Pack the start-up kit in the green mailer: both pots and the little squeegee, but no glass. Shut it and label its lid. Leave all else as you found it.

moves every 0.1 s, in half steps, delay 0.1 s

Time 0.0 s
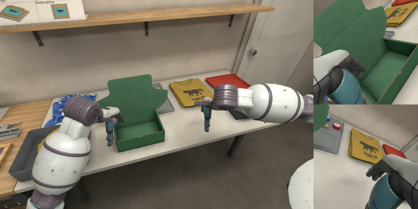C539 R559638394500600500515500599119t521486652i530630654m506630655e669596346 L447631372500600500484500401119t521513652i530370654m506370654e404652270

hold
R518500502t500503501i500497501m500496500 L501496498502502501500t500497501i500503501m500504500
R549498506500504500500t500507501i500493501m500493500 L503488499504504499500t500493501i500507501m500507500
R585496510500506500500t500510501i500490501m500490500 L505478497507508498500t500490501i500510501m500510500
R610494512500506500500t500511501i500489500m500489500e588502452 L508470496510512497500t500489500i500511500m500511500
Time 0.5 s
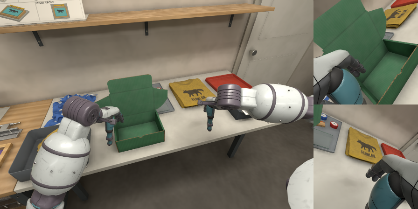C539 R565637395500600500517500599113t521491653i530624655m506625654e672597344 L447630372500600502482502402113t522509653i530376655m506375654e404652270

R621496511500506500500t500510500i500490500m500489500e593502443 L508468494510514495500t500490500i500510500m500511500
R623496512500508500500t500511500i500490500m500489500e588500439 L506464494512514496500t500490500i500510500m500511500
R621496511500508500500t500510500i500490500m500489500 L506462494512514496500t500492501i500504500m500503500
R622496514500508500500t500510500i500490500m500489500 L506464494512516496500t500498500i500499500m500501500
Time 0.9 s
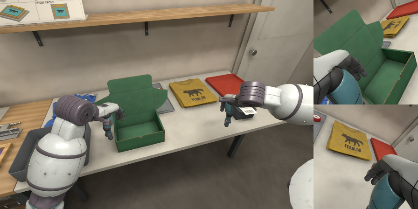C539 R589636397500600500521500598086t522504653i530611655m506612654e690598334 L449623371503599510473511404087t522496653i530389655m506388654e405654271

R622496514498508499500t500504500i500499500m500499500e575508435 L506464496512516496500t500498500i500501500m500502500
R622494514498508499500t500513500i500493500m500497500e572502431 L506462496512516496500t500495500i500504500
R620494513500508500500t500499500i500499500m500498500e566504431 L506464496512514496500t500484500i500511500m500506500
R622494514501508498500t500501500i500497500e564506429 L506466496510514497500t500501500i500500499m500501500
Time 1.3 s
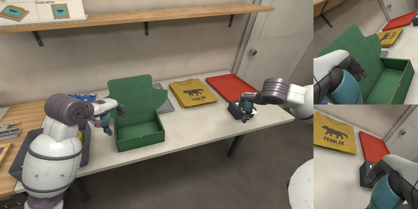C539 R613636400499600499526501596069t522515654i530603655m506606655e705600320 L450615370508598518463519409080t522491654i530391655m506390654e406655272

R610496512501508498500t500507499i500495499m500495499e550504439 L506474496509512499500i500498500
R592496510t500500499i500500499m500499500 L505480497507510498500
R557498507500504500500t500499500i500501500 L503486499
R527500503 L500494500501502498500t500501500
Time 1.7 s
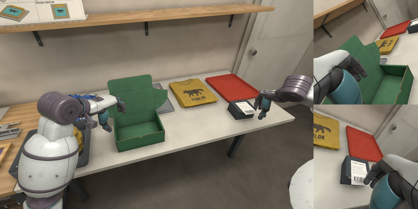C539 R634635402500600500530500595063t521517653i530600654m506601654e716601308 L452610370511597523457526414082t522493654i530391655m506391654e406655274

Rm500501500
hold
hold
B501500501
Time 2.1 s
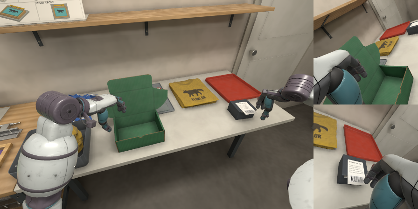C539 R636635402500600500531500595069t521513653i530603655m506603654e717601306 L452610370512597523457526414082t521494654i530391655m506391654e406655274

B505499509
B513497522
B522495539
B531494553
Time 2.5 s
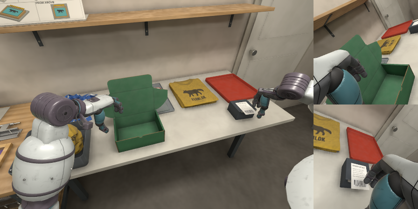C539 R628634409500600500526500597069t521513653i530603655m506603654e714601318 L445609367510597524461526411082t522494654i530391655m506391654e405655270

B538493564
B543492572
B545492577
B545492579
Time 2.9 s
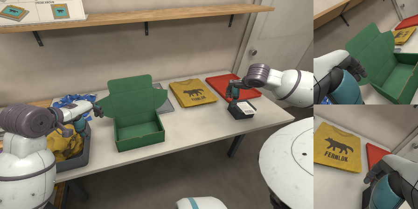C539 R600635432500600500510500600069t521513653i530603655m506603654e703601349 L427609360506597525477526406082t521494654i530391655m506391654e404655259

B544492577
B541493571
B536494562
B529495550
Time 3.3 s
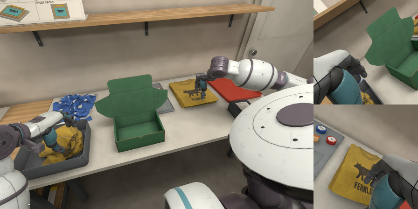C539 R560635452500600499489501599069t521513653i530603655m506603654e678601394 L406610345501597526497526403082t521494654i530391655m506391654e405655241

B521496536
B511497520
hold
hold
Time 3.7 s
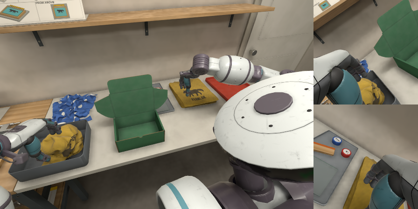C539 R542635458501600499480501598069t521513653i530603655m506603654e661601414 L398610338499597526505526403082t521494654i530391655m506391654e406655232

hold
hold
hold
hold
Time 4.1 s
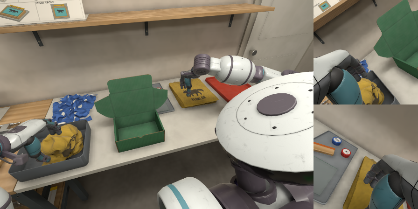C539 R543635457500600500480500598069t521513653i530603655m506603654e661601414 L399610338499597526505526403082t521494654i530391655m506391654e406655232

hold
hold
R473508512500494500500
R444516528500490500500
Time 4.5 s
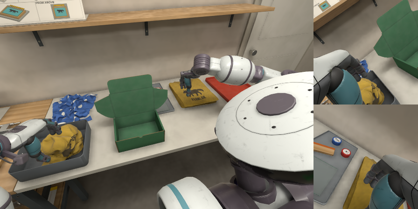C539 R541635458500600500479500598069t521513653i530603655m506603654e660601414 L399609338499597526505526403082t521494654i530391655m506391654e406655232

R416524541498484499500
R401526549498482499500e418508531
R394528551500480500500e409508530
R394526551500480500500e406510527
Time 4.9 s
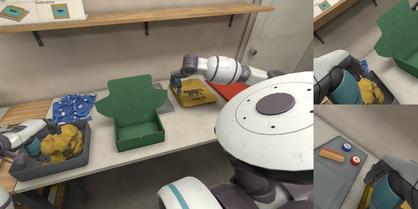C539 R525639466501600498469502595069t521513653i530603655m506603654e648603419 L399610338498597525505525403082t521494654i530391655m506391654e406655232

R394528551500480500500e406512523
R393528553500480500500e405512518
R393530553502480501500e404514514
R393528553501480503500e401516511
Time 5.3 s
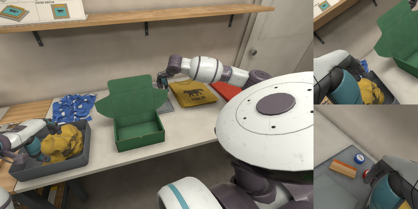C539 R504645476502600497456504590069t521513653i530603655m506603654e629605424 L399609338498597525505525403082t521494654i530391655m506391654e406654232

R394526551501480503500e396516507
R399526550499480502500e394516502
R411524544502482501500e406512498
R429518535502486501500
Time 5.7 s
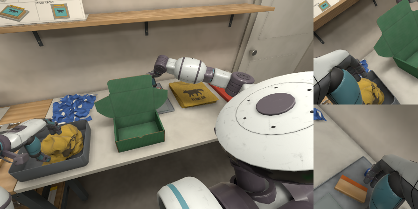C539 R481651487503600496443505582069t521513653i530603655m506603654e602608425 L398610338498597525505525403082t521494654i530391655m506391654e406654232

R459512520
hold
hold
hold
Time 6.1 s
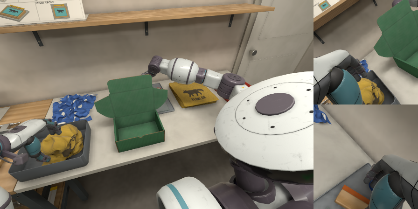C539 R476652489503600497441504580069t521513653i530603655m506603654e596609425 L398610338499597526505526403082t521494654i530391655m506391654e406655232

hold
R501524503
R503546503
R505562504
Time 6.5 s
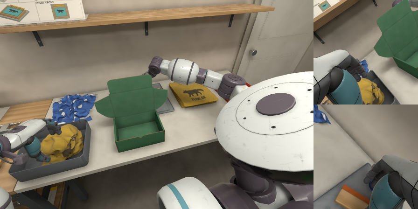C539 R476655489502600497441504580069t521513653i530603655m506603654e597609425 L398610338499597526505526403082t521494654i530391655m506391654e406655232

R503554503
R502548501e504520499
R500540500e503516499
R500526500e503508499
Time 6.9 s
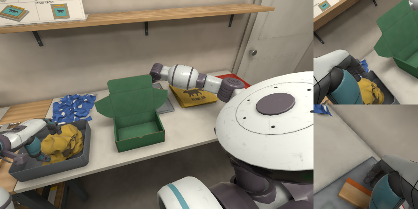C539 R477665490502600497441504580069t521513653i530603655m506603654e598615425 L399610338499597526505526403082t521494654i530391655m506391654e406655232

R500510500
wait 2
R500504500t500502500i500498500m500498500
Rt500505500i500495500m500495500
R500502500
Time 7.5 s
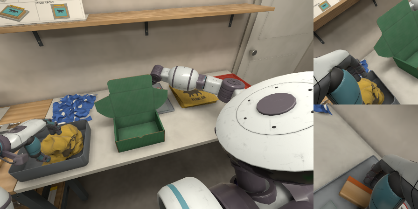C539 R477667490502600498441503580067t521514653i530602655m506602654e598616425 L399610338499597526505526403082t521494654i530391655m506391654e406655232

Rt500504500i500495500m500495500
Rt500504500i500495500m500495500
Rt500504500i500495500m500495500
Ri500495500m500495500
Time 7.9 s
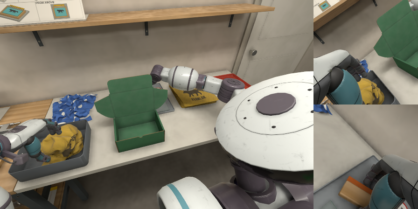C539 R477667490502600498441503580058t522519653i530599655m506596654e598616425 L399610338499597526505526403082t521494654i530391655m506391654e406655232

Rt500504500i500495500m500495500
Rt500499500i500495500m499500500
Ri500495500m500501500
Ri500495500
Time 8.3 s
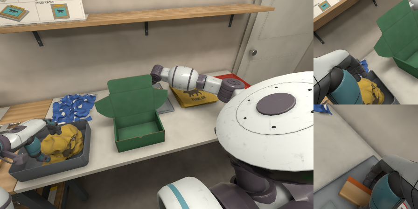C539 R477667490502600498441503580052t522520654i530593655m505593655e598616425 L399610338499597526505526403082t521494654i530391655m506391654e406655232

R501500498t500504500i500498500m500498500
R501478498t500510499i500496499m500496499
R503450499t501515498i500494499m500495499
R513414498500498500500t501514498i500492499
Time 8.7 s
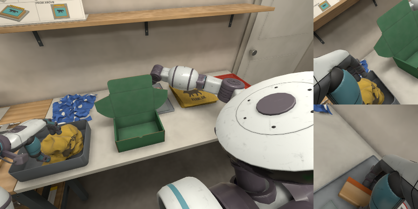C539 R477666490502600497441504580051t521521654i530592655m506592655e598616425 L399610338499597526505526403082t521494654i530391655m506391654e406655232

R534402493500496500500t501511498i500492499m500495499e532452505
R565414488500490500500t500507499i500493499m500494500e573460504
R581446485498488499500t499495502i500501501m500499501e583476503
R558478490t499496502i500500501m500498501e561496500
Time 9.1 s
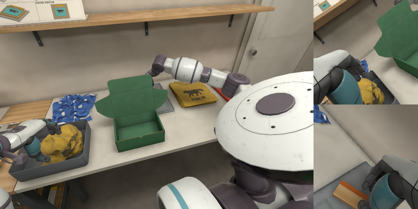C539 R483649489502600498438503579027t523537651i529582653m506586653e605608425 L398610338499597526505526404082t521494654i530391655m506391654e406655232

Rt499498502i500499501m500496501
Rt500504500i500496500
Rt500505500i500495500m500495500
R500500500500500500500t500505500i500495500m500494500
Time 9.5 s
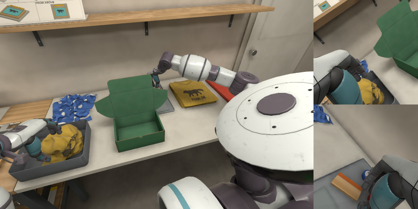C539 R491646487502600497435503576027t522534653i529581654m506582655e612607426 L399610338499597526505526403082t521494654i530391655m506391654e406655232

Rt500504500i500495500m500494500
Rt500504500i500495500m500495500
Rt500504500i500495500m500494500
Rt500504500i500495500m500494500
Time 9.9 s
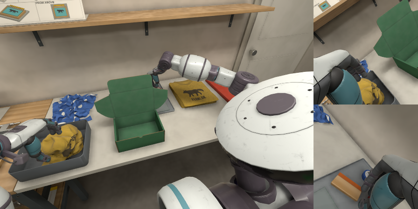C539 R491646487502600497435503576016t522539653i529575655m506575655e612607426 L399609338499597526505526403082t521494654i530391655m506391654e406655232

Rt499505500i500495500m500494500
Rt499505500i500495500m500494500
Rt500505500i500495500m500494500
R497502501t500497500i500505500m500506500
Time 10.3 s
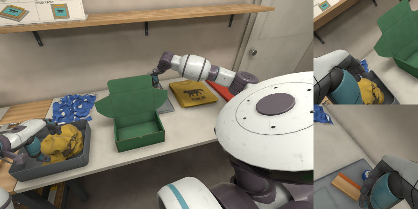C539 R491646487502600497435503576004t521544653i529569655m506568655e612607426 L399610338499597526505526403082t521494654i530391655m506391654e406655232

R493504502t500492500i500510500m500511500
R487510502500502500500t500488500i500515500m500513499
R480514502t500488500i500513500m500513500
R475518504500504500500t500488500i500512500m500512500
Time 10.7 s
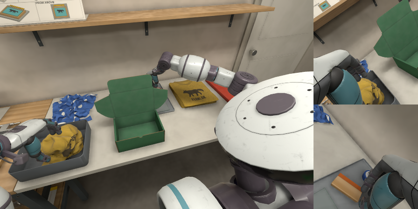C539 R489646488502600497436503577016t521539653i529577655m506576655e611607426 L399610338499597526505526403082t521494654i530391655m506391654e406655232

R473518506500504500500t500488500i500511500m500513500
R470520507500504500500t500488500i500511500m500512500
R466522505500504500500t500488500i500511500m500512500
R466524505500504500500t500488500i500511500m500511500
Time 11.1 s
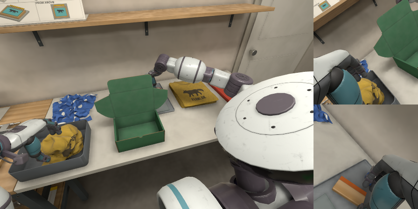C539 R484650489502600497438504578046t521525653i529591655m506591654e605609426 L399610338499597526505526403082t521494654i530391655m506391654e406655232

R468528506502504501500i500508500m500508500
R473530506502504501500
R482532504
R489530501e487508500
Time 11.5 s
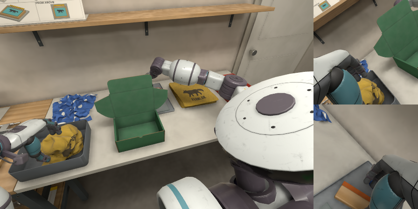C539 R478656490502600497440504580068t521514653i530602655m506602655e598612425 L398610338499597526505526403082t521494654i530391655m506391654e406655232

R496528501e498508499
R497522501e500504500
R500518500e500508500
R500516500
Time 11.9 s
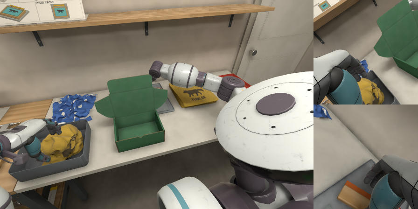C539 R476661490502600497440504580069t521513653i530602655m506603655e597613425 L399610338499597526505526403082t521494654i530391655m506391654e406655232

R500520500
R500526500
R500530500
R500524500
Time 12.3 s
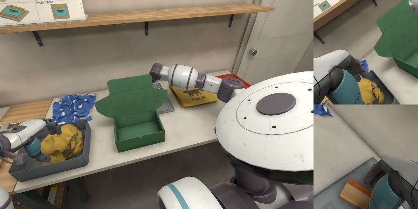C539 R476665490502600497440503580069t521513653i530602655m506603655e597615425 L399610338499597526505526403082t521494654i530391655m506391654e406655232

hold
R502510501
hold
hold
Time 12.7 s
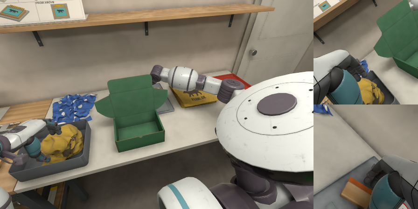C539 R476667490501600498440502580068t521513653i530602655m506602654e597617425 L399609337499597526505526403082t521494654i530391655m506391654e406655232

R502506501t500506500i500497500m500497500
R500504500t500508500i500495500m500495500
hold
Ri500495500m500495500
R503504499t500503500i500495500m500495500
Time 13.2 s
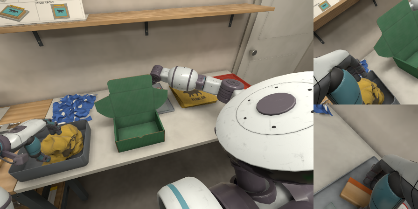C539 R476667490501600498440502580059t521520653i530600655m506598654e597617425 L399610338499597526505526403082t521494654i530391655m506391654e406655232

Rt500503500i500495500m500495500
Rt500503500i500495500m500495500
Rt500499500i500495500m500501500
Ri500495500m500501500
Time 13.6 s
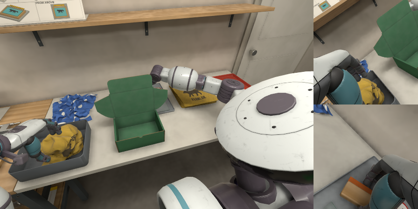C539 R476667490501600498440502580053t521522654i530597655m506594655e597617425 L399609338499597526505526403082t521494654i530391655m506391654e406655232

Ri500495500
R500504500i500495500
Ri500498500
Rt500506499i500497499m500498499
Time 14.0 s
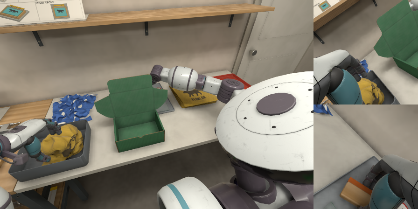C539 R476667490501600498440503580053t521520654i529593655m506595655e597617425 L399609338499597526505526403082t521494654i530391655m506391654e406655232

R501502498t501512498i500494499m500496499
R501496498t501516498i500491499m500495499
R500488500t501514498i500490499
R500476500i500489498m500495499
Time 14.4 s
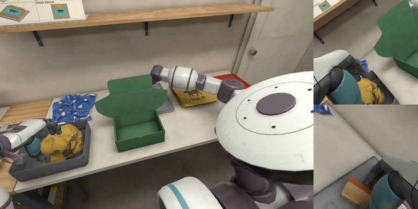C539 R476667490502600497440503580049t521524653i530593655m506594654e597617425 L399610338499597526505526403082t521494654i530391655m506391654e406655232

R500456500
R503434499e501460503
R518420498500498500500
R541418493498494499500
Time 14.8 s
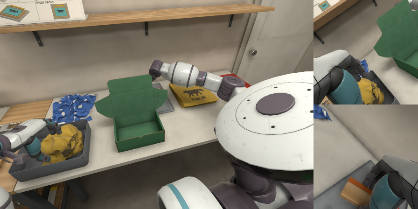C539 R476657490502600497440503580049t521523653i530592654m506593654e597613425 L399610338499597526505526403082t521494654i530391655m506391654e406655232

R570434486498490499500
R597460482500486500500
R615484480500484500500e623500498
R620494477498484499500e628504491
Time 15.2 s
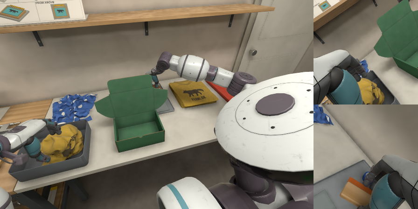C539 R491645487502600498434503575049t521523653i530592654m506593654e610608426 L398610338499597526505526404082t521494654i530391655m506391654e406655232

R618496475498482499500e623506485
R617498472496482499500e615510480
R615496465496482499500e615508473
R612492451498480499500e612506468
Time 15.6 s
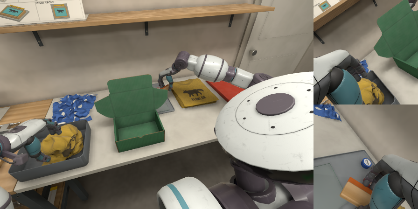C539 R515644482503600498426503567049t521523653i530592654m506593654e635609423 L398609338499597526505526404082t521494654i530391655m506391654e406655232

R600494435498480499500e607506465
R586488420498480499500e600502462
R570488406496480499500e591500461
R555486394496480499500e578498463
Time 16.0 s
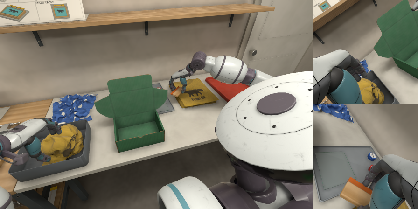C539 R534642469503600499418503557049t521523653i530592654m506593654e657610416 L399610338499597526505526404082t521494654i530391655m506391654e407655232

R542486388496482499500e567498466
R535484383498482499500e558496467
R528486381498482499500e548494470
R519486382498482499500e538490475
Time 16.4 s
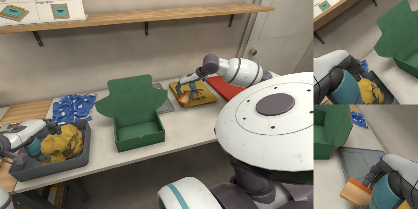C539 R543639446503600500411503546049t521523653i530592654m506593654e671609409 L399610338499597526505526403082t521494654i530391655m506391654e406655232

R504490381496480499500
R486490381496480499500
R460492387496480499500
R437494398498480499500e451494532
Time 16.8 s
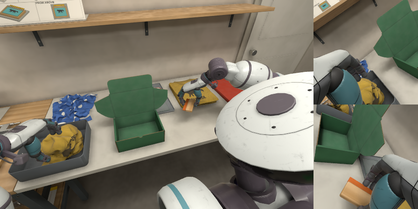C539 R543636423503600500406503534049t521523653i530592654m506593654e677608405 L399609338499597526505526403082t521494654i530391655m506391654e406655232

R418498411498480499500e428488543
R406498422498482499500
R398500434498482499500
R391504448497482501500
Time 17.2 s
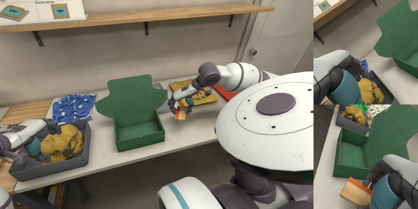C539 R526636405504600500402504521049t521523653i530592654m506593654e664606413 L399609338498597525505525403082t521494654i530391655m506391654e406654232

R388506464497482501500e382500542
R382508479499482502500e382498536
R381508489500482500500e382496530
R379508495499482502500
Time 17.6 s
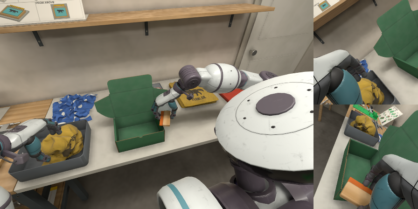C539 R501637398505600499400505507049t521523653i530592654m506593654e633606423 L399610338498597525505525403082t521494654i530391655m506391654e406654232

R380508497501484503500
R380510497501484503500
R391510497502484501500e395502504
R410508497501488503500
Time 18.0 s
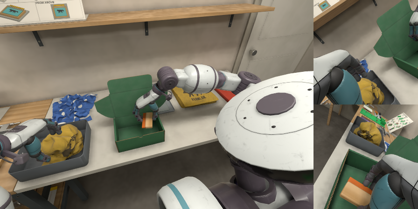C539 R480639398504600500400504497049t521523653i530592654m506593654e615607425 L399610338498597525505525403082t521494654i530391655m506391654e406654232

R441504499501492503500
R472500501
R495498503
hold
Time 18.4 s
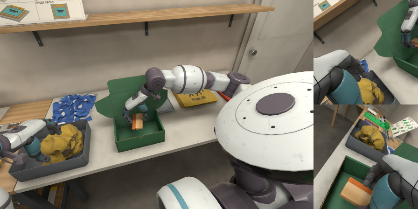C539 R469640397504600500400504492049t521523653i530592654m506593654e602607425 L398610338499597525505526403082t521494654i530391655m506391654e406655232

hold
R497522503
R494546506500498500500
R494570506
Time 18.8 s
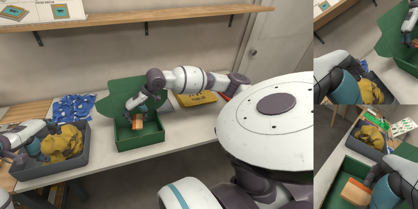C539 R469642398504600500400504492049t521523653i530592654m506593654e602608425 L399609338499597526505526403082t521494654i530391655m506391654e406655232

R497578503e504540499
R500584500e507540498
R500578500e507538498
R500560500
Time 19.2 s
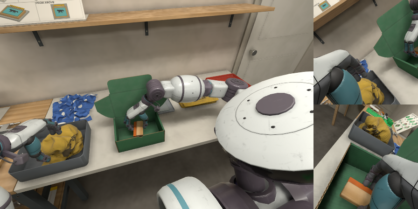C539 R468658398504600500400504491049t521523653i530592654m506593654e602616425 L399610338499597526505526403082t521494654i530391655m506391654e406655232

R501544498
R500530500
R500526500
R500516500
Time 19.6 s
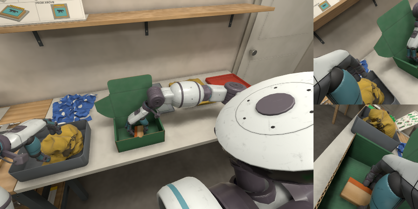C539 R468667398504600500400504491049t521523653i530592654m506593654e603623425 L399610338499597526505526403082t521494654i530391655m506391654e406655232

hold
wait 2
R500504500t501507499i500496499m500498499
R502500501t500501500i500500501m500500501
Rt500499500i500501500m500501500
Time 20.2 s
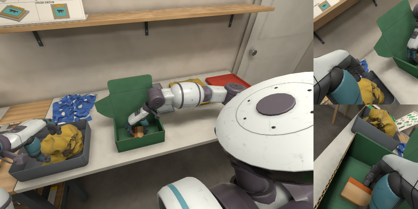C539 R468667398503600500400503491050t521522653i530592654m506593654e604623425 L399610338499597526505526403082t521494654i530391655m506391654e406655232

R500494500m500501500
R500476500t500499500i500501500m500501500
R500448500t500499500i500501500m500502500
R500416500t500495500i500505500m500505500e492450504
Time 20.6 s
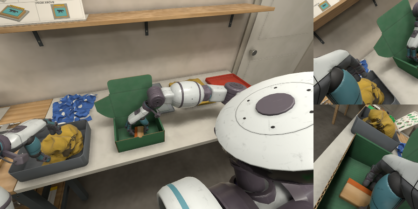C539 R468664398503600500400503491052t521521653i530594654m506594654e603622425 L398610338499597526505526403082t521494654i530391655m506391654e406655232

R500396500t500492500i500508500m500508500e492436504
R506384500t500490500i500511500m500511500e497432503
R521392501500504500500t501492500i500509500m500509500e510440501
R556422502500512500500i500506500e548456502
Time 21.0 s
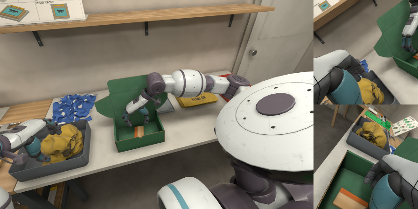C539 R469644398503600500400504491070t521512653i530603655m506604654e602611425 L398610338499597526505526403082t521494654i530391655m506391654e406655232

R591456506500518500500e589472501
R616484506500522500500e615488497
R620494507500522500500t500499500e617496491
R619500504498522499500e623498485
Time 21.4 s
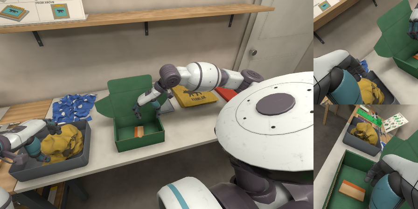C539 R487635399503600501400503504077t522509653i530607654m505607654e617605425 L399610338499597526505526404082t521494654i530391655m506391654e406655232

R618504506498522499500
R618502513500524500500
R618502521501524498500
R612500536499524497500e613500460
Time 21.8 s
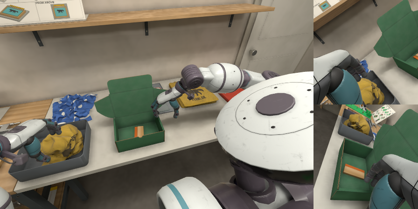C539 R511635401502600500402502520078t522509653i530607654m505607654e642605421 L398610338499597526505526404082t521494654i530391655m506391654e406655232

R606502549499524497500e610498455
R599504563500524500500e603500451
R591504573500524500500e590506452
R578504588500526500500e571504459
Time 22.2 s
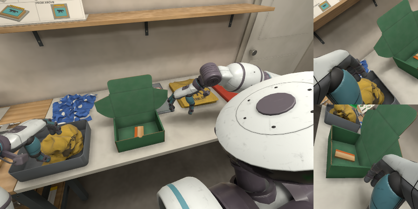C539 R532636411502600500407502536078t522509653i530607654m505607654e665606412 L399610338499597526505526404082t521494654i530391655m506391654e406655232

R561506599501526498500
R539510608501526498500
R518514614500526500500
R496514617502526501500e476504515
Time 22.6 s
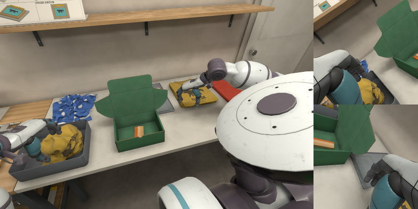C539 R543637431502600499415502552078t522509653i530607654m505607654e676607406 L399609338499597526505526404082t521494654i530391655m506391654e406655232

R480514616503524499500e462502525
R470516614503524499500e449502531
R463516614502524501500e438504534
R460516611502524501500e433504534
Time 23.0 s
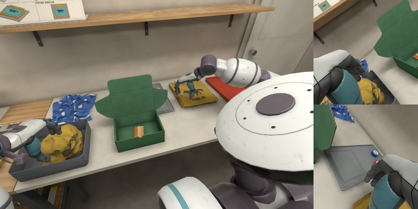C539 R539640455501600498425502566078t522509653i530607654m505607654e670608410 L399610338498597526505526403082t521494654i530391655m506391654e406655232

R454514609504524501500e425502536
R446518604504524499500e423504535
R436516601504524501500e412502536
R427518596504524501500e402502534
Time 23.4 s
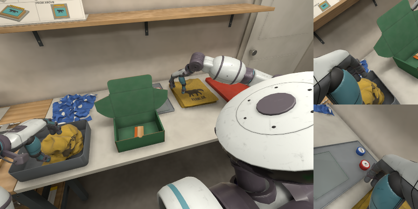C539 R530643476501600498437502577078t522509653i530607654m505607654e656609417 L399610338498597525505525403082t521494654i530391655m506391654e406654232

R420514591504524501500e394500532
R413514582504522499500e385498528
R408516579504522499500e378498524
R403514575504524501500e373496518
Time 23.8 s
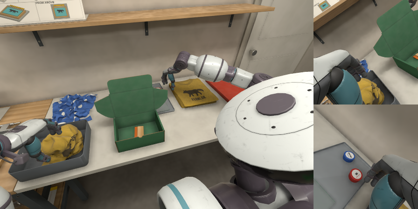C539 R515646494501600498450502586078t522509653i530607654m505607654e635609423 L399609338498597525505525403082t521494654i530391655m506391654e406655232

R406516572504524501500e372498511
R421512560504520499500e384500505
R438508545504514499500e411496499
R464506524
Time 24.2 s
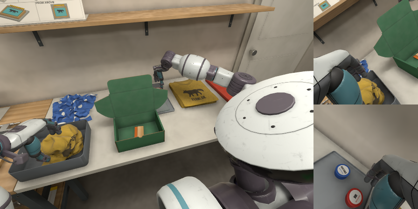C539 R499649508501600498463502593078t522509653i530607654m505607654e610608426 L398610338498597525505525403082t521494654i530391655m506391654e406654232

R482500509504502501500
hold
hold
hold
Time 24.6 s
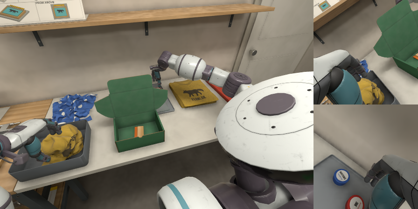C539 R496649510500600499465501594078t522509653i530607654m506607654e603608425 L399609338499597526505526403082t521494654i530391655m506391654e406655232

R498502499
hold
R500502500
hold
hold
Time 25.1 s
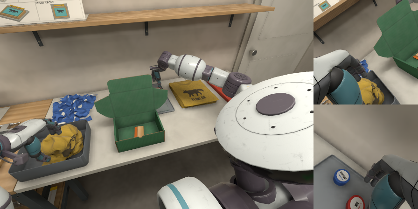C539 R496650510500600500465500594078t522509653i530607654m506607654e604608425 L399610338499597526505526403082t521494654i530391655m506391654e406655232

R503526499500502500500t500504500i500496500m500497500
R505550497t500505500i500495500m500495500
R507566498500502500500t500505500i500495500
R506560500t500505500i500495500m500495500
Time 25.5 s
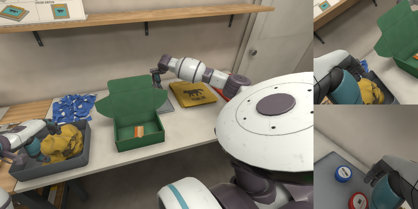C539 R496658509500600500466500594070t522513653i530603654m506603654e605612425 L399610338499597526505526403082t521494654i530391655m506391654e406655232

R504554499t500504500i500495500m500495500e506520500
R500542500t500504500i500495500m500495500
R498524499t500504500i500495500m500495500
Rt500504500i500495500m500495500
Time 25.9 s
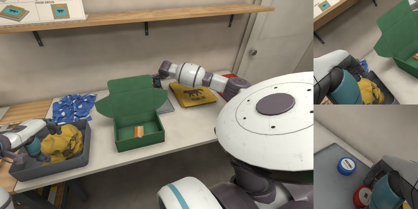C539 R497666509500600500466500594061t522517653i530598655m506598654e606615425 L399610338499597526505526403082t521494654i530391655m506391654e406655232

Rt500504500i500495500m500495500
Rt499504500i500495500m500495500
Rt499504500i500495500m500495500
Rt500504500i500495500m500495500
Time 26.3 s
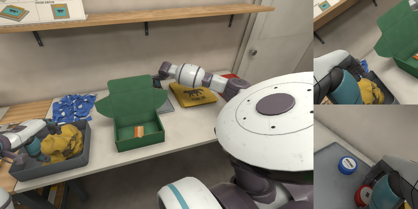C539 R497667509500600500466500594051t521521653i530592655m506592654e606616425 L399610338499597526505526403082t521494654i530391655m506391654e406655232

Rt500499500i500501500m500499500
Rt501505500i500498500
Rt501510499i500496499m500499499
Rt501513498i500492499m500497499
hold
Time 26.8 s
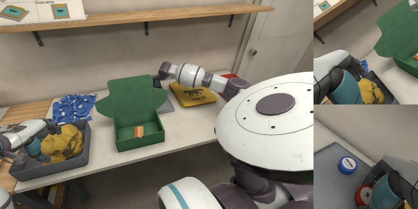C539 R497667509500600500466500594048t522523653i530591655m506591654e606616425 L399610338499597526505526403082t521494654i530391655m506391654e406655232

Rt500512498i500491498m500494499
hold
R500496500
R500476500
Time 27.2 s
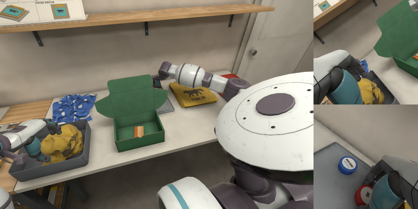C539 R497667509500600500466500594046t521523653i530590654m505590654e606616425 L399610338499597526505526403082t521494654i530391655m506391654e406655232

R503450499
R510420491
R524406481e529454501
R546414463500502500500e561456500
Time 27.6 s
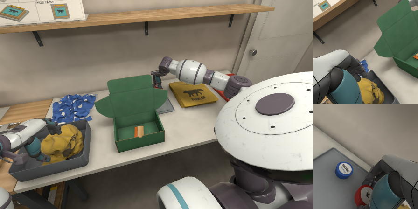C539 R498656508500600500466500594046t521523653i530589654m505590654e606613426 L398610338499597526505526403082t521494654i530391655m506391654e406655232

R570440443
R585472432
R588488427498502499500
R588498422e612500481
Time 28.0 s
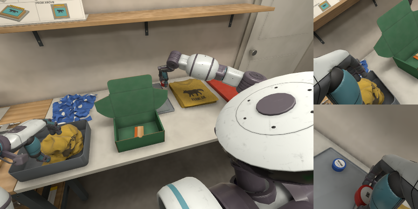C539 R511645497500600501467499594046t521523653i530589654m505590654e623607425 L399610338499597526505526404082t521494654i530391655m506391654e406655232

R585496419e607496477
R580494413e595496475
R571494408496502499500e585498474
R563492401e577496473
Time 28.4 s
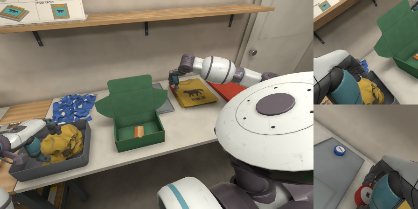C539 R528643480500600501468499595046t521523653i530589654m505590654e644607421 L399609338499597526505526404082t521494654i530391655m506391654e406655232

R556492397e570496473
R547488393498502499500e561494474
R539486391e550492477
R532484388e541490480
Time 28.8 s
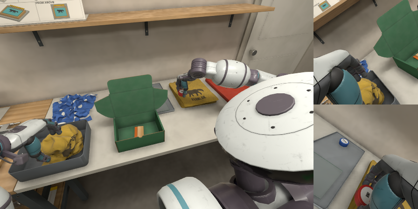C539 R539641460499600501470499595046t521523653i530589654m505590654e659606415 L399610338499597526505526403082t521494654i530391655m506391654e406655232

R530486388e534488482
R522488385496502499500e525490487
R511486386e510488495
R492488385e485484508
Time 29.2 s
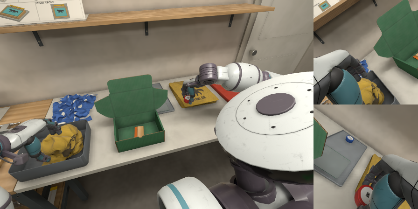C539 R544638437499600501471499596046t521523653i530589654m505590654e667604411 L399609338499597526505526403082t521494654i530391655m506391654e406655232

R473490387e455482521
R451492395499502497500e429480535
R434494403e403480543
R420498414498502499500e386474544
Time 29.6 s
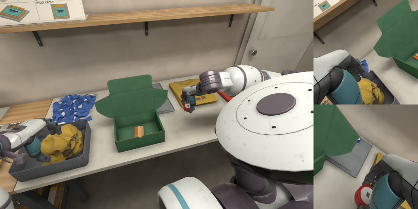C539 R539636416499600501472499596046t521523653i530589654m505590654e661601414 L399609338499597525505526403082t521494654i530391655m506391654e406655232

R415498420e381446533
R426498437498502499500e395446523
R444496454e422446512
R470500475e458472505
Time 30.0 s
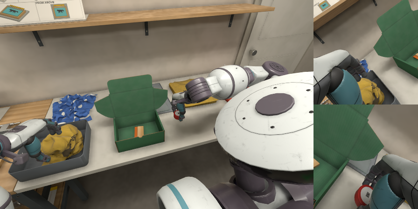C539 R523636401500600500473500596046t521523653i530589654m505590654e638592421 L398610338499597525505525403082t521494654i530391655m506391654e406654232

R491500490e487482500
R501504498e502500501
Re502500501
hold
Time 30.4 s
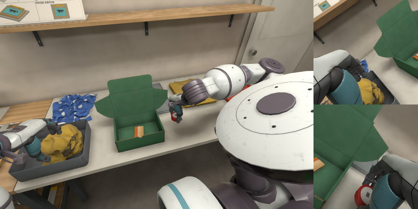C539 R521636399500600500473500596046t521523653i530589654m505590654e633588422 L399609338499597526505526403082t521494654i530391655m506391654e407655232

hold
R499494502
R485500499
R455502495e451488509
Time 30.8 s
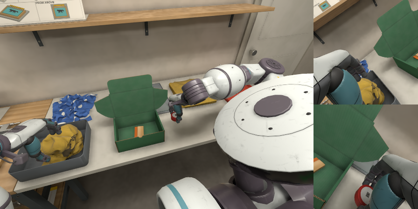C539 R521636399500600500473500596046t521523653i530589654m505590654e633589422 L399609338499597526505526403082t521494654i530391655m506391654e406655232

R421502490e416458503
R396502488e394454502
R384500486e378468499
R381504485500502500500e374490499
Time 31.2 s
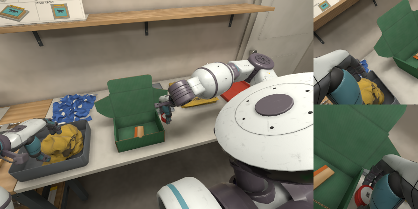C539 R504636397500600500473500596046t521523653i530589654m505590654e619583423 L398609338499597525505525403082t521494654i530391655m506391654e406654232

R380504487e377496494
R380502487e380496487
R382506485e388500483
R381502485e388500477
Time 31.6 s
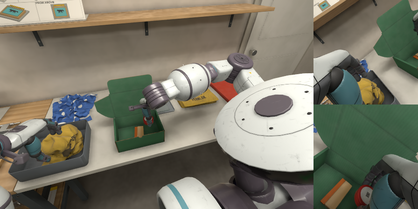C539 R481637394501600499474501597046t521523653i530589654m505590654e593581421 L399610338498597525505525403082t521494654i530391655m506391654e406655232

R382506487501502503500e389500471
R384514486e395506468
R406534489
R445562494
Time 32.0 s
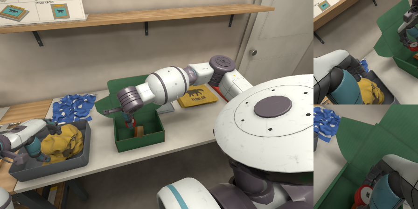C539 R457639391501600499475501597046t521523653i530589654m505590654e571581416 L399610338498597525505525403082t522494654i530391655m506391654e406655232

R479588499
R497600501e491556508
R500590500e497546508
R500572500e497532503
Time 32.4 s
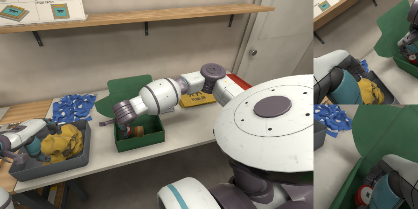C539 R452656391500600500475500597046t521523653i530589654m505590654e563590415 L399609338499597526505526403082t521494654i530391655m506391654e406655233

R500552500
R500536500
R502526501
R500512500
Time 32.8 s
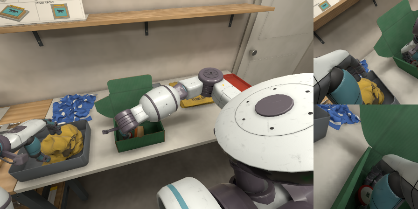C539 R452666391500600500475500597046t521523653i530589654m505590654e562596415 L399610338499597526505526403082t521494654i530391655m506391654e406655232

hold
hold
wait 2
R502498501
hold
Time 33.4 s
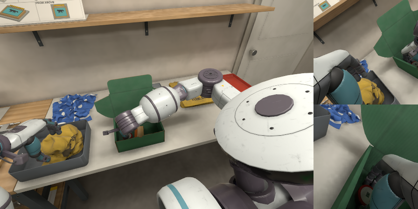C539 R452667391500600500475500597046t521523653i530589654m505590654e562597415 L399610338499597526505526403082t521494654i530391655m506391654e406655232

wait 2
R500498500t500509499i499494499m501496499
Rt500503500i500498500m500499500
R500496500t500499500i500501500m500501500
R500492500
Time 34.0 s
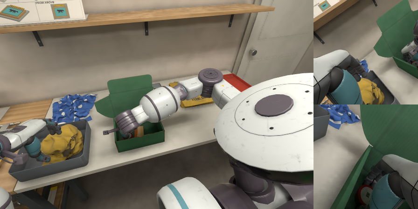C539 R452667391500600500475500597046t521523653i530589654m506590654e562597415 L399610338499597526505526403082t521494654i530391655m506391654e406655232

R500472500i500501500m500501500
R500448500t500499500i500501500m500501500
R500416500t500497500i500503500m500503500e504454495
R502394501t500493500i500508500m500509500e507436492
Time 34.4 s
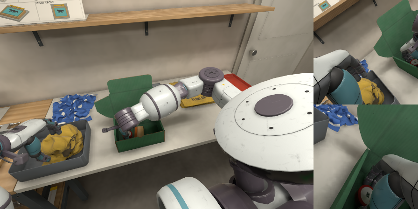C539 R452662391500600500475500597050t521521653i530591654m505591655e563595415 L398610338499597526505526403082t521494654i530391655m506391654e406655232

R512384502t500489500i500511500m500511500e518434496
R530392504500498500500t500489500i500512500m500512500e535442501 Le499500502
R568432506500496500500t500493500i500509500m500509500e568464517
R597464512500492500500t500498500e597478526
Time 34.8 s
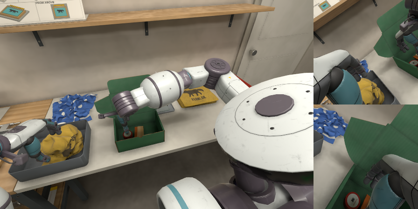C539 R455640391500600500474500597071t521511653i530602654m505602655e567583415 L398610337499597526505526403082t521494654i530391655m506391654e406655232

R618490515498492499500e612500532
R622498514499492497500e621506530
R622502514499492497500e623504523
R621504511499492497500e627508518
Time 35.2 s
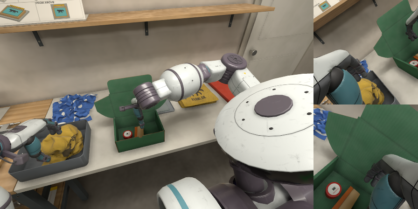C539 R476635393499600500469500595078t521509653i530607654m505608655e588580420 L399609338499597526505526404082t521494654i530391655m506391654e406655233

R621504511498492499500e633510512
R622504514499492497500e633514505
R623502518499492497500e639516496
R619504522499492497500e646516488
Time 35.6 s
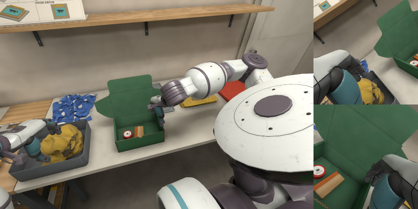C539 R500635396499600500464499593078t521509653i530607654m505608655e614582423 L398609338499597526505526404082t521494654i530391655m506391654e406655233

R616504533499490497500e647522478
R610500548499490497500e650526469
R604500561498490499500e647532459
R597506569498490499500e643538453
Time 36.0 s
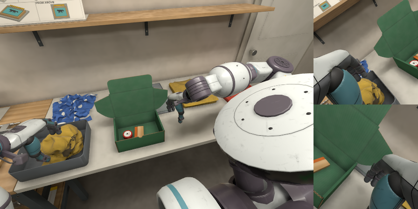C539 R523635403500600500458500591078t521509653i530607654m505608655e644586419 L398609338499597526505526404082t521494654i530391655m506391654e406655233

R584504583500488500500e625534449
R571506596500488500500e603532451
R551508606500488500500e570528462
R529512613500488500500e541526478
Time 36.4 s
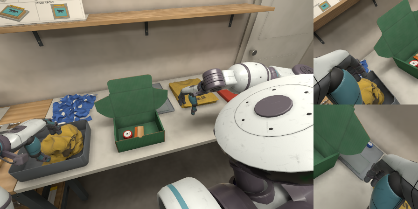C539 R541636419500600500450500587078t521509653i530607654m505608655e669593409 L399609338499597526505526404082t521494654i530391655m506391654e406655233

R504514618500488500500e510522497
R487516618500488500500e486514510
R473516616502488501500e468514521
R467514616502490501500e457510526
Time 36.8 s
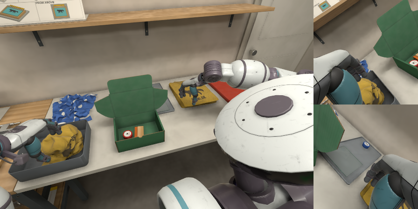C539 R543639442500600499443501582078t521509653i530607654m505608655e673598407 L399610338499597526505526403082t521494654i530391655m506391654e406655233

R461516614502490501500e450512529
R456518612502490501500e440512533
R443518605502488501500e426510536
R432516600502488501500e418508537
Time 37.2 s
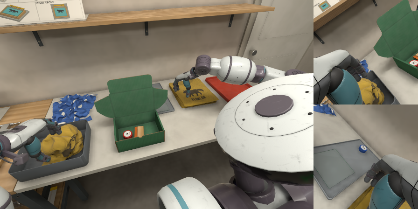C539 R537642465500600499437501577078t521509653i530607654m505608655e664600413 L399609338498597526505526403082t521494654i530391655m506391654e406655233

R420512591504488501500e407506538
R413514582502490501500e399508535
R403512575502490501500e389510534
R397512566502490501500e382506530
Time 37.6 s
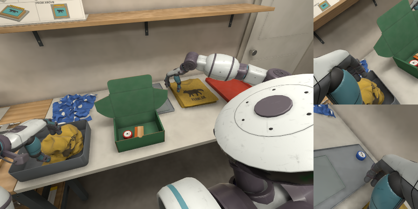C539 R522645484501600499431501572078t521509653i530607654m505608655e646601420 L399610338498597525505525403082t521494654i530391655m506391654e406655233

R393514561502488501500
R389508559504488501500
R391510560504490501500
R392510558502490501500e360508503
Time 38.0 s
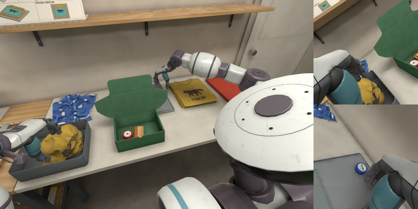C539 R502647497501600499425501566078t521509653i530607654m505608655e621603425 L399609338498597525505525403082t521494654i530391655m506391654e406655233

R392510558502490501500e348504495
R395508555502490501500e339504483
R408508547502492501500e346504473
R425504536504494501500
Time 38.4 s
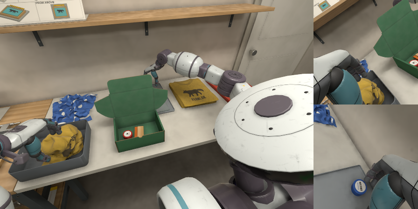C539 R480649511500600498420501560078t521509653i530607654m505608655e583605423 L399610338498597525505525403082t521494654i530391655m506391654e406655233

R453504520504496501500
hold
hold
hold
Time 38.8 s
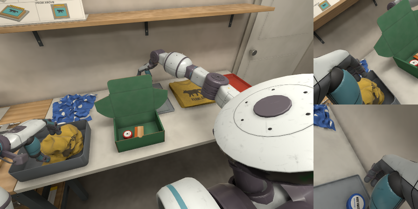C539 R472650515500600499418500558078t521509653i530607654m505608655e572605420 L398610338499597525505525403082t521494654i530391655m506391654e406655233

hold
hold
hold
R497500497
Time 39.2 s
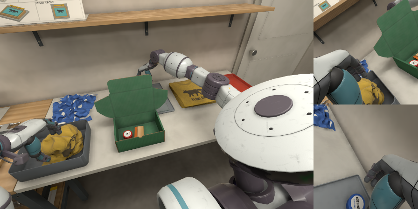C539 R472650515500600500418500558078t521509653i530607654m505608655e573605420 L399610338499597526505526403082t521494654i530391655m506391654e406655233

R497500497
hold
hold
R501526503t500504500i500496500m500497500
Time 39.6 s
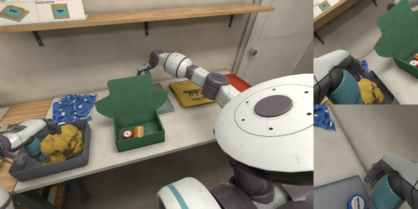C539 R472650514500600500418500558078t521509653i530607654m505608655e573605420 L399610338499597526505526403082t521494654i530391655m506391654e406655233

R503550505t500505500i500494500m500495500
R504566506t500505500
R503556505t500504500i500495500m500495500
R501550503t500504500i500495500m500495500
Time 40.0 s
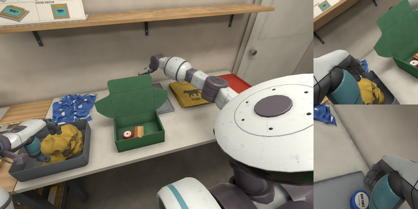C539 R472659515500600500418500558068t521513653i530602654m505603655e573610420 L399610338499597526505526403082t521494654i530391655m506391654e406655233

R500540500i500495500m500495500
R498524499t500504500i500495500m500495500
R500510500t500504500i500495500m500495500
Rt500504500i500495500m500495500
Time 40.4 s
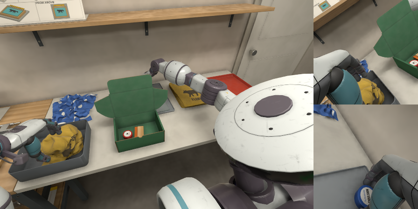C539 R472666515500600500418500558058t521518653i530596654m505597655e573614420 L399610338499597526505526403082t521494654i530391655m506391654e406655233

Rt500504500i500495500m500495500
Rt500504500i500495500m500495500
Rt500499500i499500500m500495500
Rt500499500i500501500m500494500
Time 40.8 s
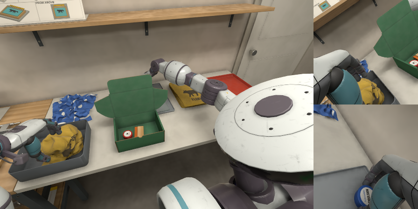C539 R472666515500600500418500558050t521520653i530591655m505591655e573614420 L399610338499597526505526403082t521494654i530391655m506391654e406655233

Rt500504500i500498500m500499500
Rt501510499i500494499m500500499
Rt501515498i500492499m501499499
Rm501497499
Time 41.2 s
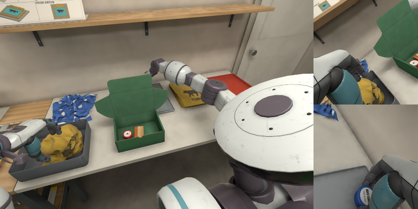C539 R472666515500600500418500558049t522521653i530590655m505591655e573614420 L399610338499597526505526403082t521494654i530391655m506391654e406655233

Rt500513498i500492499m501494499
Ri500491499
R500496500
R500476500
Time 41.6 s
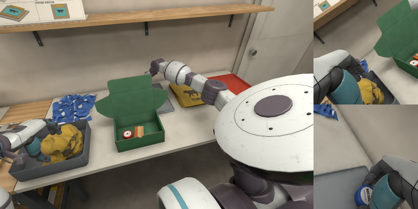C539 R472666515500600500418500558047t521523653i530590655m506590655e573614420 L399610338499597526505526403082t521494654i530391655m506391654e406655233

R503448499e503466503
R511418493500502500500
R527404484
R550418471500506500500
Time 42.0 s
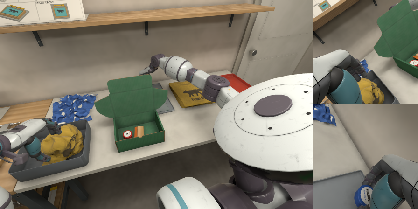C539 R473655514500600500419500558047t521523653i530589655m506590655e575609421 L398610338499597526505526403082t521494654i530391655m506391654e406655233

R573442459498508499500
R591474449498510499500e652482520
R600488443498510499500e655486510
R603498438497510501500e651490503
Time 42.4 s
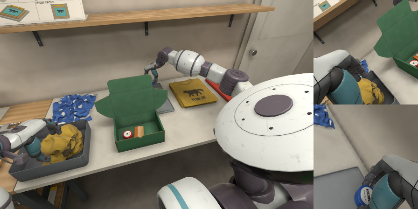C539 R488645506500600501422500563047t521523653i530589655m506590655e598603425 L399610338499597526505526404082t521494654i530391655m506391654e406655233

R602500437497510501500
R603498438498510499500
R603498438496510499500
R602498435496512499500e618496475
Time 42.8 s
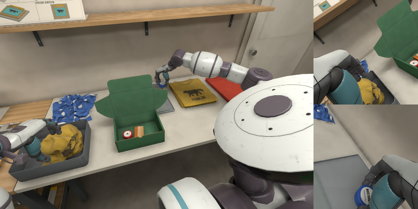C539 R508644493500600501427499568047t521523653i530589655m506590655e627602424 L399610338499597526505526404082t521494654i530391655m506391654e406655233

R597498432498512499500e611494470
R590496423498512499500e605488466
R581492416498510499500
R572492406496510499500
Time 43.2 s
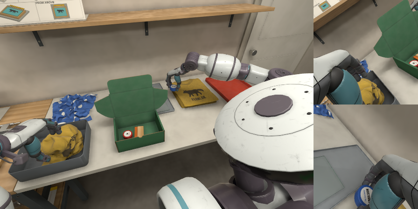C539 R527643479500600501433499574047t521523653i530589655m506590655e650601419 L399609338499597526505526404082t521494654i530391655m506391654e406655233

R561490400496512499500e577496465
R549488394498512499500e564488467
R541486391498510499500e553486469
R534482387498510499500t502512498i499492498e543486472
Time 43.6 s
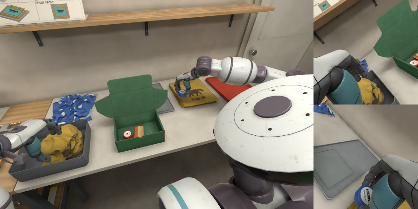C539 R539641459499600501439499579047t521523653i530589655m506590655e666600411 L399610338499597526505526403082t521494654i530391655m506391654e406655233

R532484386496510499500e540492476
R530486386496510499500e533488477
R531488390498510499500e529486478
R526486403498510499500
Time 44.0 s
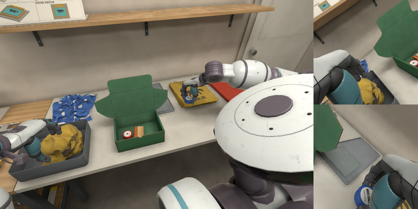C539 R546638436499600500445499583046t522522653i530589654m506589655e675597406 L399610338499597526505526403082t521494654i530391655m506391654e406655233

R522490423498508499500
R512494453
R505498480
hold
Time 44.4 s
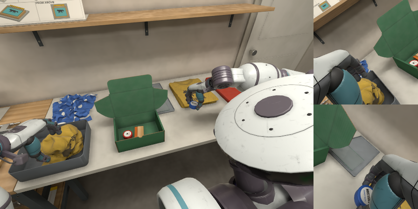C539 R550636423499600501449499586046t523522653i530589654m506589655e679596403 L399609338499597526505526403082t521494654i530391655m506391654e406655233

Rt499512499m500496499
R499500502499500497500
hold
R500500500
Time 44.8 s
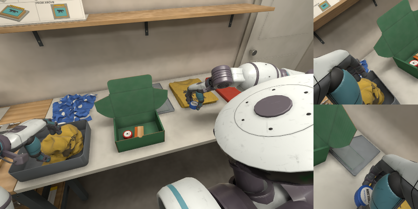C539 R550636423500600500449500586047t521522653i530589654m506589655e679595403 L399610338499597526505526403082t521494654i530391655m506391654e406655233

R492500493500502500500
R474498478500504500500
R450498460500506500500e444480534
R431498443500508500500e417472546
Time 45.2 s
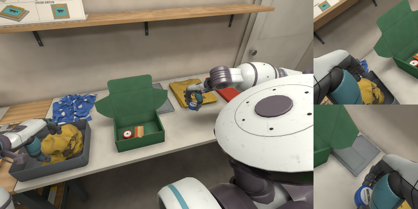C539 R546636420500600500450500587047t521522653i530589654m506589655e677595405 L399609338498597526505526403082t521494654i530391655m506391654e406655233

R418498432500508500500e398470552
R413500428500510500500e383468553
R410500436500510500500e372466547
R404498446500512500500e363468542
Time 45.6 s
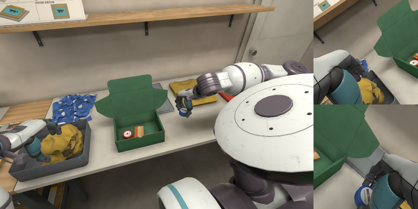C539 R530636407500600500456500590047t521522653i530589654m506589655e657589414 L399610338499597525505525403082t521494654i530391655m506391654e406655233

R398502457500512500500e353476535
R393504472500514500500e358482528
R391504486500514500500e361480516
R389506496500514500500e366488509
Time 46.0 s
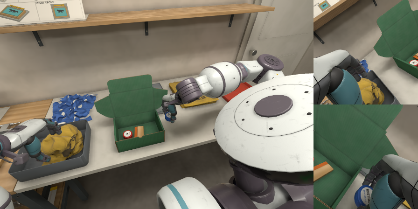C539 R510636399500600499464500593047t521522653i530589654m506589655e629584422 L399610338498597525505525403082t521494654i530391655m506391654e406655233

R392508501502514501500e378494505
R403524505502512501500e388510500
R425548504500510500500e415522503
R459570503e453536503 Le499502502
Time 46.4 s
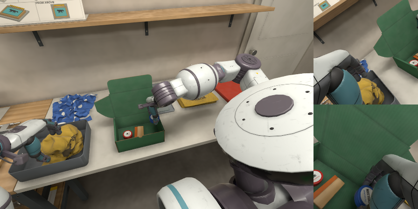C539 R489640399501600500473501596047t521522653i530589654m506589655e603583423 L399610338499597525505525403082t522494654i530391655m506391654e406655233

R487582502501502503500e483542507
R502592501e495554509
R502582501e499548508
R500566500e500538506
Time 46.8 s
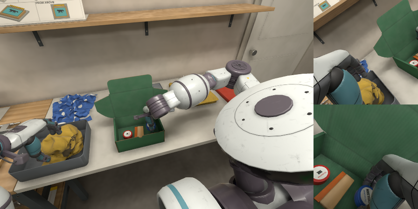C539 R486656400500600500475500597047t521522653i530589654m506589655e596591424 L399609338499597526505526403082t521494654i530391655m506391654e406655233

R500548500e501526504
R501534498e496516501
R503524499
R500512500
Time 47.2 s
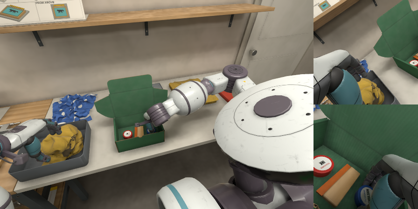C539 R486666400500600500475500597047t521522653i530589654m506589655e596597424 L398609338499597526505526403082t521494654i530391655m506391654e406655233

hold
hold
Rt501513498i500493499
hold
R502500501
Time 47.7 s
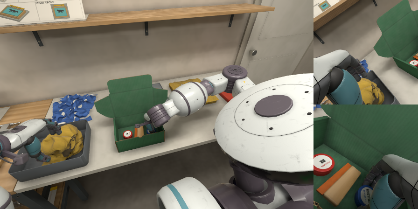C539 R486667400500600500475500597047t521522653i530589654m506589655e595598424 L399610338499597526505526403082t521494654i530391655m506391654e406655233

R504500501
hold
hold
hold
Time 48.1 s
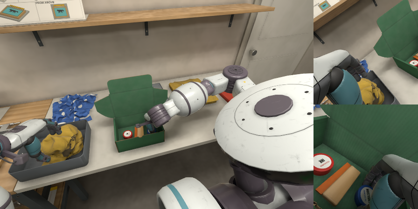C539 R486667400500600500475500597046t521523653i530589655m506590655e596598424 L399610338499597526505526403082t521494654i530391655m506391654e406655233

R500498500t501508499i500495499m500497499
Rt500502500i500499500m500499500
R499496502t500499500i500501500m500501500
R500494500
R500478500t500499500i500501500m500501500
R501456498502500501500i500501500m500501500
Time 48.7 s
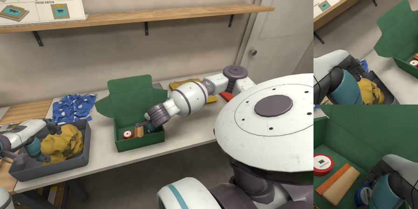C539 R486666400500600500475500597050t521521653i530591655m506591655e596597424 L399610338499597526505526403082t521494654i530391655m506391654e406655233

R501428498506500502500t500497500i500504500m500504500e504456495
R502410494509500503500t500493500i500508500m500509500e503442492
R502396494509500503500t500490500i500511500m500511500e502434488 Le499496496
R502400494510500501500t500490500i500512500m500511500e502440488
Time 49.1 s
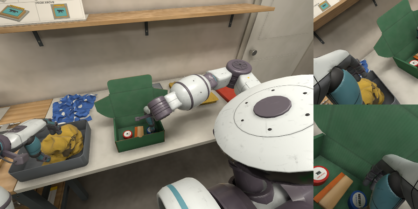C539 R486651399498600504475495597060t521516654i530596655m506597655e597590424 L399610338498597525505526403082t521494654i530391655m506391654e406655233

R499408497510500501500t500491500i500511500m500510500e500442487
R502440494506500500500t500495500e499464491
R499464497e500476494
hold
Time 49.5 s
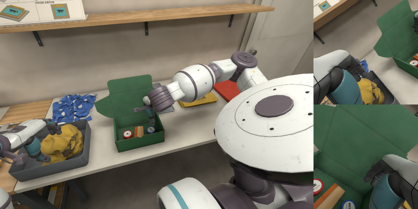C539 R486635399497599510475490596082t521507654i530609655m506608655e597579421 L399609338499597526505526403082t521494654i530391655m506391654e406655232

R499500502
hold
hold
B497501499
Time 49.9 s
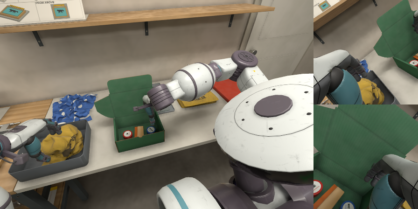C539 R486634399497600510475490596082t521506654i530609655m506609655e597578421 L399610338499597526505526403082t521494654i530391655m506391654e406655232

B490506498
B478513496
B466520493
B456526491
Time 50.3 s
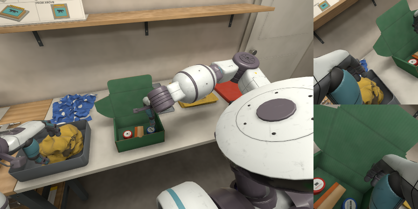C539 R487635395497600509475491597082t521506654i530609655m506609655e597578417 L398610334499597525504525403082t522494654i530391655m506391654e405655229

B448531489
B443534488
B441535488
B442534488
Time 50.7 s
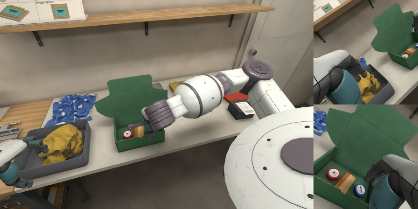C539 R486635372498600509478490597082t521506654i530609655m506609655e598578393 L396610314500597525501525403082t522494654i530391655m506391654e400655211

B445532489
B450529489
B458525491
B469519493
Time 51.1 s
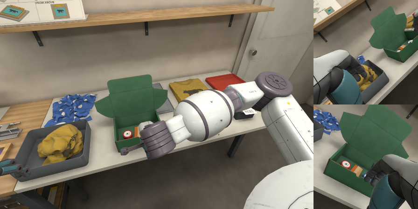C539 R485634347498599510482490598082t521506654i530609655m506609655e597578362 L393609292500597526498526403082t521494654i530391655m506391654e393655187

B481512496
B492504499
hold
hold
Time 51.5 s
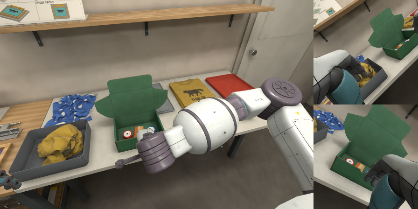C539 R484634342498599510482490598082t521506654i530609655m506609655e597578355 L392610288501597526497526403082t521494654i530391655m506391654e391655183

hold
hold
R497496501 L500500500
R495480520508498503500 L505500516
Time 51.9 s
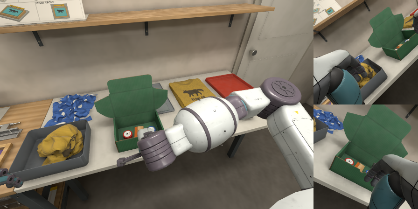C539 R484634343498600510482490598082t521506654i530609655m506609655e597578356 L392610289501597526498526403082t521494654i530391655m506391654e391655183

R492460544513496505500 L512500534500498500500
R489438564521492505500 L518500553500496500500
R485426575525490506500e529462489 L522500565500496500500
R485420582528490510500e530462487 L524498572500496500500
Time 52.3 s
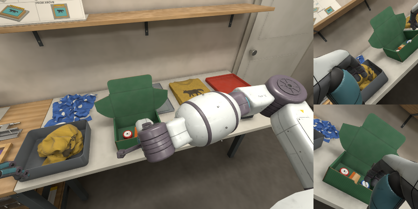C539 R483625352495598520479480596082t521506654i530609655m506609655e599575355 L395610296500597525499525403082t521494654i530391655m506391654e390651183

R482420583528490510500e527468488 L525498574502494501500
R484420583528490510500 L525498576
R484420585528490510500 L527500577502496501500
R484422583528490510500e523486493 L525500576503494499500
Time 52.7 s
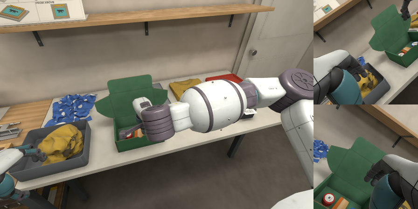C539 R479609370488592537474461588082t521506654i530609655m506609655e605569353 L400610311499597525502525403082t521494654i530391655m506391654e385636184

R482422585530490510500e522484493 L525500576503494499500
R481426587530490510500e516490495 L525498576504494499500
R479436592528490510500e511502499 L525498576504496501500
R474452601525492508500e503514505 L525498574502496501500
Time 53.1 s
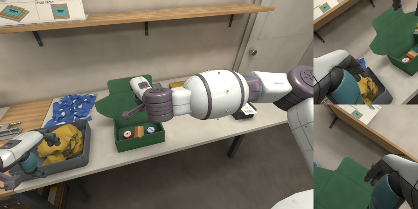C539 R475593387480582553472443577082t521506654i530609655m506609655e609566352 L405609326498597525506525403082t522494654i530391655m506391654e382613185

R469468604522492510500e495522509 L522500571502496501500
R471484592516494508500e490524509 L518498559503496499500e511398529
R476492570513494506500e491520508 L515502543e507440528
R485498539 L507500522503498499500
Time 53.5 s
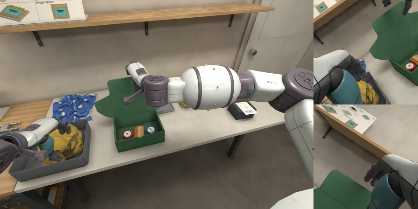C539 R469587407474574562471433568082t521506654i530609655m506609655e608569353 L409609339498597525509525404082t522494654i530391655m506391654e384584189

L504498508
hold
R501498498502500501500
hold
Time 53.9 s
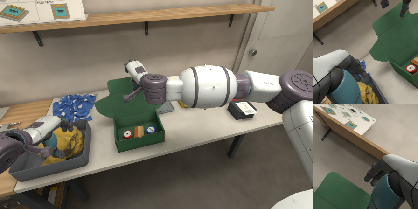C539 R468586410472572563471431566082t521506654i530609655m506609655e607570353 L410609341498597526509526404082t522494654i530391655m506391654e384580191

hold
hold
R499502502 L499500502
hold
hold
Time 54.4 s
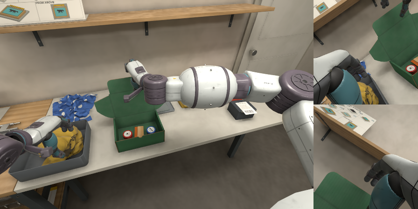C539 R468586410473572564471431566082t521506654i530609655m506609655e607570353 L410609341498597526509526404082t522494654i530391655m506391654e384580191

hold
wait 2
L498500499
L496500499
L496500499
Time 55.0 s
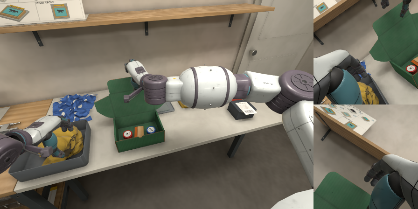C539 R468587410473572564471431566082t521506654i530609655m506609655e607571353 L409609341498597526509526404082t522494654i530391655m506391654e384580191

L494500498
L492498497502498501500e502498494
L491498495e501500490
L491498495502498501500e501502490
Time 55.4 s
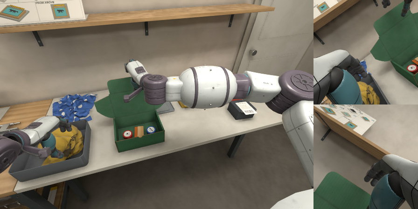C539 R468587410473572564471431566082t521506654i530609655m506609655e607571353 L408609341497596526510527404082t522494654i530391655m506391654e384581191

L487500494e501504492
L485500493501498498500e501506492
L485498493503498499500e501508492
L485500493502496501500e499510489
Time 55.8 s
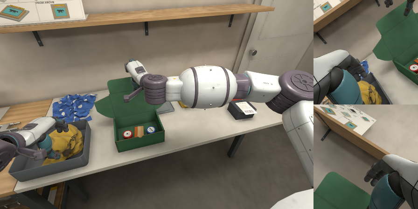C539 R468587410472572564471431566082t521506654i530609655m506609655e607571353 L405609339498596527512527405082t522494654i530391655m506391654e384582188

L484500492502496501500e500508487
L484500492e500508487
L482498492503498499500e501510485
L482500492503498499500e501510485
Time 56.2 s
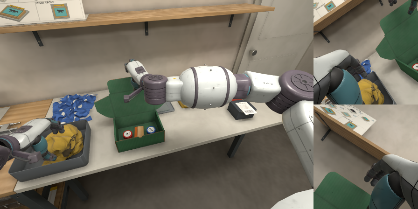C539 R468587410472572564471431566082t521506654i530609655m506609655e607571353 L402609338497596528513528405082t522494654i530391655m506391654e384584187

L482502492503496499500e501510485
L482502492503496499500e500512487
L482502492503496499500e500514487
L482502492504498499500e501514485
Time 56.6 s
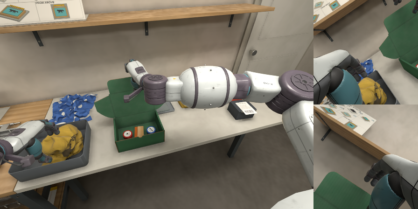C539 R468587410472572564471431566082t521506654i530609655m506609655e607571353 L398609336497595530516530406082t522494654i530391655m506391654e384586184

L482502492504498499500e501516485
L483502494e499516489
L483504494503498499500e499520491
L485506495503496499500
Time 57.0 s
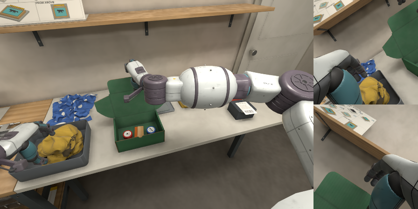C539 R468587410472572564471431566082t521506654i530609655m506609655e607571353 L395609335498594533517533407082t522494654i530391655m506391654e384590181

L485504495503498499500
L489504496503498499500e499518497
L488504498503498497500e497524495
L491506501505500497500e497526495
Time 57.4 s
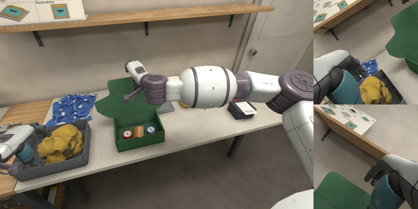C539 R468587410472572564471431566082t521506654i530609655m506609655e607571353 L392610334498594535519535408082t522494654i530391655m506391654e384593180

L490506503e497522501
L492506504503500499500e497520503
L494506504503500499500e497522503
L498504506504500499500e497522503
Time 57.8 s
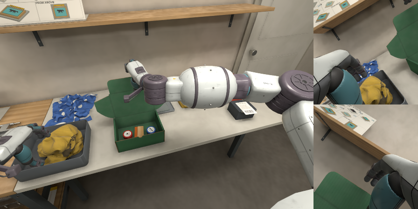C539 R468587410473572564471431566082t521506654i530609655m506609655e607571353 L390611334500593537520537409082t522494654i530391655m506391654e384598180

L500508506504500499500e496524505
L501504509504502499500e497520509
L502504511503502499500e495520509
L502504511503502499500e496514511
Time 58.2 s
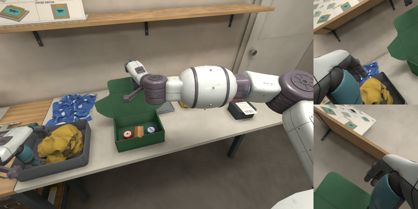C539 R468587410473572564471431566082t521506654i530609655m506609655e607570353 L390612336500592540519539410082t522494654i530391655m506391654e383602180

L504502514503502499500e496514511
L506502513504502501500e494514511
L508502515504504501500
L509500516
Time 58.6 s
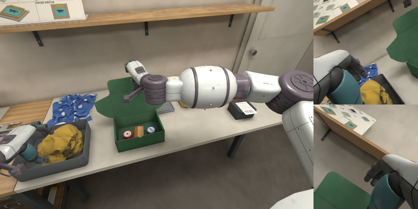C539 R468587410473572564471431566082t521506654i530609655m506609655e607571353 L391613339501591542518541411082t522494654i530391655m506391654e382605183

L509500516502504501500
L509500516
L511498518504504501500e497506514
Re501496498 L511496518504504501500e497500514
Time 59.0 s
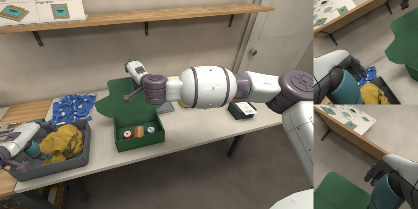C539 R468587410473572564471431566082t521506654i530609655m506609655e607571353 L393613342502590543516542411082t522494654i530391655m506391654e381608186

L511496517504504501500e495500515
Re501502498 L512498515501504503500e497500516
Re501500498 L513498517501504503500e497500516
L511492518e495498515
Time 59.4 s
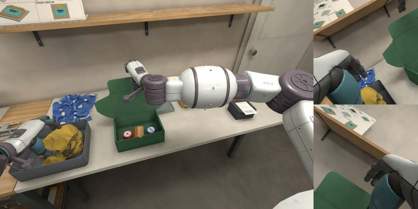C539 R468587410473572564471431566082t521506654i530609655m506609655e607570353 L395613345502590545513544411082t522494654i530391655m506391654e381609189

L515492518503504503500e495498520
Re501498498 L513490517e497496516
L512494515501504503500e495498513
L510492514501504503500e495496513
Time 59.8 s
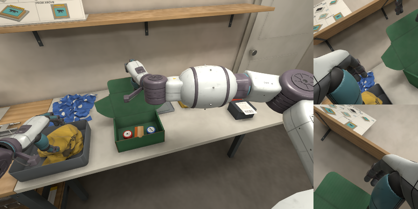C539 R468587410473572564471431566082t521506654i530609655m506609655e607570353 L397611349502589546510545412082t522494654i530391655m506391654e380608192

L511494512501502504500e496496511
L511492512503502505500e497494509
L511494510e498494512
Re498500499 L509494510501502503500e499492510
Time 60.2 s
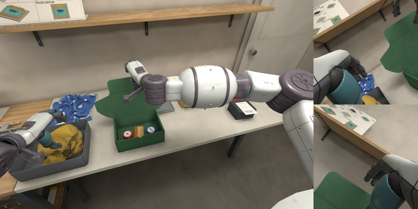C539 R468587410473572564471431566082t521506654i530609655m506609655e607570353 L399610351500588547507547412082t522494654i530391655m506391654e380607195

L508494509501502503500e497494509
L506492508501502503500e499494510
L506494508501502503500e499496510
L506494506501502503500e499494510
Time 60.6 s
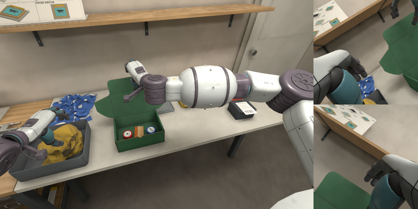C539 R468587410473572564471431566082t521506654i530609655m506609655e607570353 L401608353499588547506547412082t522494654i530391655m506391654e380606197

L504496506e499494508
Re499508502 L504496506499502502500e501490504
L503498503
R500502500 L503496503501502503500
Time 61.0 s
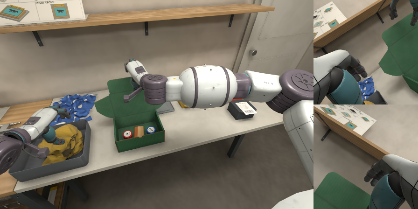C539 R468587410473572564471431566082t521506654i530609655m506609655e607570353 L402608354499588547504547412082t522494654i530391655m506391654e380605199

L503494503
hold
L502498501
hold
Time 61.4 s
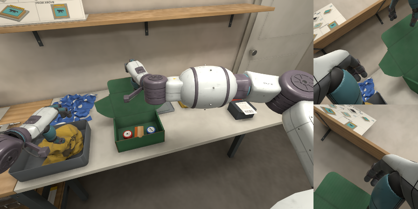C539 R468587410473572564471431566082t521506654i530609655m506609655e607571353 L402607355498588548503548412082t522494654i530391655m506391654e380604199

hold
Re499510504
Re498536512
Re498560518
Re495570520
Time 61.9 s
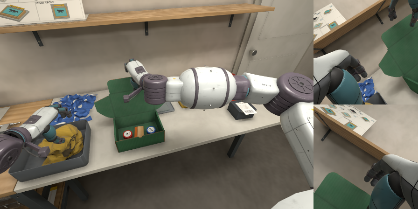C539 R468586410473572564471431566082t521506654i530609655m506609655e607573354 L402607355498588548503548412082t522494654i530391655m506391654e380604199

Re490566518 L499500502
Re491562514
Re487564513
Re490554509
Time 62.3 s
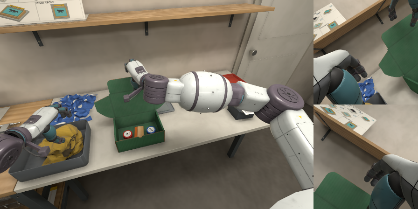C539 R468586410472572563471431566082t521506654i530609655m506609655e605586358 L402607355498588548503548412082t522494654i530391655m506391654e380604199

hold
hold
hold
hold
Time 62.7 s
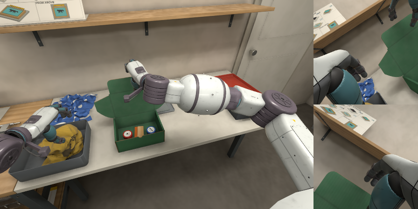C539 R468587410472572564471431566082t521506654i530609655m506609655e604593359 L402607355498588548503548412082t522494654i530391655m506391654e380604199

hold
R499502504
R494514525
R490530547498500499500
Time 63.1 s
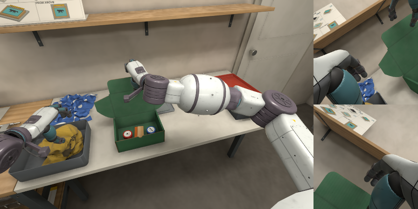C539 R467587411472572564471431566082t521506654i530609655m506609655e604593359 L402607355498588548503548412082t522494654i530391655m506391654e380604199

R490550554500500500500e492528504
R493560540504500501500e499534504
R499554508513500506500e509540503
R505540479522500510500
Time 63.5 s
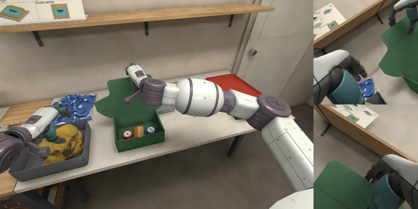C539 R466597420473571565472430565082t521506654i530609655m506609655e603598360 L402607355498588548503548412082t522494654i530391655m506391654e380604199

R508524463531500515500
R507518467535500514500
R505514474537500517500e513548500
R503512480537500517500i499500500e504544499
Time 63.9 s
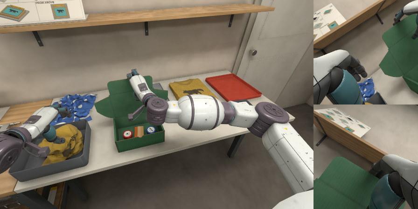C539 R467600414467553578479415549083t521506654i530610655m506609655e606608360 L402607355498588548503548412082t522494654i530391655m506391654e380604199

R502512482537500515500i499499500e503546499
R502512482537500515500e499546497
R502516482537500515500e497548497
R503522478537500517500i500498500e495548496
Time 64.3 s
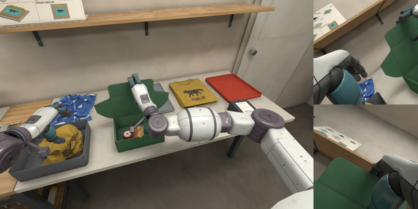C539 R467601411462528588489404526083t521506654i529610655m506609655e607617360 L402607355498588548503548412082t522494654i530391655m506391654e380604199

R505536474532500513500
R506550470522500510500m500500499
R505564479508500503500t500504500i500493501m500498499e502540494
R503574492493502496500t500508500i500487502m500497499e504530495
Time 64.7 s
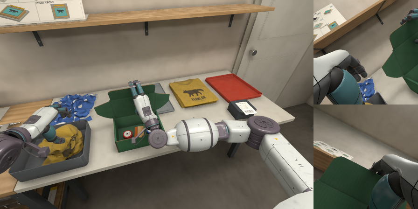C539 R469605404460508591497400507087t521506654i530619653m506609655e607626359 L402607354498588548503548412082t522494654i530391655m506391654e380604199

R506574502480502489500t501511500i500482502m500496500e510516497
R511562498471500486500t500497500i500493501m500502501e518508498
R512548496468500487500e522500499
R509542499470500488500e511496499
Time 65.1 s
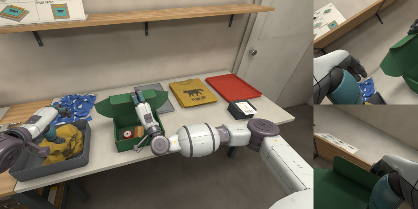C539 R470618402461523589491403521079t522512654i530611654m506612655e609630358 L402607355498588548503548412082t522494654i530391655m506391654e380604199

R506510496474502489500i499495500e506482502
R509470486476502490500i499494500m499493499e507464504
R517438468474500489500i499494500m499491499e513446506
R529426451472498488500i499495501m500493499e521436505
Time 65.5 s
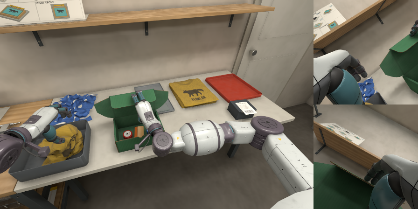C539 R472618400464539584484408536084t521507654i530610654m506611655e611626358 L402607355498588548503548412082t522494654i530391655m506391654e380604199

R550430447472496488500e544436500
R569442458477496488500m500501500e563444494
R591470489482494490500i500499500e596464484
R600494515486492491500i501501500e617482474
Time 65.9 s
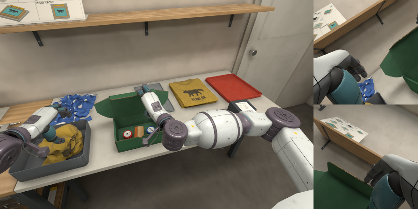C539 R482606390465556575476417550080t521506654i529606655m506607654e619615359 L402607355498588548503548412082t522494654i530391655m506391654e380604199

R607506532490492492500i501503500e626490465
R606508536492492493500e626492458 L502500507
R602508543491492495500e617494453 L500504530506502502500
R593508557491492495500i500501499e607494452 L499506559512504502500
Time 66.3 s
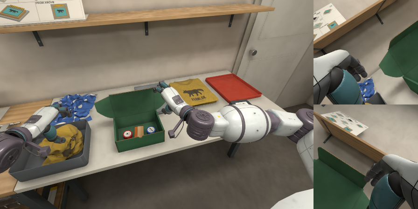C539 R503607396464562570469422554082t521506654i530609655m506609654e643612352 L402607356498588548503548412082t522494654i530391655m506391654e380604199

R573510578495492496500e584496459 L499512590518506502500
R552514596497490497500e555502470 L499514609523508501500
R532514606498492499500e529506484 L500516618525508500500
R522512609500492500500e508506494 L499514620525508500500
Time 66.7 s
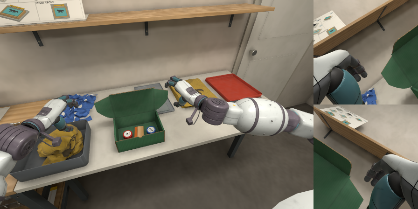C539 R517609412462566565463425555082t521506654i530609654m506609654e660611344 L402608374500581559498559419082t521494654i530391655m506391654e379604210

R516512607502492501500e500504500 L500514618527508501500
R517510605502492501500e492502504 L499512614527508503500
R516510590502494501500e492504506 L500512599523506501500
R510506569e489502507 L498506580518504502500
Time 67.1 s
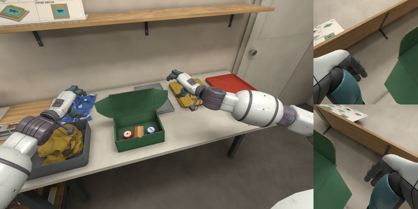C539 R520611433459566563460425552082t521506654i530609654m506609654e661611344 L402611398503570572493572430082t522493654i530391655m506391654e380606228

R504504537502498501500 L498506544
L499498516506500500500
hold
hold
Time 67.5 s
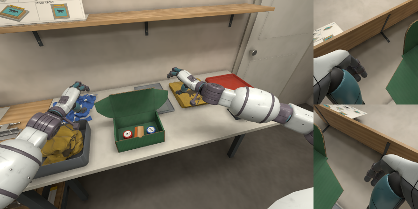C539 R521612440458565563460424551082t521506654i530609654m506609654e660611345 L402611406504565576492576435082t522494654i530391655m506391654e382608237

hold
R476502509498500499500 L515500518498500499500
R452500516496500499500e457486521 L531496534496500499500
R438498515496500499500e445484526 L543496540496500499500
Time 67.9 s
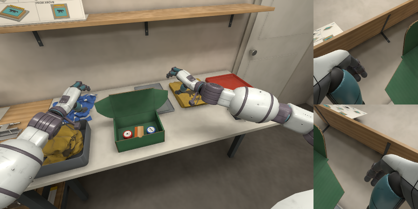C539 R519611440458565563460424552082t521506654i530609654m506609654e659612345 L404611408504565576492576435082t522494654i530391655m506391654e382609238

R445498507496500499500e452488522 L540498532496500499500
R459504490e468498514 L537504510
R474500478496500499500 L532500494496500499500
R485498470494498500500 L527500477494500498500
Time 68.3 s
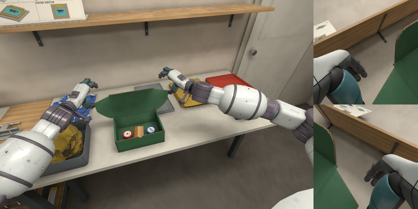C539 R509612441458567561459426554082t521506654i530610654m506609654e649609350 L412611413505567574493574433082t521494654i530391655m506391654e384609246

R491502463489496501500 L527502471491504495500
R493506459483494501500t502501500 L529506470484508492500
R487510458475492498500t505501500 L535508472476510490500t504499500
R478514459470490494500t507502500 L539512477472510490500t507498500
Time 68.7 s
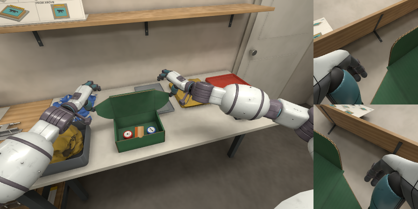C539 R507613433457573554457431558084t516505653i530610654m506609654e650607349 L417612407509573568493568427084t515495653i530391655m506391654e384607243

R471514461469490492500t508503500e484446505 L544514483470510490500t509497501
R465516467468490489500t508503500e472440507 L546518490467510493500t509497501e509474524
R463518471467490487500t507503500 L544518494464510494500
R460512476467486485500t505502501 L548510502465514499500t505498500
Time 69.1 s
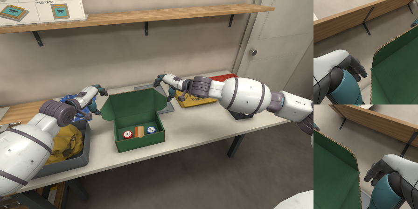C539 R502616425459585534448448568082t522507653i530610654m506609654e648597350 L425616403517585550490552415082t522493653i530391655m506391654e384601245

R456514479470482481500 L549514504466518501500
R451508483477480482500 L549508510470522502500t502499500
R450508485480478483500e437476517 L549506512475522504500
R453504488486478487500t501501500e442486516 L544504513482520504500t501500500
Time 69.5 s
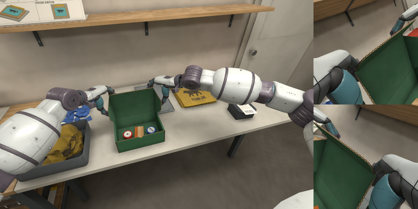C539 R493619420467594513434468568081t524507653i530610654m506609654e637589353 L435619404522594527478532408081t524493653i530391655m506391654e389597256

R461502491491482490500e451492513 L539502511485518506500t500499500
R477502494496490494500t500501500 L523502506
L511498504497504501500t500499500
Lt500499500
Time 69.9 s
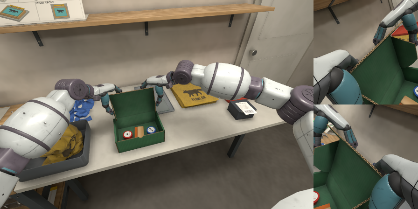C539 R487620418473596504425476562082t523507653i530610654m506609654e627586355 L441619405521596517468523408082t523493653i530391655m506391654e393595265

R501500498499500502500t500501500
hold
Rt500501500 Lt500499500
R500502494502498501500 L503504492502502501500
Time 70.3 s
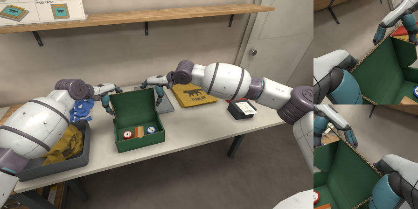C539 R487620418472596503425476562082t522507653i530610654m506609654e627587355 L442619405521596517468524408082t522493653i530391655m506391654e393596266

R501508484504492499500 L508510477506506502500
R505518472512490502500t500501501 L512518466513508505500e479510461
R508522463520492505500 L512524460521506507500
R512526460525492506500 L512528458525506508500t501499501
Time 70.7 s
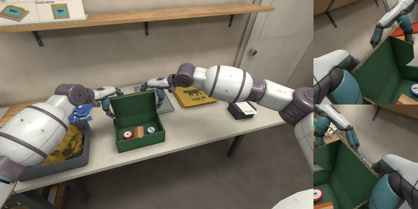C539 R488622414471595507422472557082t522506653i530610654m506609654e629588355 L443622401520595522464528411082t521493653i530391655m506391654e391597262

R514530460526490505500t500502500 L510532459525510508500
R512536464524488504500e539520490 L507536467522512510500
R512540470522486503500e535520491 L503542472520514509500
R511540474519484500500 L505544474514516509500t501498500m500501500
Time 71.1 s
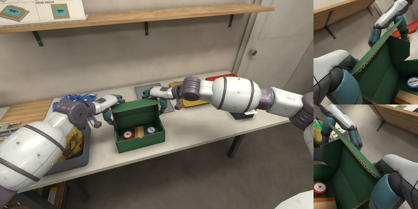C539 R490628407466591524419459543082t521507654i530610654m506609654e641592352 L445628393515591538455541421083t521494654i529389655m506391654e385602248

R512546477513484494500t501501500 L503546473507518511500t500493500i500505500m500503500
R508538484506486489500i500499501 L502538482498516512500t500487500i500509501m500505500
R505530491498488487500t501500500i500498501 L499530489490512511500t500487500i500510501
R502516494496492488500 L499518496489506507500t501492500i501509500m500504500
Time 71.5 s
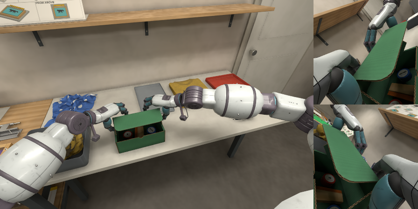C539 R492636403468591526414461533081t521508654i530610655m506609654e643595351 L445635389513591539445539426074t521487654i529391655m506394654e384606245

R501508498i500498500 L501510498t501497500
L501504498497500501500t501500500i501504500m500502500
R500500500498500499500i500498500 Lt501502500i500502500
hold
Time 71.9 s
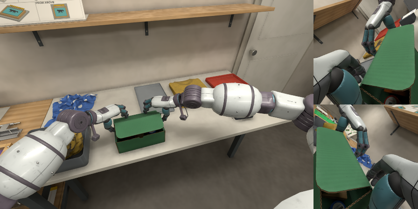C539 R493637403471593524412465532081t522508654i530609655m506609654e642593352 L445636389511593536443535426069t520485654i530395655m506397654e385606247

Lt501502500i500501500m500499500
L497498501t501500500i500503500m500500499
Rt500499500 L488482504t501497500i500504500m500501500
L476460509498498499500t501496500m500502500
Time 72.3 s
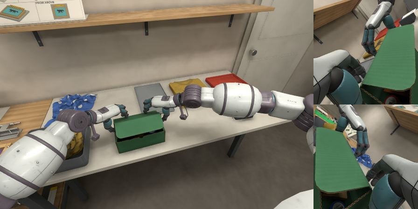C539 R493637403472593523412465532081t522508654i530609655m506609654e642593352 L445636389511593535443535426070t521487654i530396655m506397654e385606247

L474436508496488501500t500495499i500504499m500503500e503468505
Re500494500 L480426504492478499500t500494499i500504500m500504500e504452506
L492424499490470499500t500501500i500501500m500501500e505446504
L497430495488466498500t500499500i500503500m500503500e504446501
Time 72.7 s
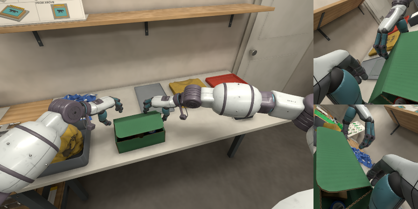C539 R493637403471593523412465532081t522507654i530609655m506609654e642593352 L440624390509594532450532419059t522481653i530401655m506401654e385601247

Ri500499500 L504438493488464498500t500497500i500503500m500501500
L511448491487464500500t501485498i500510499m500505499
L525460489487464500500t500499500i500502500m500502500
Ri501499500 L539474486488464498500t500496500i500503500m500502500
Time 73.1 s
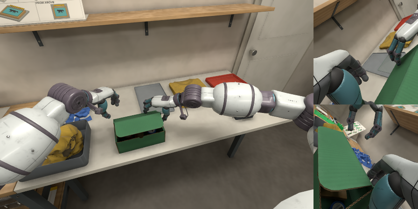C539 R493637403471593523412465532081t522507654i529609655m506609654e642592352 L441612388503597525472525407048t522474653i530407654m506404654e387591249

L535488489492474499500t499506501i500497501
Li500499500
hold
L498502499500500500500
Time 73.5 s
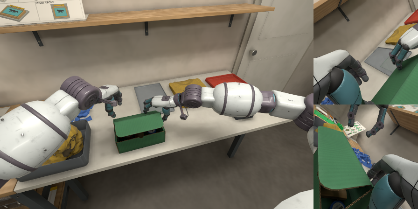C539 R493637403471593523412465532082t522507654i530610655m506609654e642592352 L447610386500598521486521403052t521478653i530406655m506405654e389586252

hold
hold
hold
R500500500500500500500 L545506486494484498500
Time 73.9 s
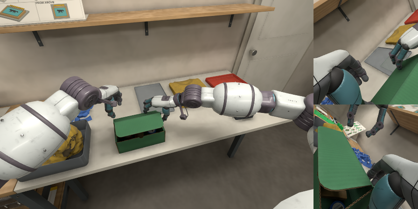C539 R493637403471593523412465532082t522507654i530609655m506609654e642592352 L447610386500598521486521403053t521479653i530406654m506405654e389586251

L590512471491468497500
L615514465486460497500e534458556
L603512470486460497500e539454560
L577510478486460497500e543456561
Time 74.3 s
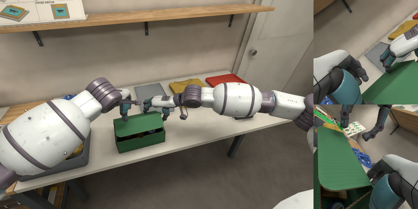C539 R493637403471593523412465532082t522507654i530610655m506609654e642592351 L463612380499599514507514401053t521479653i530406654m506405654e392582257

L552508484486462497500
L526504492490474499500
hold
L500500500
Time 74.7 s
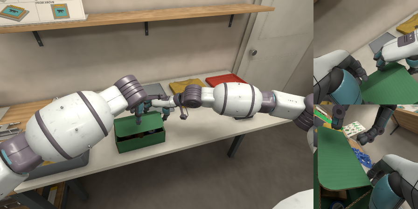C539 R493637403471593523412465532082t522507654i530609655m506609654e642592352 L473614377499600506529506404053t521479653i530406654m506405654e399575268

Ri500498500
hold
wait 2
L501500498
Ri500499500
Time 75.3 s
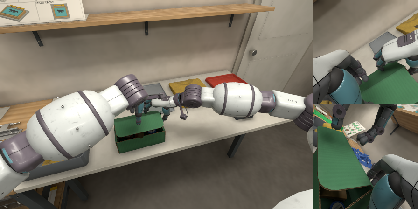C539 R493637403471593523412465532081t522507654i530609655m506609654e642592352 L473614377498600506529506404053t521479653i530406654m506405654e399575268

hold
hold
L499520502504500501500t500503500i500497500m500498500
R501498504 L499538502506500502500
R504484520 L499550504508500503500
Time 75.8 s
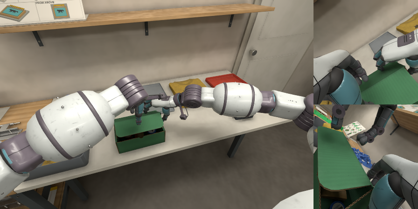C539 R493637403471593523412465532081t522507654i530609654m506609654e642592352 L473615377498600507529507404054t521479653i530405654m506404654e399575268

R505470542500498500500 L501546504508500503500e492518497
R496470566500488500500 L501530503508500503500
R482480583500478500500i500501500e450550523 L502514501506502502500m500500501
R463498583497470495500e417572533 L499506502504500499500
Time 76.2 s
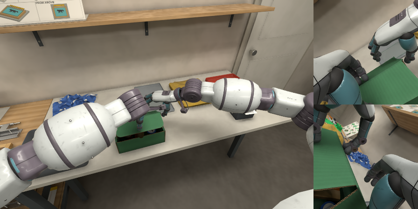C539 R493632410471593523411465529081t522507654i530608655m506609654e640592352 L473623378496599512528512405059t521481653i530403654m506402654e398579268

R448514573496464488500e388562532 L499508504504500499500
R433518549496464482500e366526528 L499506502506500502500m500501500
R423522527493468477500e352504519 L498504499509500503500t501499500
R422528512493472472500e342494512 L499506497509500503500
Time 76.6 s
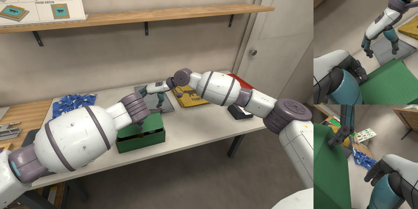C539 R484634424473595513405471509081t522507654i530609655m506609654e619603358 L473624379495599515528516405059t521482653i530403654m506402655e397580267

R421524509493472472500e332484498 L498504499510500501500
R428528507494474473500 L499506502510500501500
R435528505496478475500 L499504502508500501500
R445536500497482478500 L500504500508500503500
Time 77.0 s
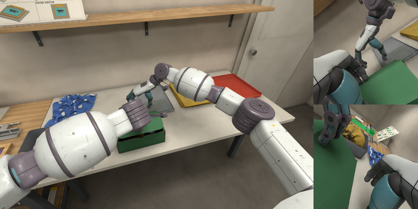C539 R469639426488599503401489490082t522507654i530609655m506609654e586602359 L472625379494597522528523407059t522482653i530403654m506403655e396581266

R465550490497488484500 L500502500506500502500
R486560480499492489500 L502504501506500502500
R504550476 L501504503506500502500t499499500
R510528472e552510515 L503506505508500503500
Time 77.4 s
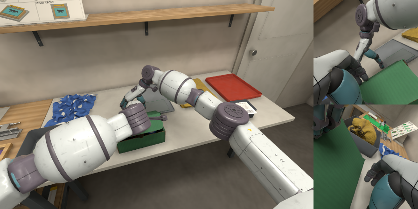C539 R462649423500600499402499480082t522507654i530609655m506609654e565604355 L472625379493596526528527408058t522481653i530403654m506403655e396582265

R509510480 L497516514511500504500
L494528525513500505500
L487532538506500502500e504514514
L486532540496500499500t500498499
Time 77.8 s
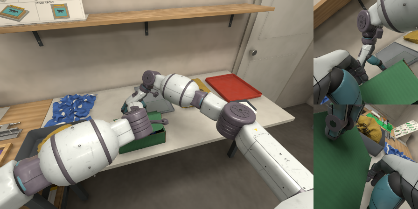C539 R463652420500600500402500480082t521507654i529609654m506609654e572605357 L472628382490594532527534410059t521482653i530403654m506403655e395585266

L490534528498500499500
Rt501500499 L497540509506500502500
L501540492510500501500t500497500
Ri501500500 L504538482504500499500
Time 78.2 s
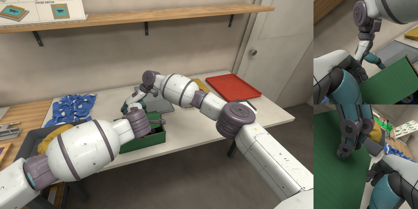C539 R463652420500600500402500480082t521507653i529609654m506609654e572605356 L470634387490594532527534410060t521483653i530403654m506403655e396588268

Re502500501 L504532482487500495500t501496500e499500497
R499498502 L502526488471500492500t501496500e509484510
R501488511 L502520494461500489500t501492500i500504500e512478515
R500472519t501499501 L501520498460500488500m500504499e518482523
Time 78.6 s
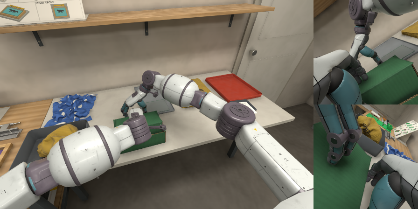C539 R463652420500600500402500480081t521507653i530609654m506609654e571604356 L471640383493597524528525407064t521485653i530402654m506399655e396588269

R504456525 L497522501458500488500e519482525
R511450525 L497522503460500488500t500491500i500504500m500506499
R512450521t500501500 L498516506465500490500
R511464512 L501514503473500493500m500502500
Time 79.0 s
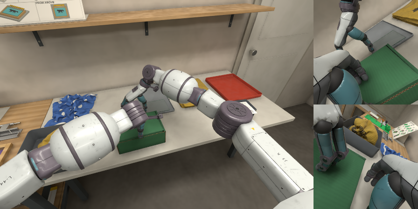C539 R464645424500600500402500480082t522506653i530609654m506609654e567601355 L471643382500600500528500404056t522479653i530403655m506403654e399586273

R506482506 Lt500505500i500498500m500499501
L500506500494500498500
Li500497500
Lm500499500
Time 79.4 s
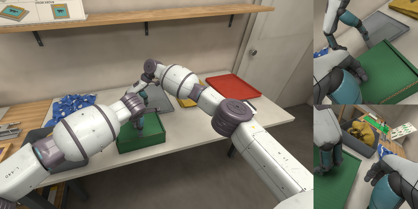C539 R466640425500600500402500480081t522507653i530609654m506609654e566598354 L471644382503599489528489405055t522479653i529404654m506403655e401586276

Ri500499500 L500506500i501498500m500500499
R515494505501506503500t500504500i500496500m500496500 L497488501t500502500i501495500m500497499
R541484510504514506500t500507500i500492500m500493500 L496462501497504501500i501495501m500497500
R575472515507522511500t500510500i500490500m500490500 L487444506500514500500t500502500
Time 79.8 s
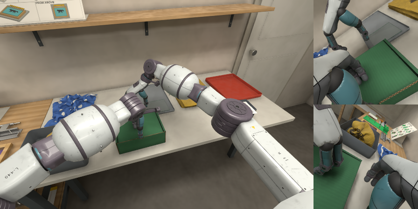C539 R466640425500600500402500481080t522508653i530608654m506608654e568598355 L471644382504599489528488405058t521481653i530402654m506403654e401586276

R600464517509528516500t499511500i500489500m500489500e673514525 L478446507503528499500i500501500e485490476
R614464513511532518500t499511500i500489500m500489500e688516511 L465468509504538499500e482502466
R616472508511534518500t500508500i500495500m500495500e683512501 L458482511504542499500
R617482498509532516500t500502500i500496500m500496500e678506485 L458494513504542499500
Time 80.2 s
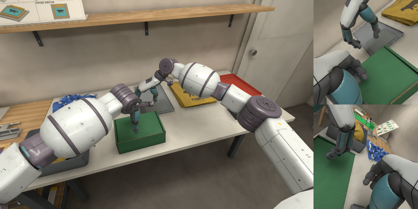C539 R483633429492599508400492499055t521520653i530595655m506595654e599600360 L467635384502599490512490401062t521483653i530400655m506400654e399584272

R617496491509530516500t500502500e670508473 L458496511503540497500
R619498486509528516500i500497500m500499500e660506464 L460492512505540497500
R619504479508526515500t500506499i500495499m500498500e648510457 L461492510505540497500
R618506477508526513500t500501500i499500500m500500501e638510450 L461494510504542499500
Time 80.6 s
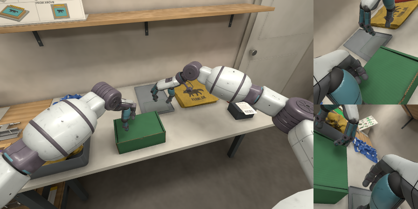C539 R506631428484597518404480519048t521524653i530591655m506592654e634601355 L459633386500600493483493402062t521483653i530401654m506400654e395588267

R615510478508526513500i500501500e629510443 L460492512504542499500
R615508478508526513500e623510436 L460494512503540499500
R615512478506526513500e619512429 L460496512503540497500
R615508478506528513500e610514425 L460496512503542497500
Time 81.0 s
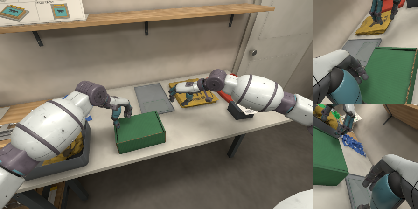C539 R530632424479594528411470535046t521525653i530591654m506592655e661603343 L451632388499600496456496410062t521483653i530401654m506400654e394592266

R615506478508528513500m500499499e603514421 L460492512504542499500
R616510476508526513500e599518415 L465494511504536499500
R615510478509526511500e593518411 L471496509503530499500
R615508478509526511500e586518409 L481496506502520501500
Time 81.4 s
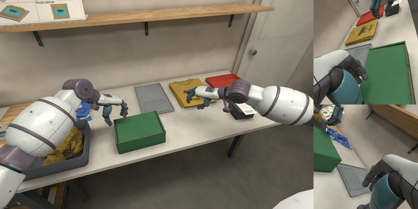C539 R553634420476590537423459549045t521525653i530591654m506591654e683606327 L443630391500600499433499426062t521483653i530401654m506400654e395596268

R613510477509528511500e578518408
R613508477508528513500e573514404 L498498499500502500500
R613508477508528513500
R615510478508526513500 L500502500
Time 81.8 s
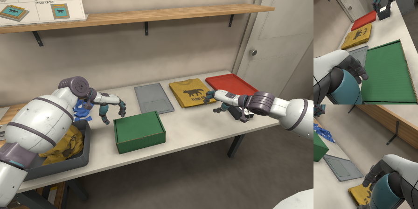C539 R576635416477585547438450560045t521525653i530591654m506591654e699609309 L440630392500600500426500433062t521483653i530401654m506400654e396597270

R613508479509526511500
R613510479509528511500
R613508477510528514500
R613510477510528514500
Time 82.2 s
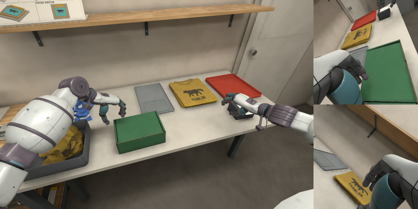C539 R599636412479580557454441566045t521525653i530591654m506591654e710609289 L440630392500600500426500433062t521483653i530401654m506400654e396597270

R613508477509528511500e533486410
R613508479509528511500e527494414
R613508479508528513500 L500500500
R599508481508524513500
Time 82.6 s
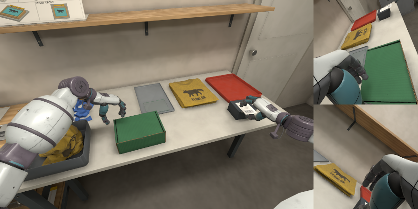C539 R622638408484574565473433569045t521525653i530591654m506591654e717607270 L440630392500600500426500433062t521483653i530401654m506400654e396598270

R582508483508520509500
R552504490504514506500
R524502498
hold
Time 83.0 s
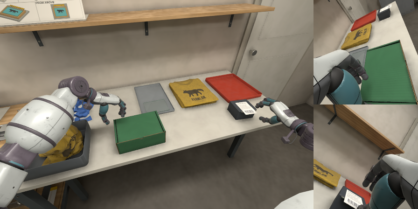C539 R639639405488569571488428568045t521525653i530591654m506591654e719606258 L441630391500600500426500433062t521483653i530401654m506400654e396597270

hold
hold
hold
hold
R499500497
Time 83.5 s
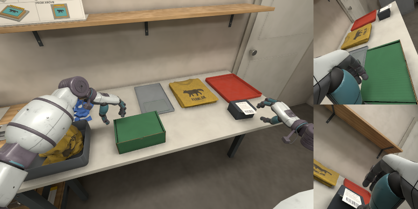C539 R640639405488570571489428569045t521525653i530591654m506591654e719606257 L440630392500600500426500433062t521483653i530401654m506400654e396597270

hold
hold
hold
R499516508510500501500t500502500i500499500m500499500 Lt500498500i499502500m500502500
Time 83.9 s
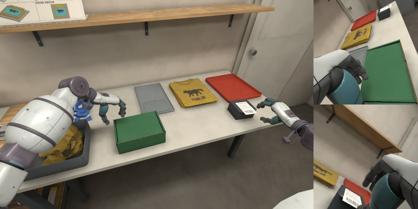C539 R640639404488570571489428569045t521525653i530591654m506591654e719606257 L440630392500600500426500433062t521483653i530401654m506400654e396597270

R499536516518502502500t500505500i500496500m500496500 Lt500494500i499506500m500506500
R497554522526502505500e494532530 Lt500491500i500509500m500509500e501500498
R496558524530502504500t500505500i500496500m500496500 Lt500489500i500511500m500511500
R493554532530500504500t500504500i500496500m500496500 Lt500490500i500511500m500511500
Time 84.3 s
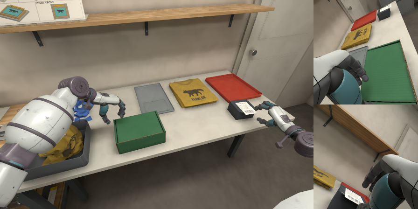C539 R639647409488557581492418557037t521530653i530587654m506587654e718611262 L440630392500600500426500433046t522475653i530409655m506409655e396597270

R490546541525500502500t500504500i500496500m500496500 Lt500501500i500501500m500501500
R490530549518500502500t500504500i500496500m500496500 Lt500496499i500503499m500502499
R490516547t500504500i500496500m500496500 Lt500501500i500502500m500502500
R495504534504500501500t500504500i500496500m500496500 Lt500496500i500504500m500505500
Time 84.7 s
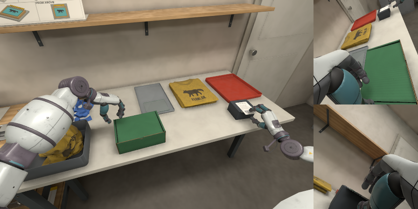C539 R638653417487546588493411545029t521534653i530583654m506583654e716612273 L440630392500600500426500432038t522471653i530414654m506413654e396597270

Rt500504500i500496500m500496500 Lt500497500
R501498503t500505500i500496500m500496500 Lt500496500i500502500
Rt500505500i500496500m500496500 Lt500495499i500503499m500501499
Rt500505500i500496500m500496500 Lt501489498i500507499m500504499
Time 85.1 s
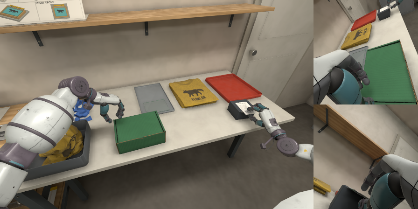C539 R637653420487545588493411545017t522539653i530577654m506577654e714612277 L441630391500600500426500433029t522467653i530418654m506417654e396597270

Rt500505500i500496500m500496500 Lt500499500i500500501m500501500
Rt500505500i500496500m500496500 Lt500498500i500501500m500501500
Rt500505500i500495500m500496500 Lt499505502i500497501m500498501
Rt500505500i500495500m500496500 Lt499503501i500498500
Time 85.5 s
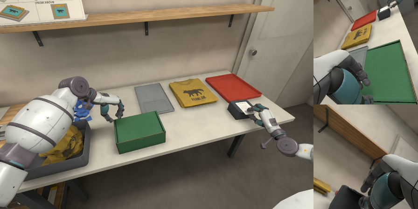C539 R637654420487545588493411545008t522545653i530573655m506573654e714612277 L440630392500600500426500433024t522463652i530420654m506419654e396597270

Rt500505500i500495500m500496500
Rt499505500i500495500m500496500 Lt500501500
Rt499500500i500499500m500495500
R501498490t500505498i500497498m500499499
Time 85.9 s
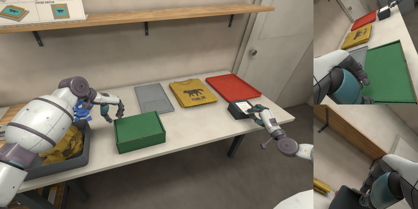C539 R637653420487545588493411545001t522548654i530569655m506570655e715612277 L440630391500600500426500433028t521466653i530418655m506418654e396597270

R504494476t501512496i499493497m500497498
R506482458t502518493i499489496m501496497
R510468446m501494497
R507452449i500488495m501494497
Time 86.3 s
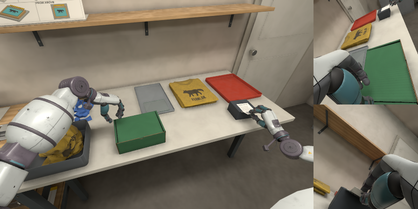C539 R638651414487545588493411545000t522552652i529568654m506569654e716612273 L440630392500600500426500433028t521466653i530418655m506418654e396597270

R506436458m500493497e512500434
R505420468m500494497e512504439
R504412476i499489496e511506449
R501416485
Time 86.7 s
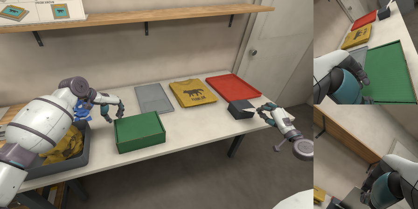C539 R639637406487546588493411545000t522552652i530567654m506569654e719612260 L440630392500600500426500433028t521466653i530418655m506418654e396597270

R500428494
R500452500
hold
hold
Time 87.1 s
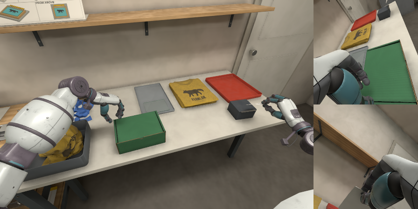C539 R639625405487546588493411545000t522552652i529567654m506568654e720611255 L440630392500600500426500433028t521466653i530418655m506418654e396597270

R500500500
hold
hold
R496500499
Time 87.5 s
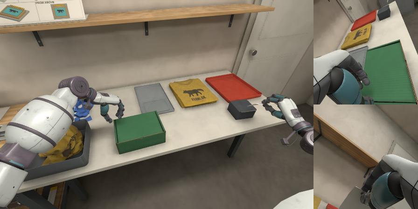C539 R639625405487546588493411545000t522552652i529567654m506568654e720611255 L440630392500600500426500433028t521466653i530418655m506418654e396597270

R472500497
R442498495
R409496494
R393494493
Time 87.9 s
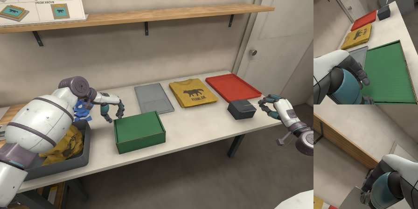C539 R632624404487545588493411545000t522552652i529567654m506568654e719611259 L441630391500600500426500433028t521466653i530418655m506418654e396597270

R381494491
R381494489
R381492489
R381494489
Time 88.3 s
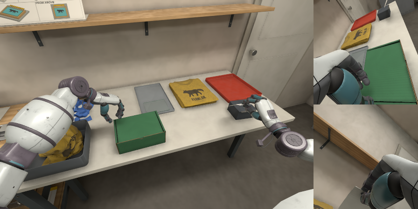C539 R609623402487545588493411545000t522552652i529567654m506568654e715610276 L440630392500600500426500433028t521466653i530418655m506418654e396597270

R381494489e447494617
R382494492
R383494490
R381498489500498500500
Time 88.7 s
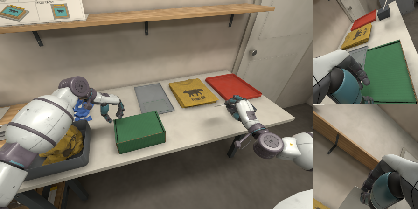C539 R582622400487545588493411545000t522552652i529567654m506568654e701609305 L440630392500600500426500433028t521466653i530418655m506418654e396597270

R381496489e415498613
R382498492500498500500e408496608
R383498490500496500500e403496600
R383500490e403498594
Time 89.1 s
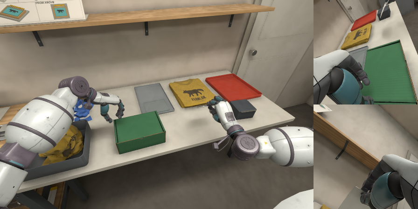C539 R561621398486545588493411545000t522552652i529567654m506568654e688609322 L441630392500600500426500433028t521466653i530418655m506418654e396597270

R383498490500496500500e396496587
R383498490500496500500e390500581
R381500489501494498500e389500572
R381502489501494498500e387502565
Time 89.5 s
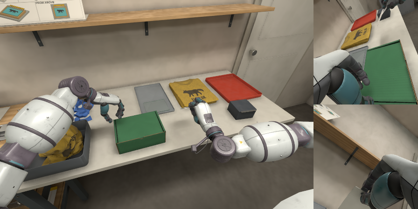C539 R538621396483546587492411545000t522552652i529567654m506568654e668608339 L440630392500600500426500433028t521466653i530418655m506418654e396597270

R383498490500494500500t501513496e388500557
R383500490e387504552
R383498490500496500500e383502545
R381500489500494500500e386504537
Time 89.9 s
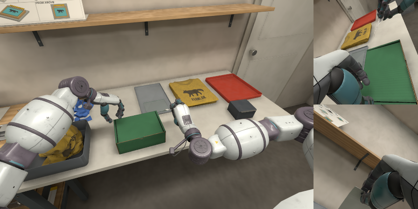C539 R514621394480546587490411545000t522552653i529567654m506568654e645609352 L441630392500600500426500433028t521466653i530418655m506418654e396597270

R384500488500494500500e389502530
R384500488500494500500e390502524
R384500488502494501500e388502519
R387500489e392504514
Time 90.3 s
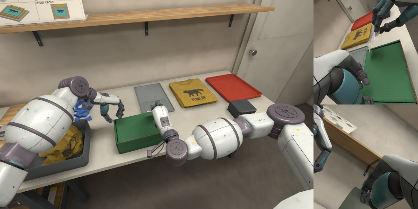C539 R490621392477546586488411544000t522552653i529567654m506568654e621609358 L441630392500600500426500433028t521466653i530418655m506418654e396597270

R403500492500496500500e409504507
R426498494500496500500e432502502
R461500495e464502500
R486500497
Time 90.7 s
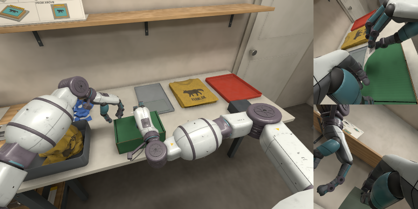C539 R472621390476546586487411544000t522552653i529567654m506568654e602610360 L440630392500600500426500433028t521466653i530418655m506418654e396597270

hold
hold
hold
R502520501
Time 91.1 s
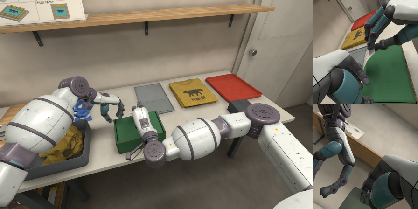C539 R471621390475545586487411544000t522552653i529567654m506568654e600610360 L441630392500600500426500433028t521466653i530418655m506418654e396597270

R504538499e504520499
R504552499498500499500e504526499
R503546499494500498500e498520499
R502544494487500495500e500516500
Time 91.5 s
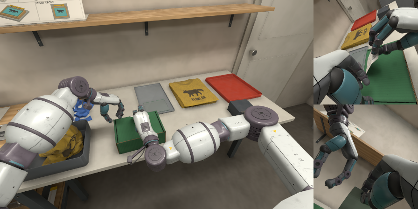C539 R472628390475546585487411544000t522552653i529567654m506568654e601613360 L440630392500600500426500433028t521466653i530418655m506418654e396597270

R503536491482500496500
R504530489479500495500
R504530489475500494500
R502526494473500491500e504502499
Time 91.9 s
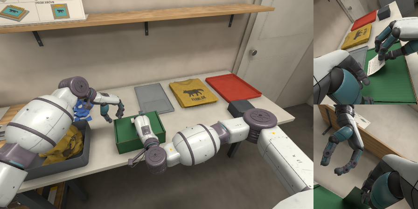C539 R472636388477557579484418555000t522552653i529567654m506568654e601616360 L440630392500600500426500433028t521466653i530418655m506418654e396597270

R500524500472500490500e504498499
R499516504473500493500e500492500
R499510504479500495500
R499504504489500496500
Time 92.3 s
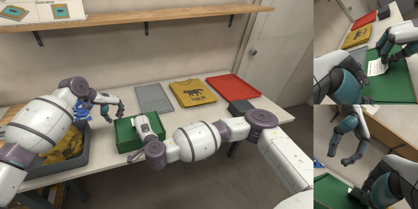C539 R473641387480572566480431569000t522552653i529567654m506568654e602617360 L440630392500600500426500432028t521466653i530418655m506418654e396597270

R499500502
hold
hold
hold
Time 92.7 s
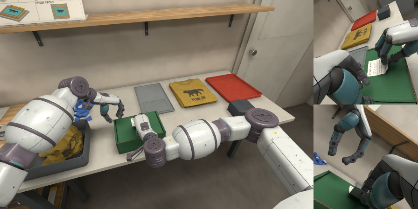C539 R473641387481574564479433571000t522552653i529567654m506568654e602616360 L440630392500600500426500433028t521466653i530418655m506418654e396597270

R499500502494500498500t501506498i500494498m500497499 L523504514500506500500
R499500502488500498500t499500500i500499500m500499500 L545510528500512500500
R498500506482500496500t500499500i500501500m500501500 L567514540500518500500
R499502508479500495500t500499500 L572516543499518502500e542504563
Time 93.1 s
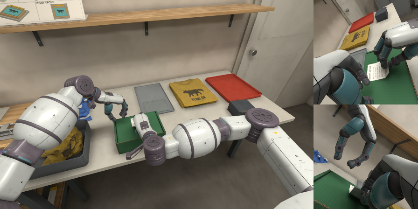C539 R472642387482578560478437575000t521551653i529568655m506569654e602616360 L446631395500600500423500436028t521466653i530418655m506418654e398598274

R500500506477500492500t500499500i500501500m500502500 L576518543499520502500e546500562
R500498506477500494500t500499500i500502500m500502500 L573524540500518500500e546504562
R498498506475500494500t500494500i500505500m500505500 L561534531500514500500
R497502508475500494500t499489500i500507500m500507500e494488500 L547546524500508500500
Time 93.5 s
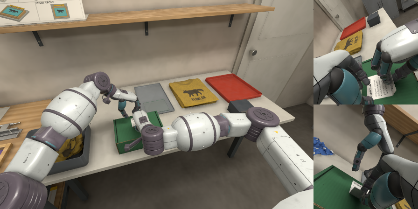C539 R472642388486587547476451583000t522550653i529570654m506571654e601615360 L461635403500600500415500447028t521466653i530418655m506418654e407599286

R497500508477500492500t499487500m500505500 L529544514
R498498506479500493500t499489499 L515534505
R499500504481500494500t499492499 L504528499
R499500504486500497500t499496500 L500520500
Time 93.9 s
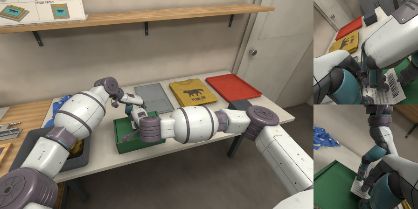C539 R472643389491594533473466590019t521537652i529576655m506576654e600613360 L466643406500600500414499449028t521466653i530418655m506418655e410603291

R499500502492500499500 L500514500
Rt500501501
Rt500503501
R499502502
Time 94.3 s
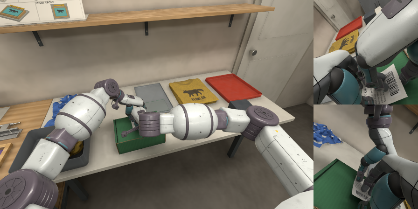C539 R472643389491596528473471592021t521534653i529576655m506576654e599613360 L466645406500600500414500449028t521466653i530418654m506418654e410604291

Rt500504500i501500500
hold
Rt500503500
R501502503t500503500 Lm499499501
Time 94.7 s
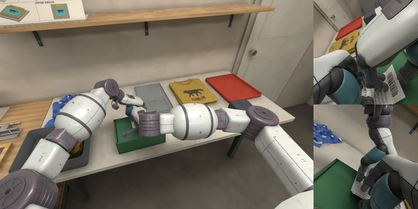C539 R472643389491596528473471592018t521538653i530576655m506576654e599613360 L466645406500600500414500449028t521466653i530418654m506418654e410604291

Rt500503500 Lm499498501
hold
R499502502
Lm500498501
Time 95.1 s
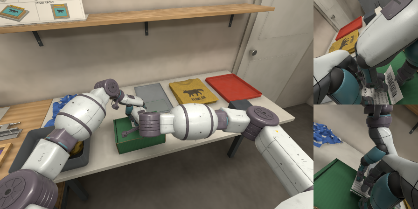C539 R472643389491596528473471592015t522541653i530576655m506576654e599613360 L466645406500600500414500449028t521466653i530418654m505418654e410604291

hold
R501502498
R504502489
R506500481t500499500
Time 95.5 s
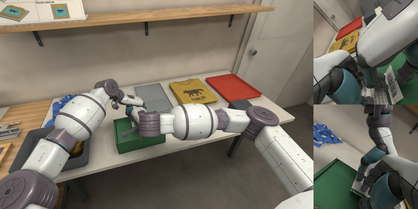C539 R472643389491596528473471592015t522541653i530576655m506576654e599613360 L466645406500600500414500449028t521466653i530418654m506418654e410604291

R506496475 Li500499501m500497502
R507488473502500501500e502488501
R505482472506500500500t499497500
R505484480506500500500t500498500 Lm500497501
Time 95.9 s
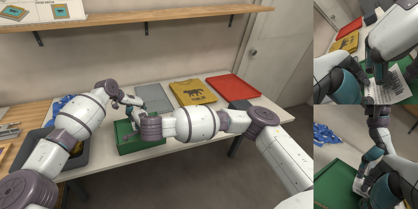C539 R474642384491595529473470591015t521541653i530576655m506576654e600613360 L466645406500600500414500449028t522466653i530418655m506418655e410604291

R501494490t500499500
R502500501
hold
Lm500498500
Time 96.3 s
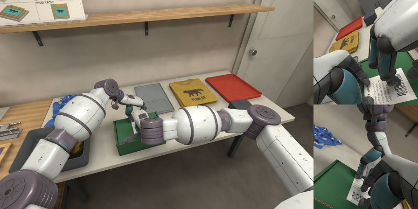C539 R474640382491595531473467591017t521539653i530576655m506576654e600611360 L466644406500600500414500449028t522466653i530418655m506418655e410604290

R503500497 Li500498500
R520484479 L499510497
R541466461500498500500e536482500 L501508492
R568452455503492503500e571474497 L502508488499498502500
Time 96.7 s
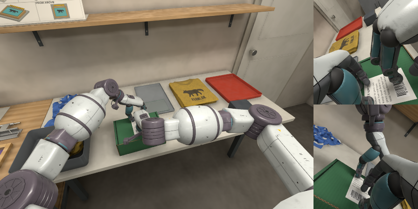C539 R477638379491595531473468591017t521539653i530576655m506576654e601611360 L466645406500600500414501449029t522466653i530418655m506416655e410604290

R588452464505486504500 L503508486i501499500
R605456483507478504500 L503508486m501500500
R612462500509472505500e663498469 L503508486m501501500
R616466508511468506500e679500453 L503508486498498499500
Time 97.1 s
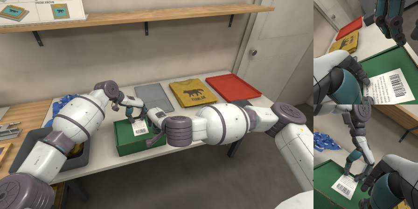C539 R494629374485593534464463585017t521539653i530576655m506576654e620608358 L467645403500600501414500448030t522466653i530417655m506416655e408604288

R616464508511468506500e675504439 L503508484m500502500
R616466508511468506500e674508424 L503508484i499500500
R611466508511470506500e667504413 L503508484m500503500
R596472509508474507500e636502415 L503508486
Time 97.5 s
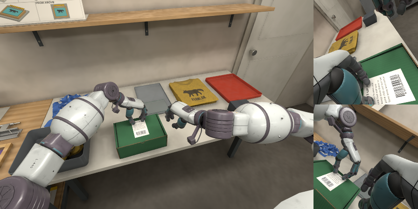C539 R516622375474589537448454572017t521539653i530576655m506576654e654608347 L468645400500600501415501447030t522467653i530417655m506416655e406604286

R574478506504478506500e603500427 L503508486
R542490506 Lm500502500
R516496503502494501500 L499508496
Lt499499500
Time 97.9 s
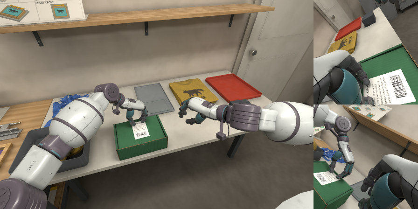C539 R529618376466587537442450564017t521539653i530576655m506576654e676608333 L468645398500600501415501447029t522467653i530418654m506417655e405604285

R497502501500500500500
hold
L496508507
R499500502 L492508523
L490508537t499499499e522496529
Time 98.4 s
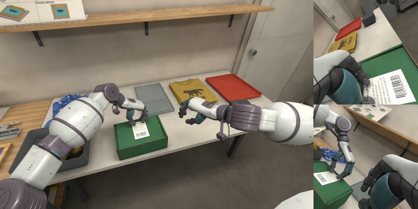C539 R529618376466587537441450564017t521539653i530576655m506576654e676609333 L468645399500600501415501448028t522466653i530418655m506418655e405604285

L488508542
L487508544m500499500
L487508544
L490508535m500499500
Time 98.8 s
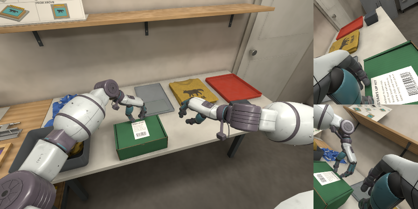C539 R529618376466587537441450564017t521539653i530576655m506576654e676609333 L466645406501600500415500448026t521465653i530418654m506419655e410604290

Lt500501501m500499500
hold
Lt498501501
Lt497501500
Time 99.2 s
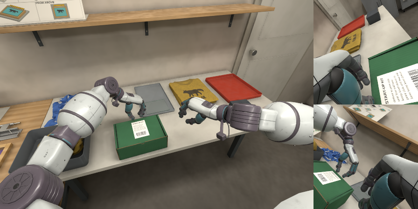C539 R529618376466587537441450564017t521539653i530576655m506576654e676609333 L465644410500600500415500447027t524466653i530418655m506418655e413604294

L497510503t496501500
L497506503t495501500
L499492497t495502500
L503476486t495502500
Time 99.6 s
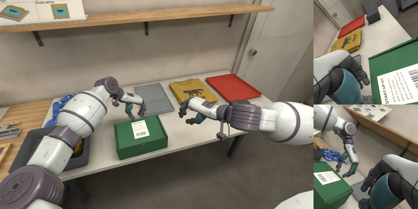C539 R529618376466587537441450564017t521539653i530576655m506576654e676609333 L465644410500600500415500447027t523465653i530418655m506418655e413604294

L510474459t500501500e474484472
R499500497 L517484432t502500500e459488454
R489508488502504501500 L519496418500502500500e452494442
R475520481504510501500 L519502418e456498443
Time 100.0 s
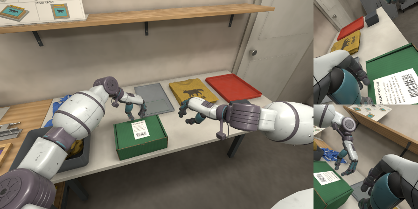C539 R529618376466587537441450564017t521539653i530576655m506576654e676609333 L467641403500600500415500447029t520467653i530417655m506418655e408602288

R461536472506514502500 L517512432t501499500
R453546465507518504500 L514522446
R446550459509520505500 L508526469
R445550458509520505500e408538553 L504522489
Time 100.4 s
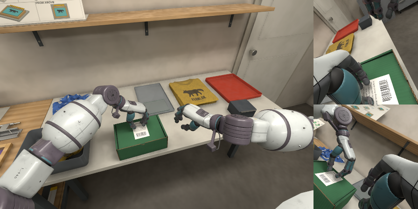C539 R523624371468585542448447567017t521539653i530576655m506576654e668613339 L471643389500600500415500448028t521466653i530417655m506418655e400602278

R445550456509520503500 L500516500
R445550456509520503500 L499504502
R445550456509520503500e383546545 L498490499
R443552457507522504500e376548540 L501480492
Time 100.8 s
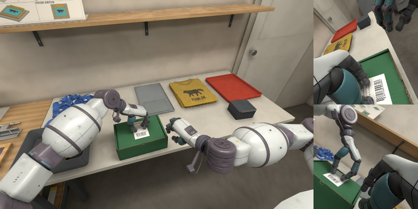C539 R512633363471581552460441570017t521539653i530576655m506576654e649622349 L471645387500600500414500448028t521466653i530418654m506418654e400604277

R445550458507520504500e373544531 L510482465
R444548460508520503500e375546525 L517494443
R443548468508516501500e385542516 L513512449
R443548476506514502500e397536510 L506522475
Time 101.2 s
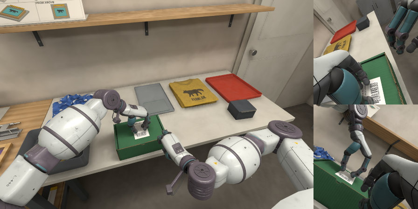C539 R501643355476577559471436572017t521539653i530576655m506576654e625631355 L473643381500600500414500448028t521466653i530418655m506418654e397603273

R446548490504510501500 L501522496
R448544499504506501500 L501508503
R451542502 L499486502
R454540505500502500500 L498466499e502478501
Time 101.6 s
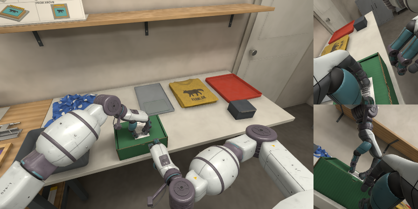C539 R490652353480575563478433571017t521539653i530576655m506576654e608638356 L474645378500600500414500448028t521466653i530418654m506419654e396604271

R461532508 L481440500
R470522507500500500500 L464428500
R484514503 L468450500
L485478499
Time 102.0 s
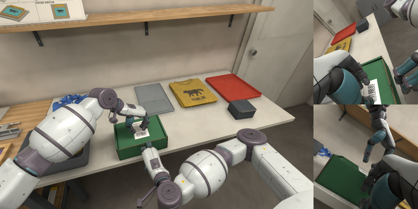C539 R482659354481575564478433571017t521539653i530576655m506576654e601642355 L470636378500600500414500448028t521466653i530417655m506418654e396600270

hold
hold
R500498500
Re499492504 L500500500
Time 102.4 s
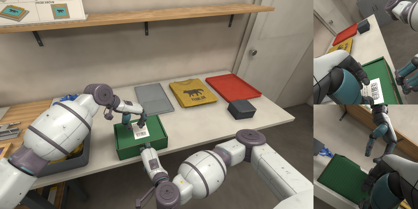C539 R482660354480575564478433571017t521539653i530576655m506576654e600643355 L469633378500600500414500448028t521466653i530417655m506418654e395599270

hold
hold
R495500515 L488480492502498501500t500502500i500498500m500498500
R490498528 L473462480503494499500t500506500i500495500m500494500e484482467
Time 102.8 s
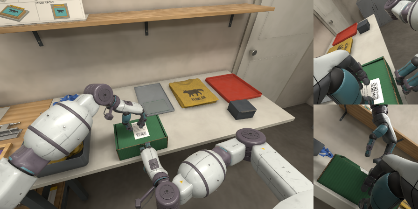C539 R482659354480575564478433571017t521539653i530576655m506576654e600642355 L469633378500600500414500448028t521466653i530417655m506418654e395599270

R487498538 L455454464508486494500t500509500i500492500m500491500
R487498538 L449462451513476492500t500511500i500490500m500489500
R487500538m500501501e508490503 L446476448517470489500t500511500i500489500m500489500
R487500538e505488504 L452484450517468489500t500512500i500489500m500489500
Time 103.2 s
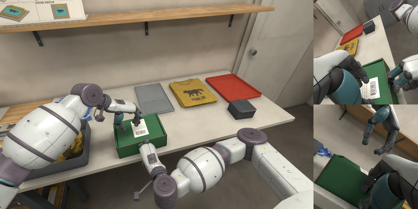C539 R479659360480575564478433571016t521539653i530576655m506575654e601641355 L462625372503600505420505441044t521474653i530410655m506409654e390597259

R488500540m500502501e505490504 L457492454517468489500t500512500i500489500m500489500
R491502539m500502501e506496502 L459492452517468489500t500511500i500489500m500489500
R494500525 L459492452517468487500
Rm500502501 L457492452517468489500t500504500
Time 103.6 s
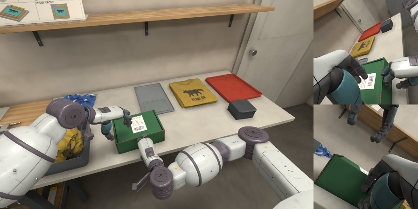C539 R477659368481575564478433571016t521539653i530576655m506575654e602640356 L453623363508598518436519426072t521488653i530396655m506396655e382600237

Rm500502501 L457492452517468489500
L459492452517468489500
L459492452517468489500
L459492452517468489500
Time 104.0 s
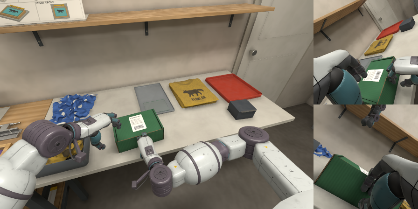C539 R477659369480575564478433571017t521539653i530576655m506577655e602639356 L444621354510594532456532416080t521492653i530392655m506392654e379603216

L459492452517468489500
L463492454517470489500
Rm500501500 L469494460514474490500
L476494471511480493500
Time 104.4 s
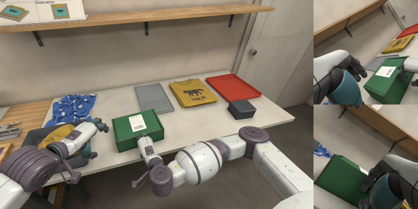C539 R477659369480575564478433571017t521539653i530576655m506577655e602639356 L436619344509589544478545413080t521492653i530392655m506392654e380605197

L486498485506488496500
Rm500499500
L500502500
Rm500499499
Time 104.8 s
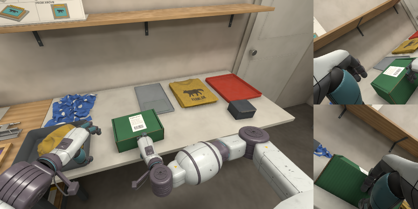C539 R477659369480575564478433571017t521539653i530576655m506577655e602639356 L433618341507587550489550414080t521492653i530392655m506392654e381606189

hold
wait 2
R500498500
hold
hold
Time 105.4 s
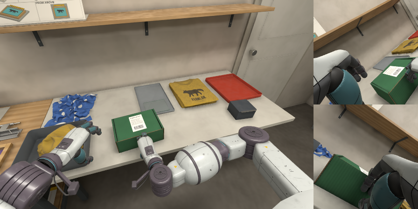C539 R477659369480575564478433571016t521539653i530576655m506576654e602639356 L433618341507587549488550414080t521492653i530392655m506392654e381606189

R501500498
hold
hold
R508484482t500497500i500504500m500504501
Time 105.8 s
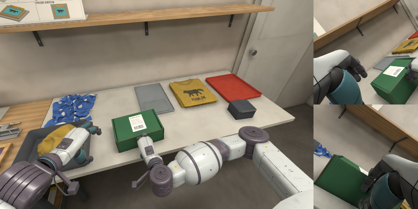C539 R477659369480575564478433571016t521539653i530576655m506576654e602639356 L433618341507587549488550414080t521492653i530392655m506392654e381606189

R521466463t500493500i500507500m500508501e507486504
R547446461498494499500t500490500i500510500m500510500e540470505
R569436477495486496500t500489500i500511500m500511500e583456505
R588430496491480495500t500489500i500512500m500511500e623452498
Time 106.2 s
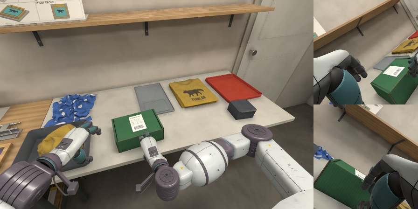C539 R483652363479575563476434571032t521532653i530584655m506584654e605637356 L433618341507587549488550414080t521492653i530392655m506392654e381606189

R595430511489478494500t500488500i500512500m500512500e641442489
R597432518489478494500t500488500i500512500m500512500e654440476
R595432520489476494500t500488500i500511500m500511500e654440464
R595432518489476494500t500488500i499511500m500511500e654440451
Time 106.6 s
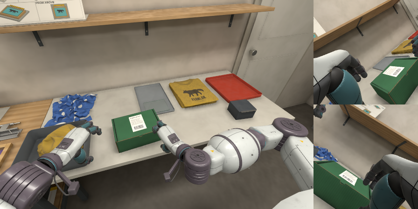C539 R503636365473580553461440570064t521516653i530600655m506601655e639623353 L433618341507587550488550414080t521492653i530392655m506392654e381606189

R595432518489476494500e652440440
R597432520489476494500e647442427
R593434519489476496500e635450421
R579444516489480496500e604458430
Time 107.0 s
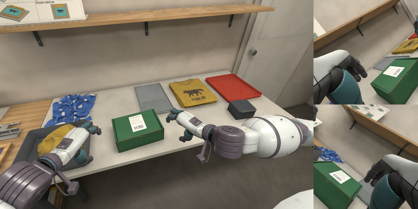C539 R520625367469584544449446567079t521508653i529608655m506608655e661614344 L433618341507587549488550414080t521492653i530392655m506392654e381606189

R561454514492486497500e576466444
R535474510494492498500e541484467
Re517496487
hold
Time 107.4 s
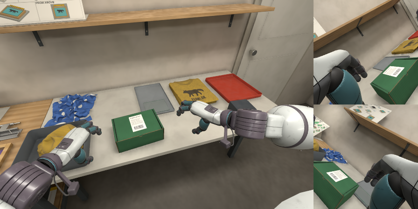C539 R530617369467587537442450564080t521508653i529608655m506608655e678608332 L433618340507587549488550414080t521492653i530392655m506392654e381606189

hold
hold
hold
hold
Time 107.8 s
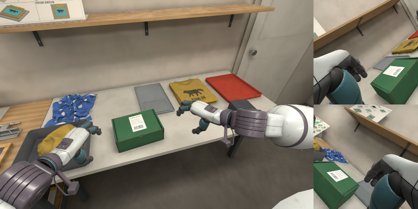C539 R530617369467587537442450565080t521508653i529608655m506608655e678608332 L433618341507587549488550414080t521492653i530392655m506392654e381606189

hold
hold
hold
hold
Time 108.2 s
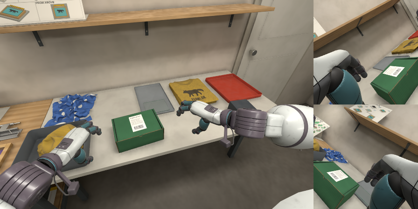C539 R530617369467587537442450565080t521508653i529608655m506608655e678608332 L433618341507587549488550414080t521492653i530392655m506392654e381606189

hold
hold
hold
hold
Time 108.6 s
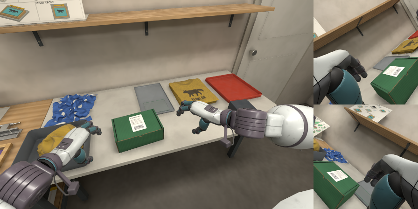C539 R530617369467587537442450565080t521508653i529608655m506608655e678608332 L433618341507587549488550414080t521492653i530392655m506392654e381606189

done
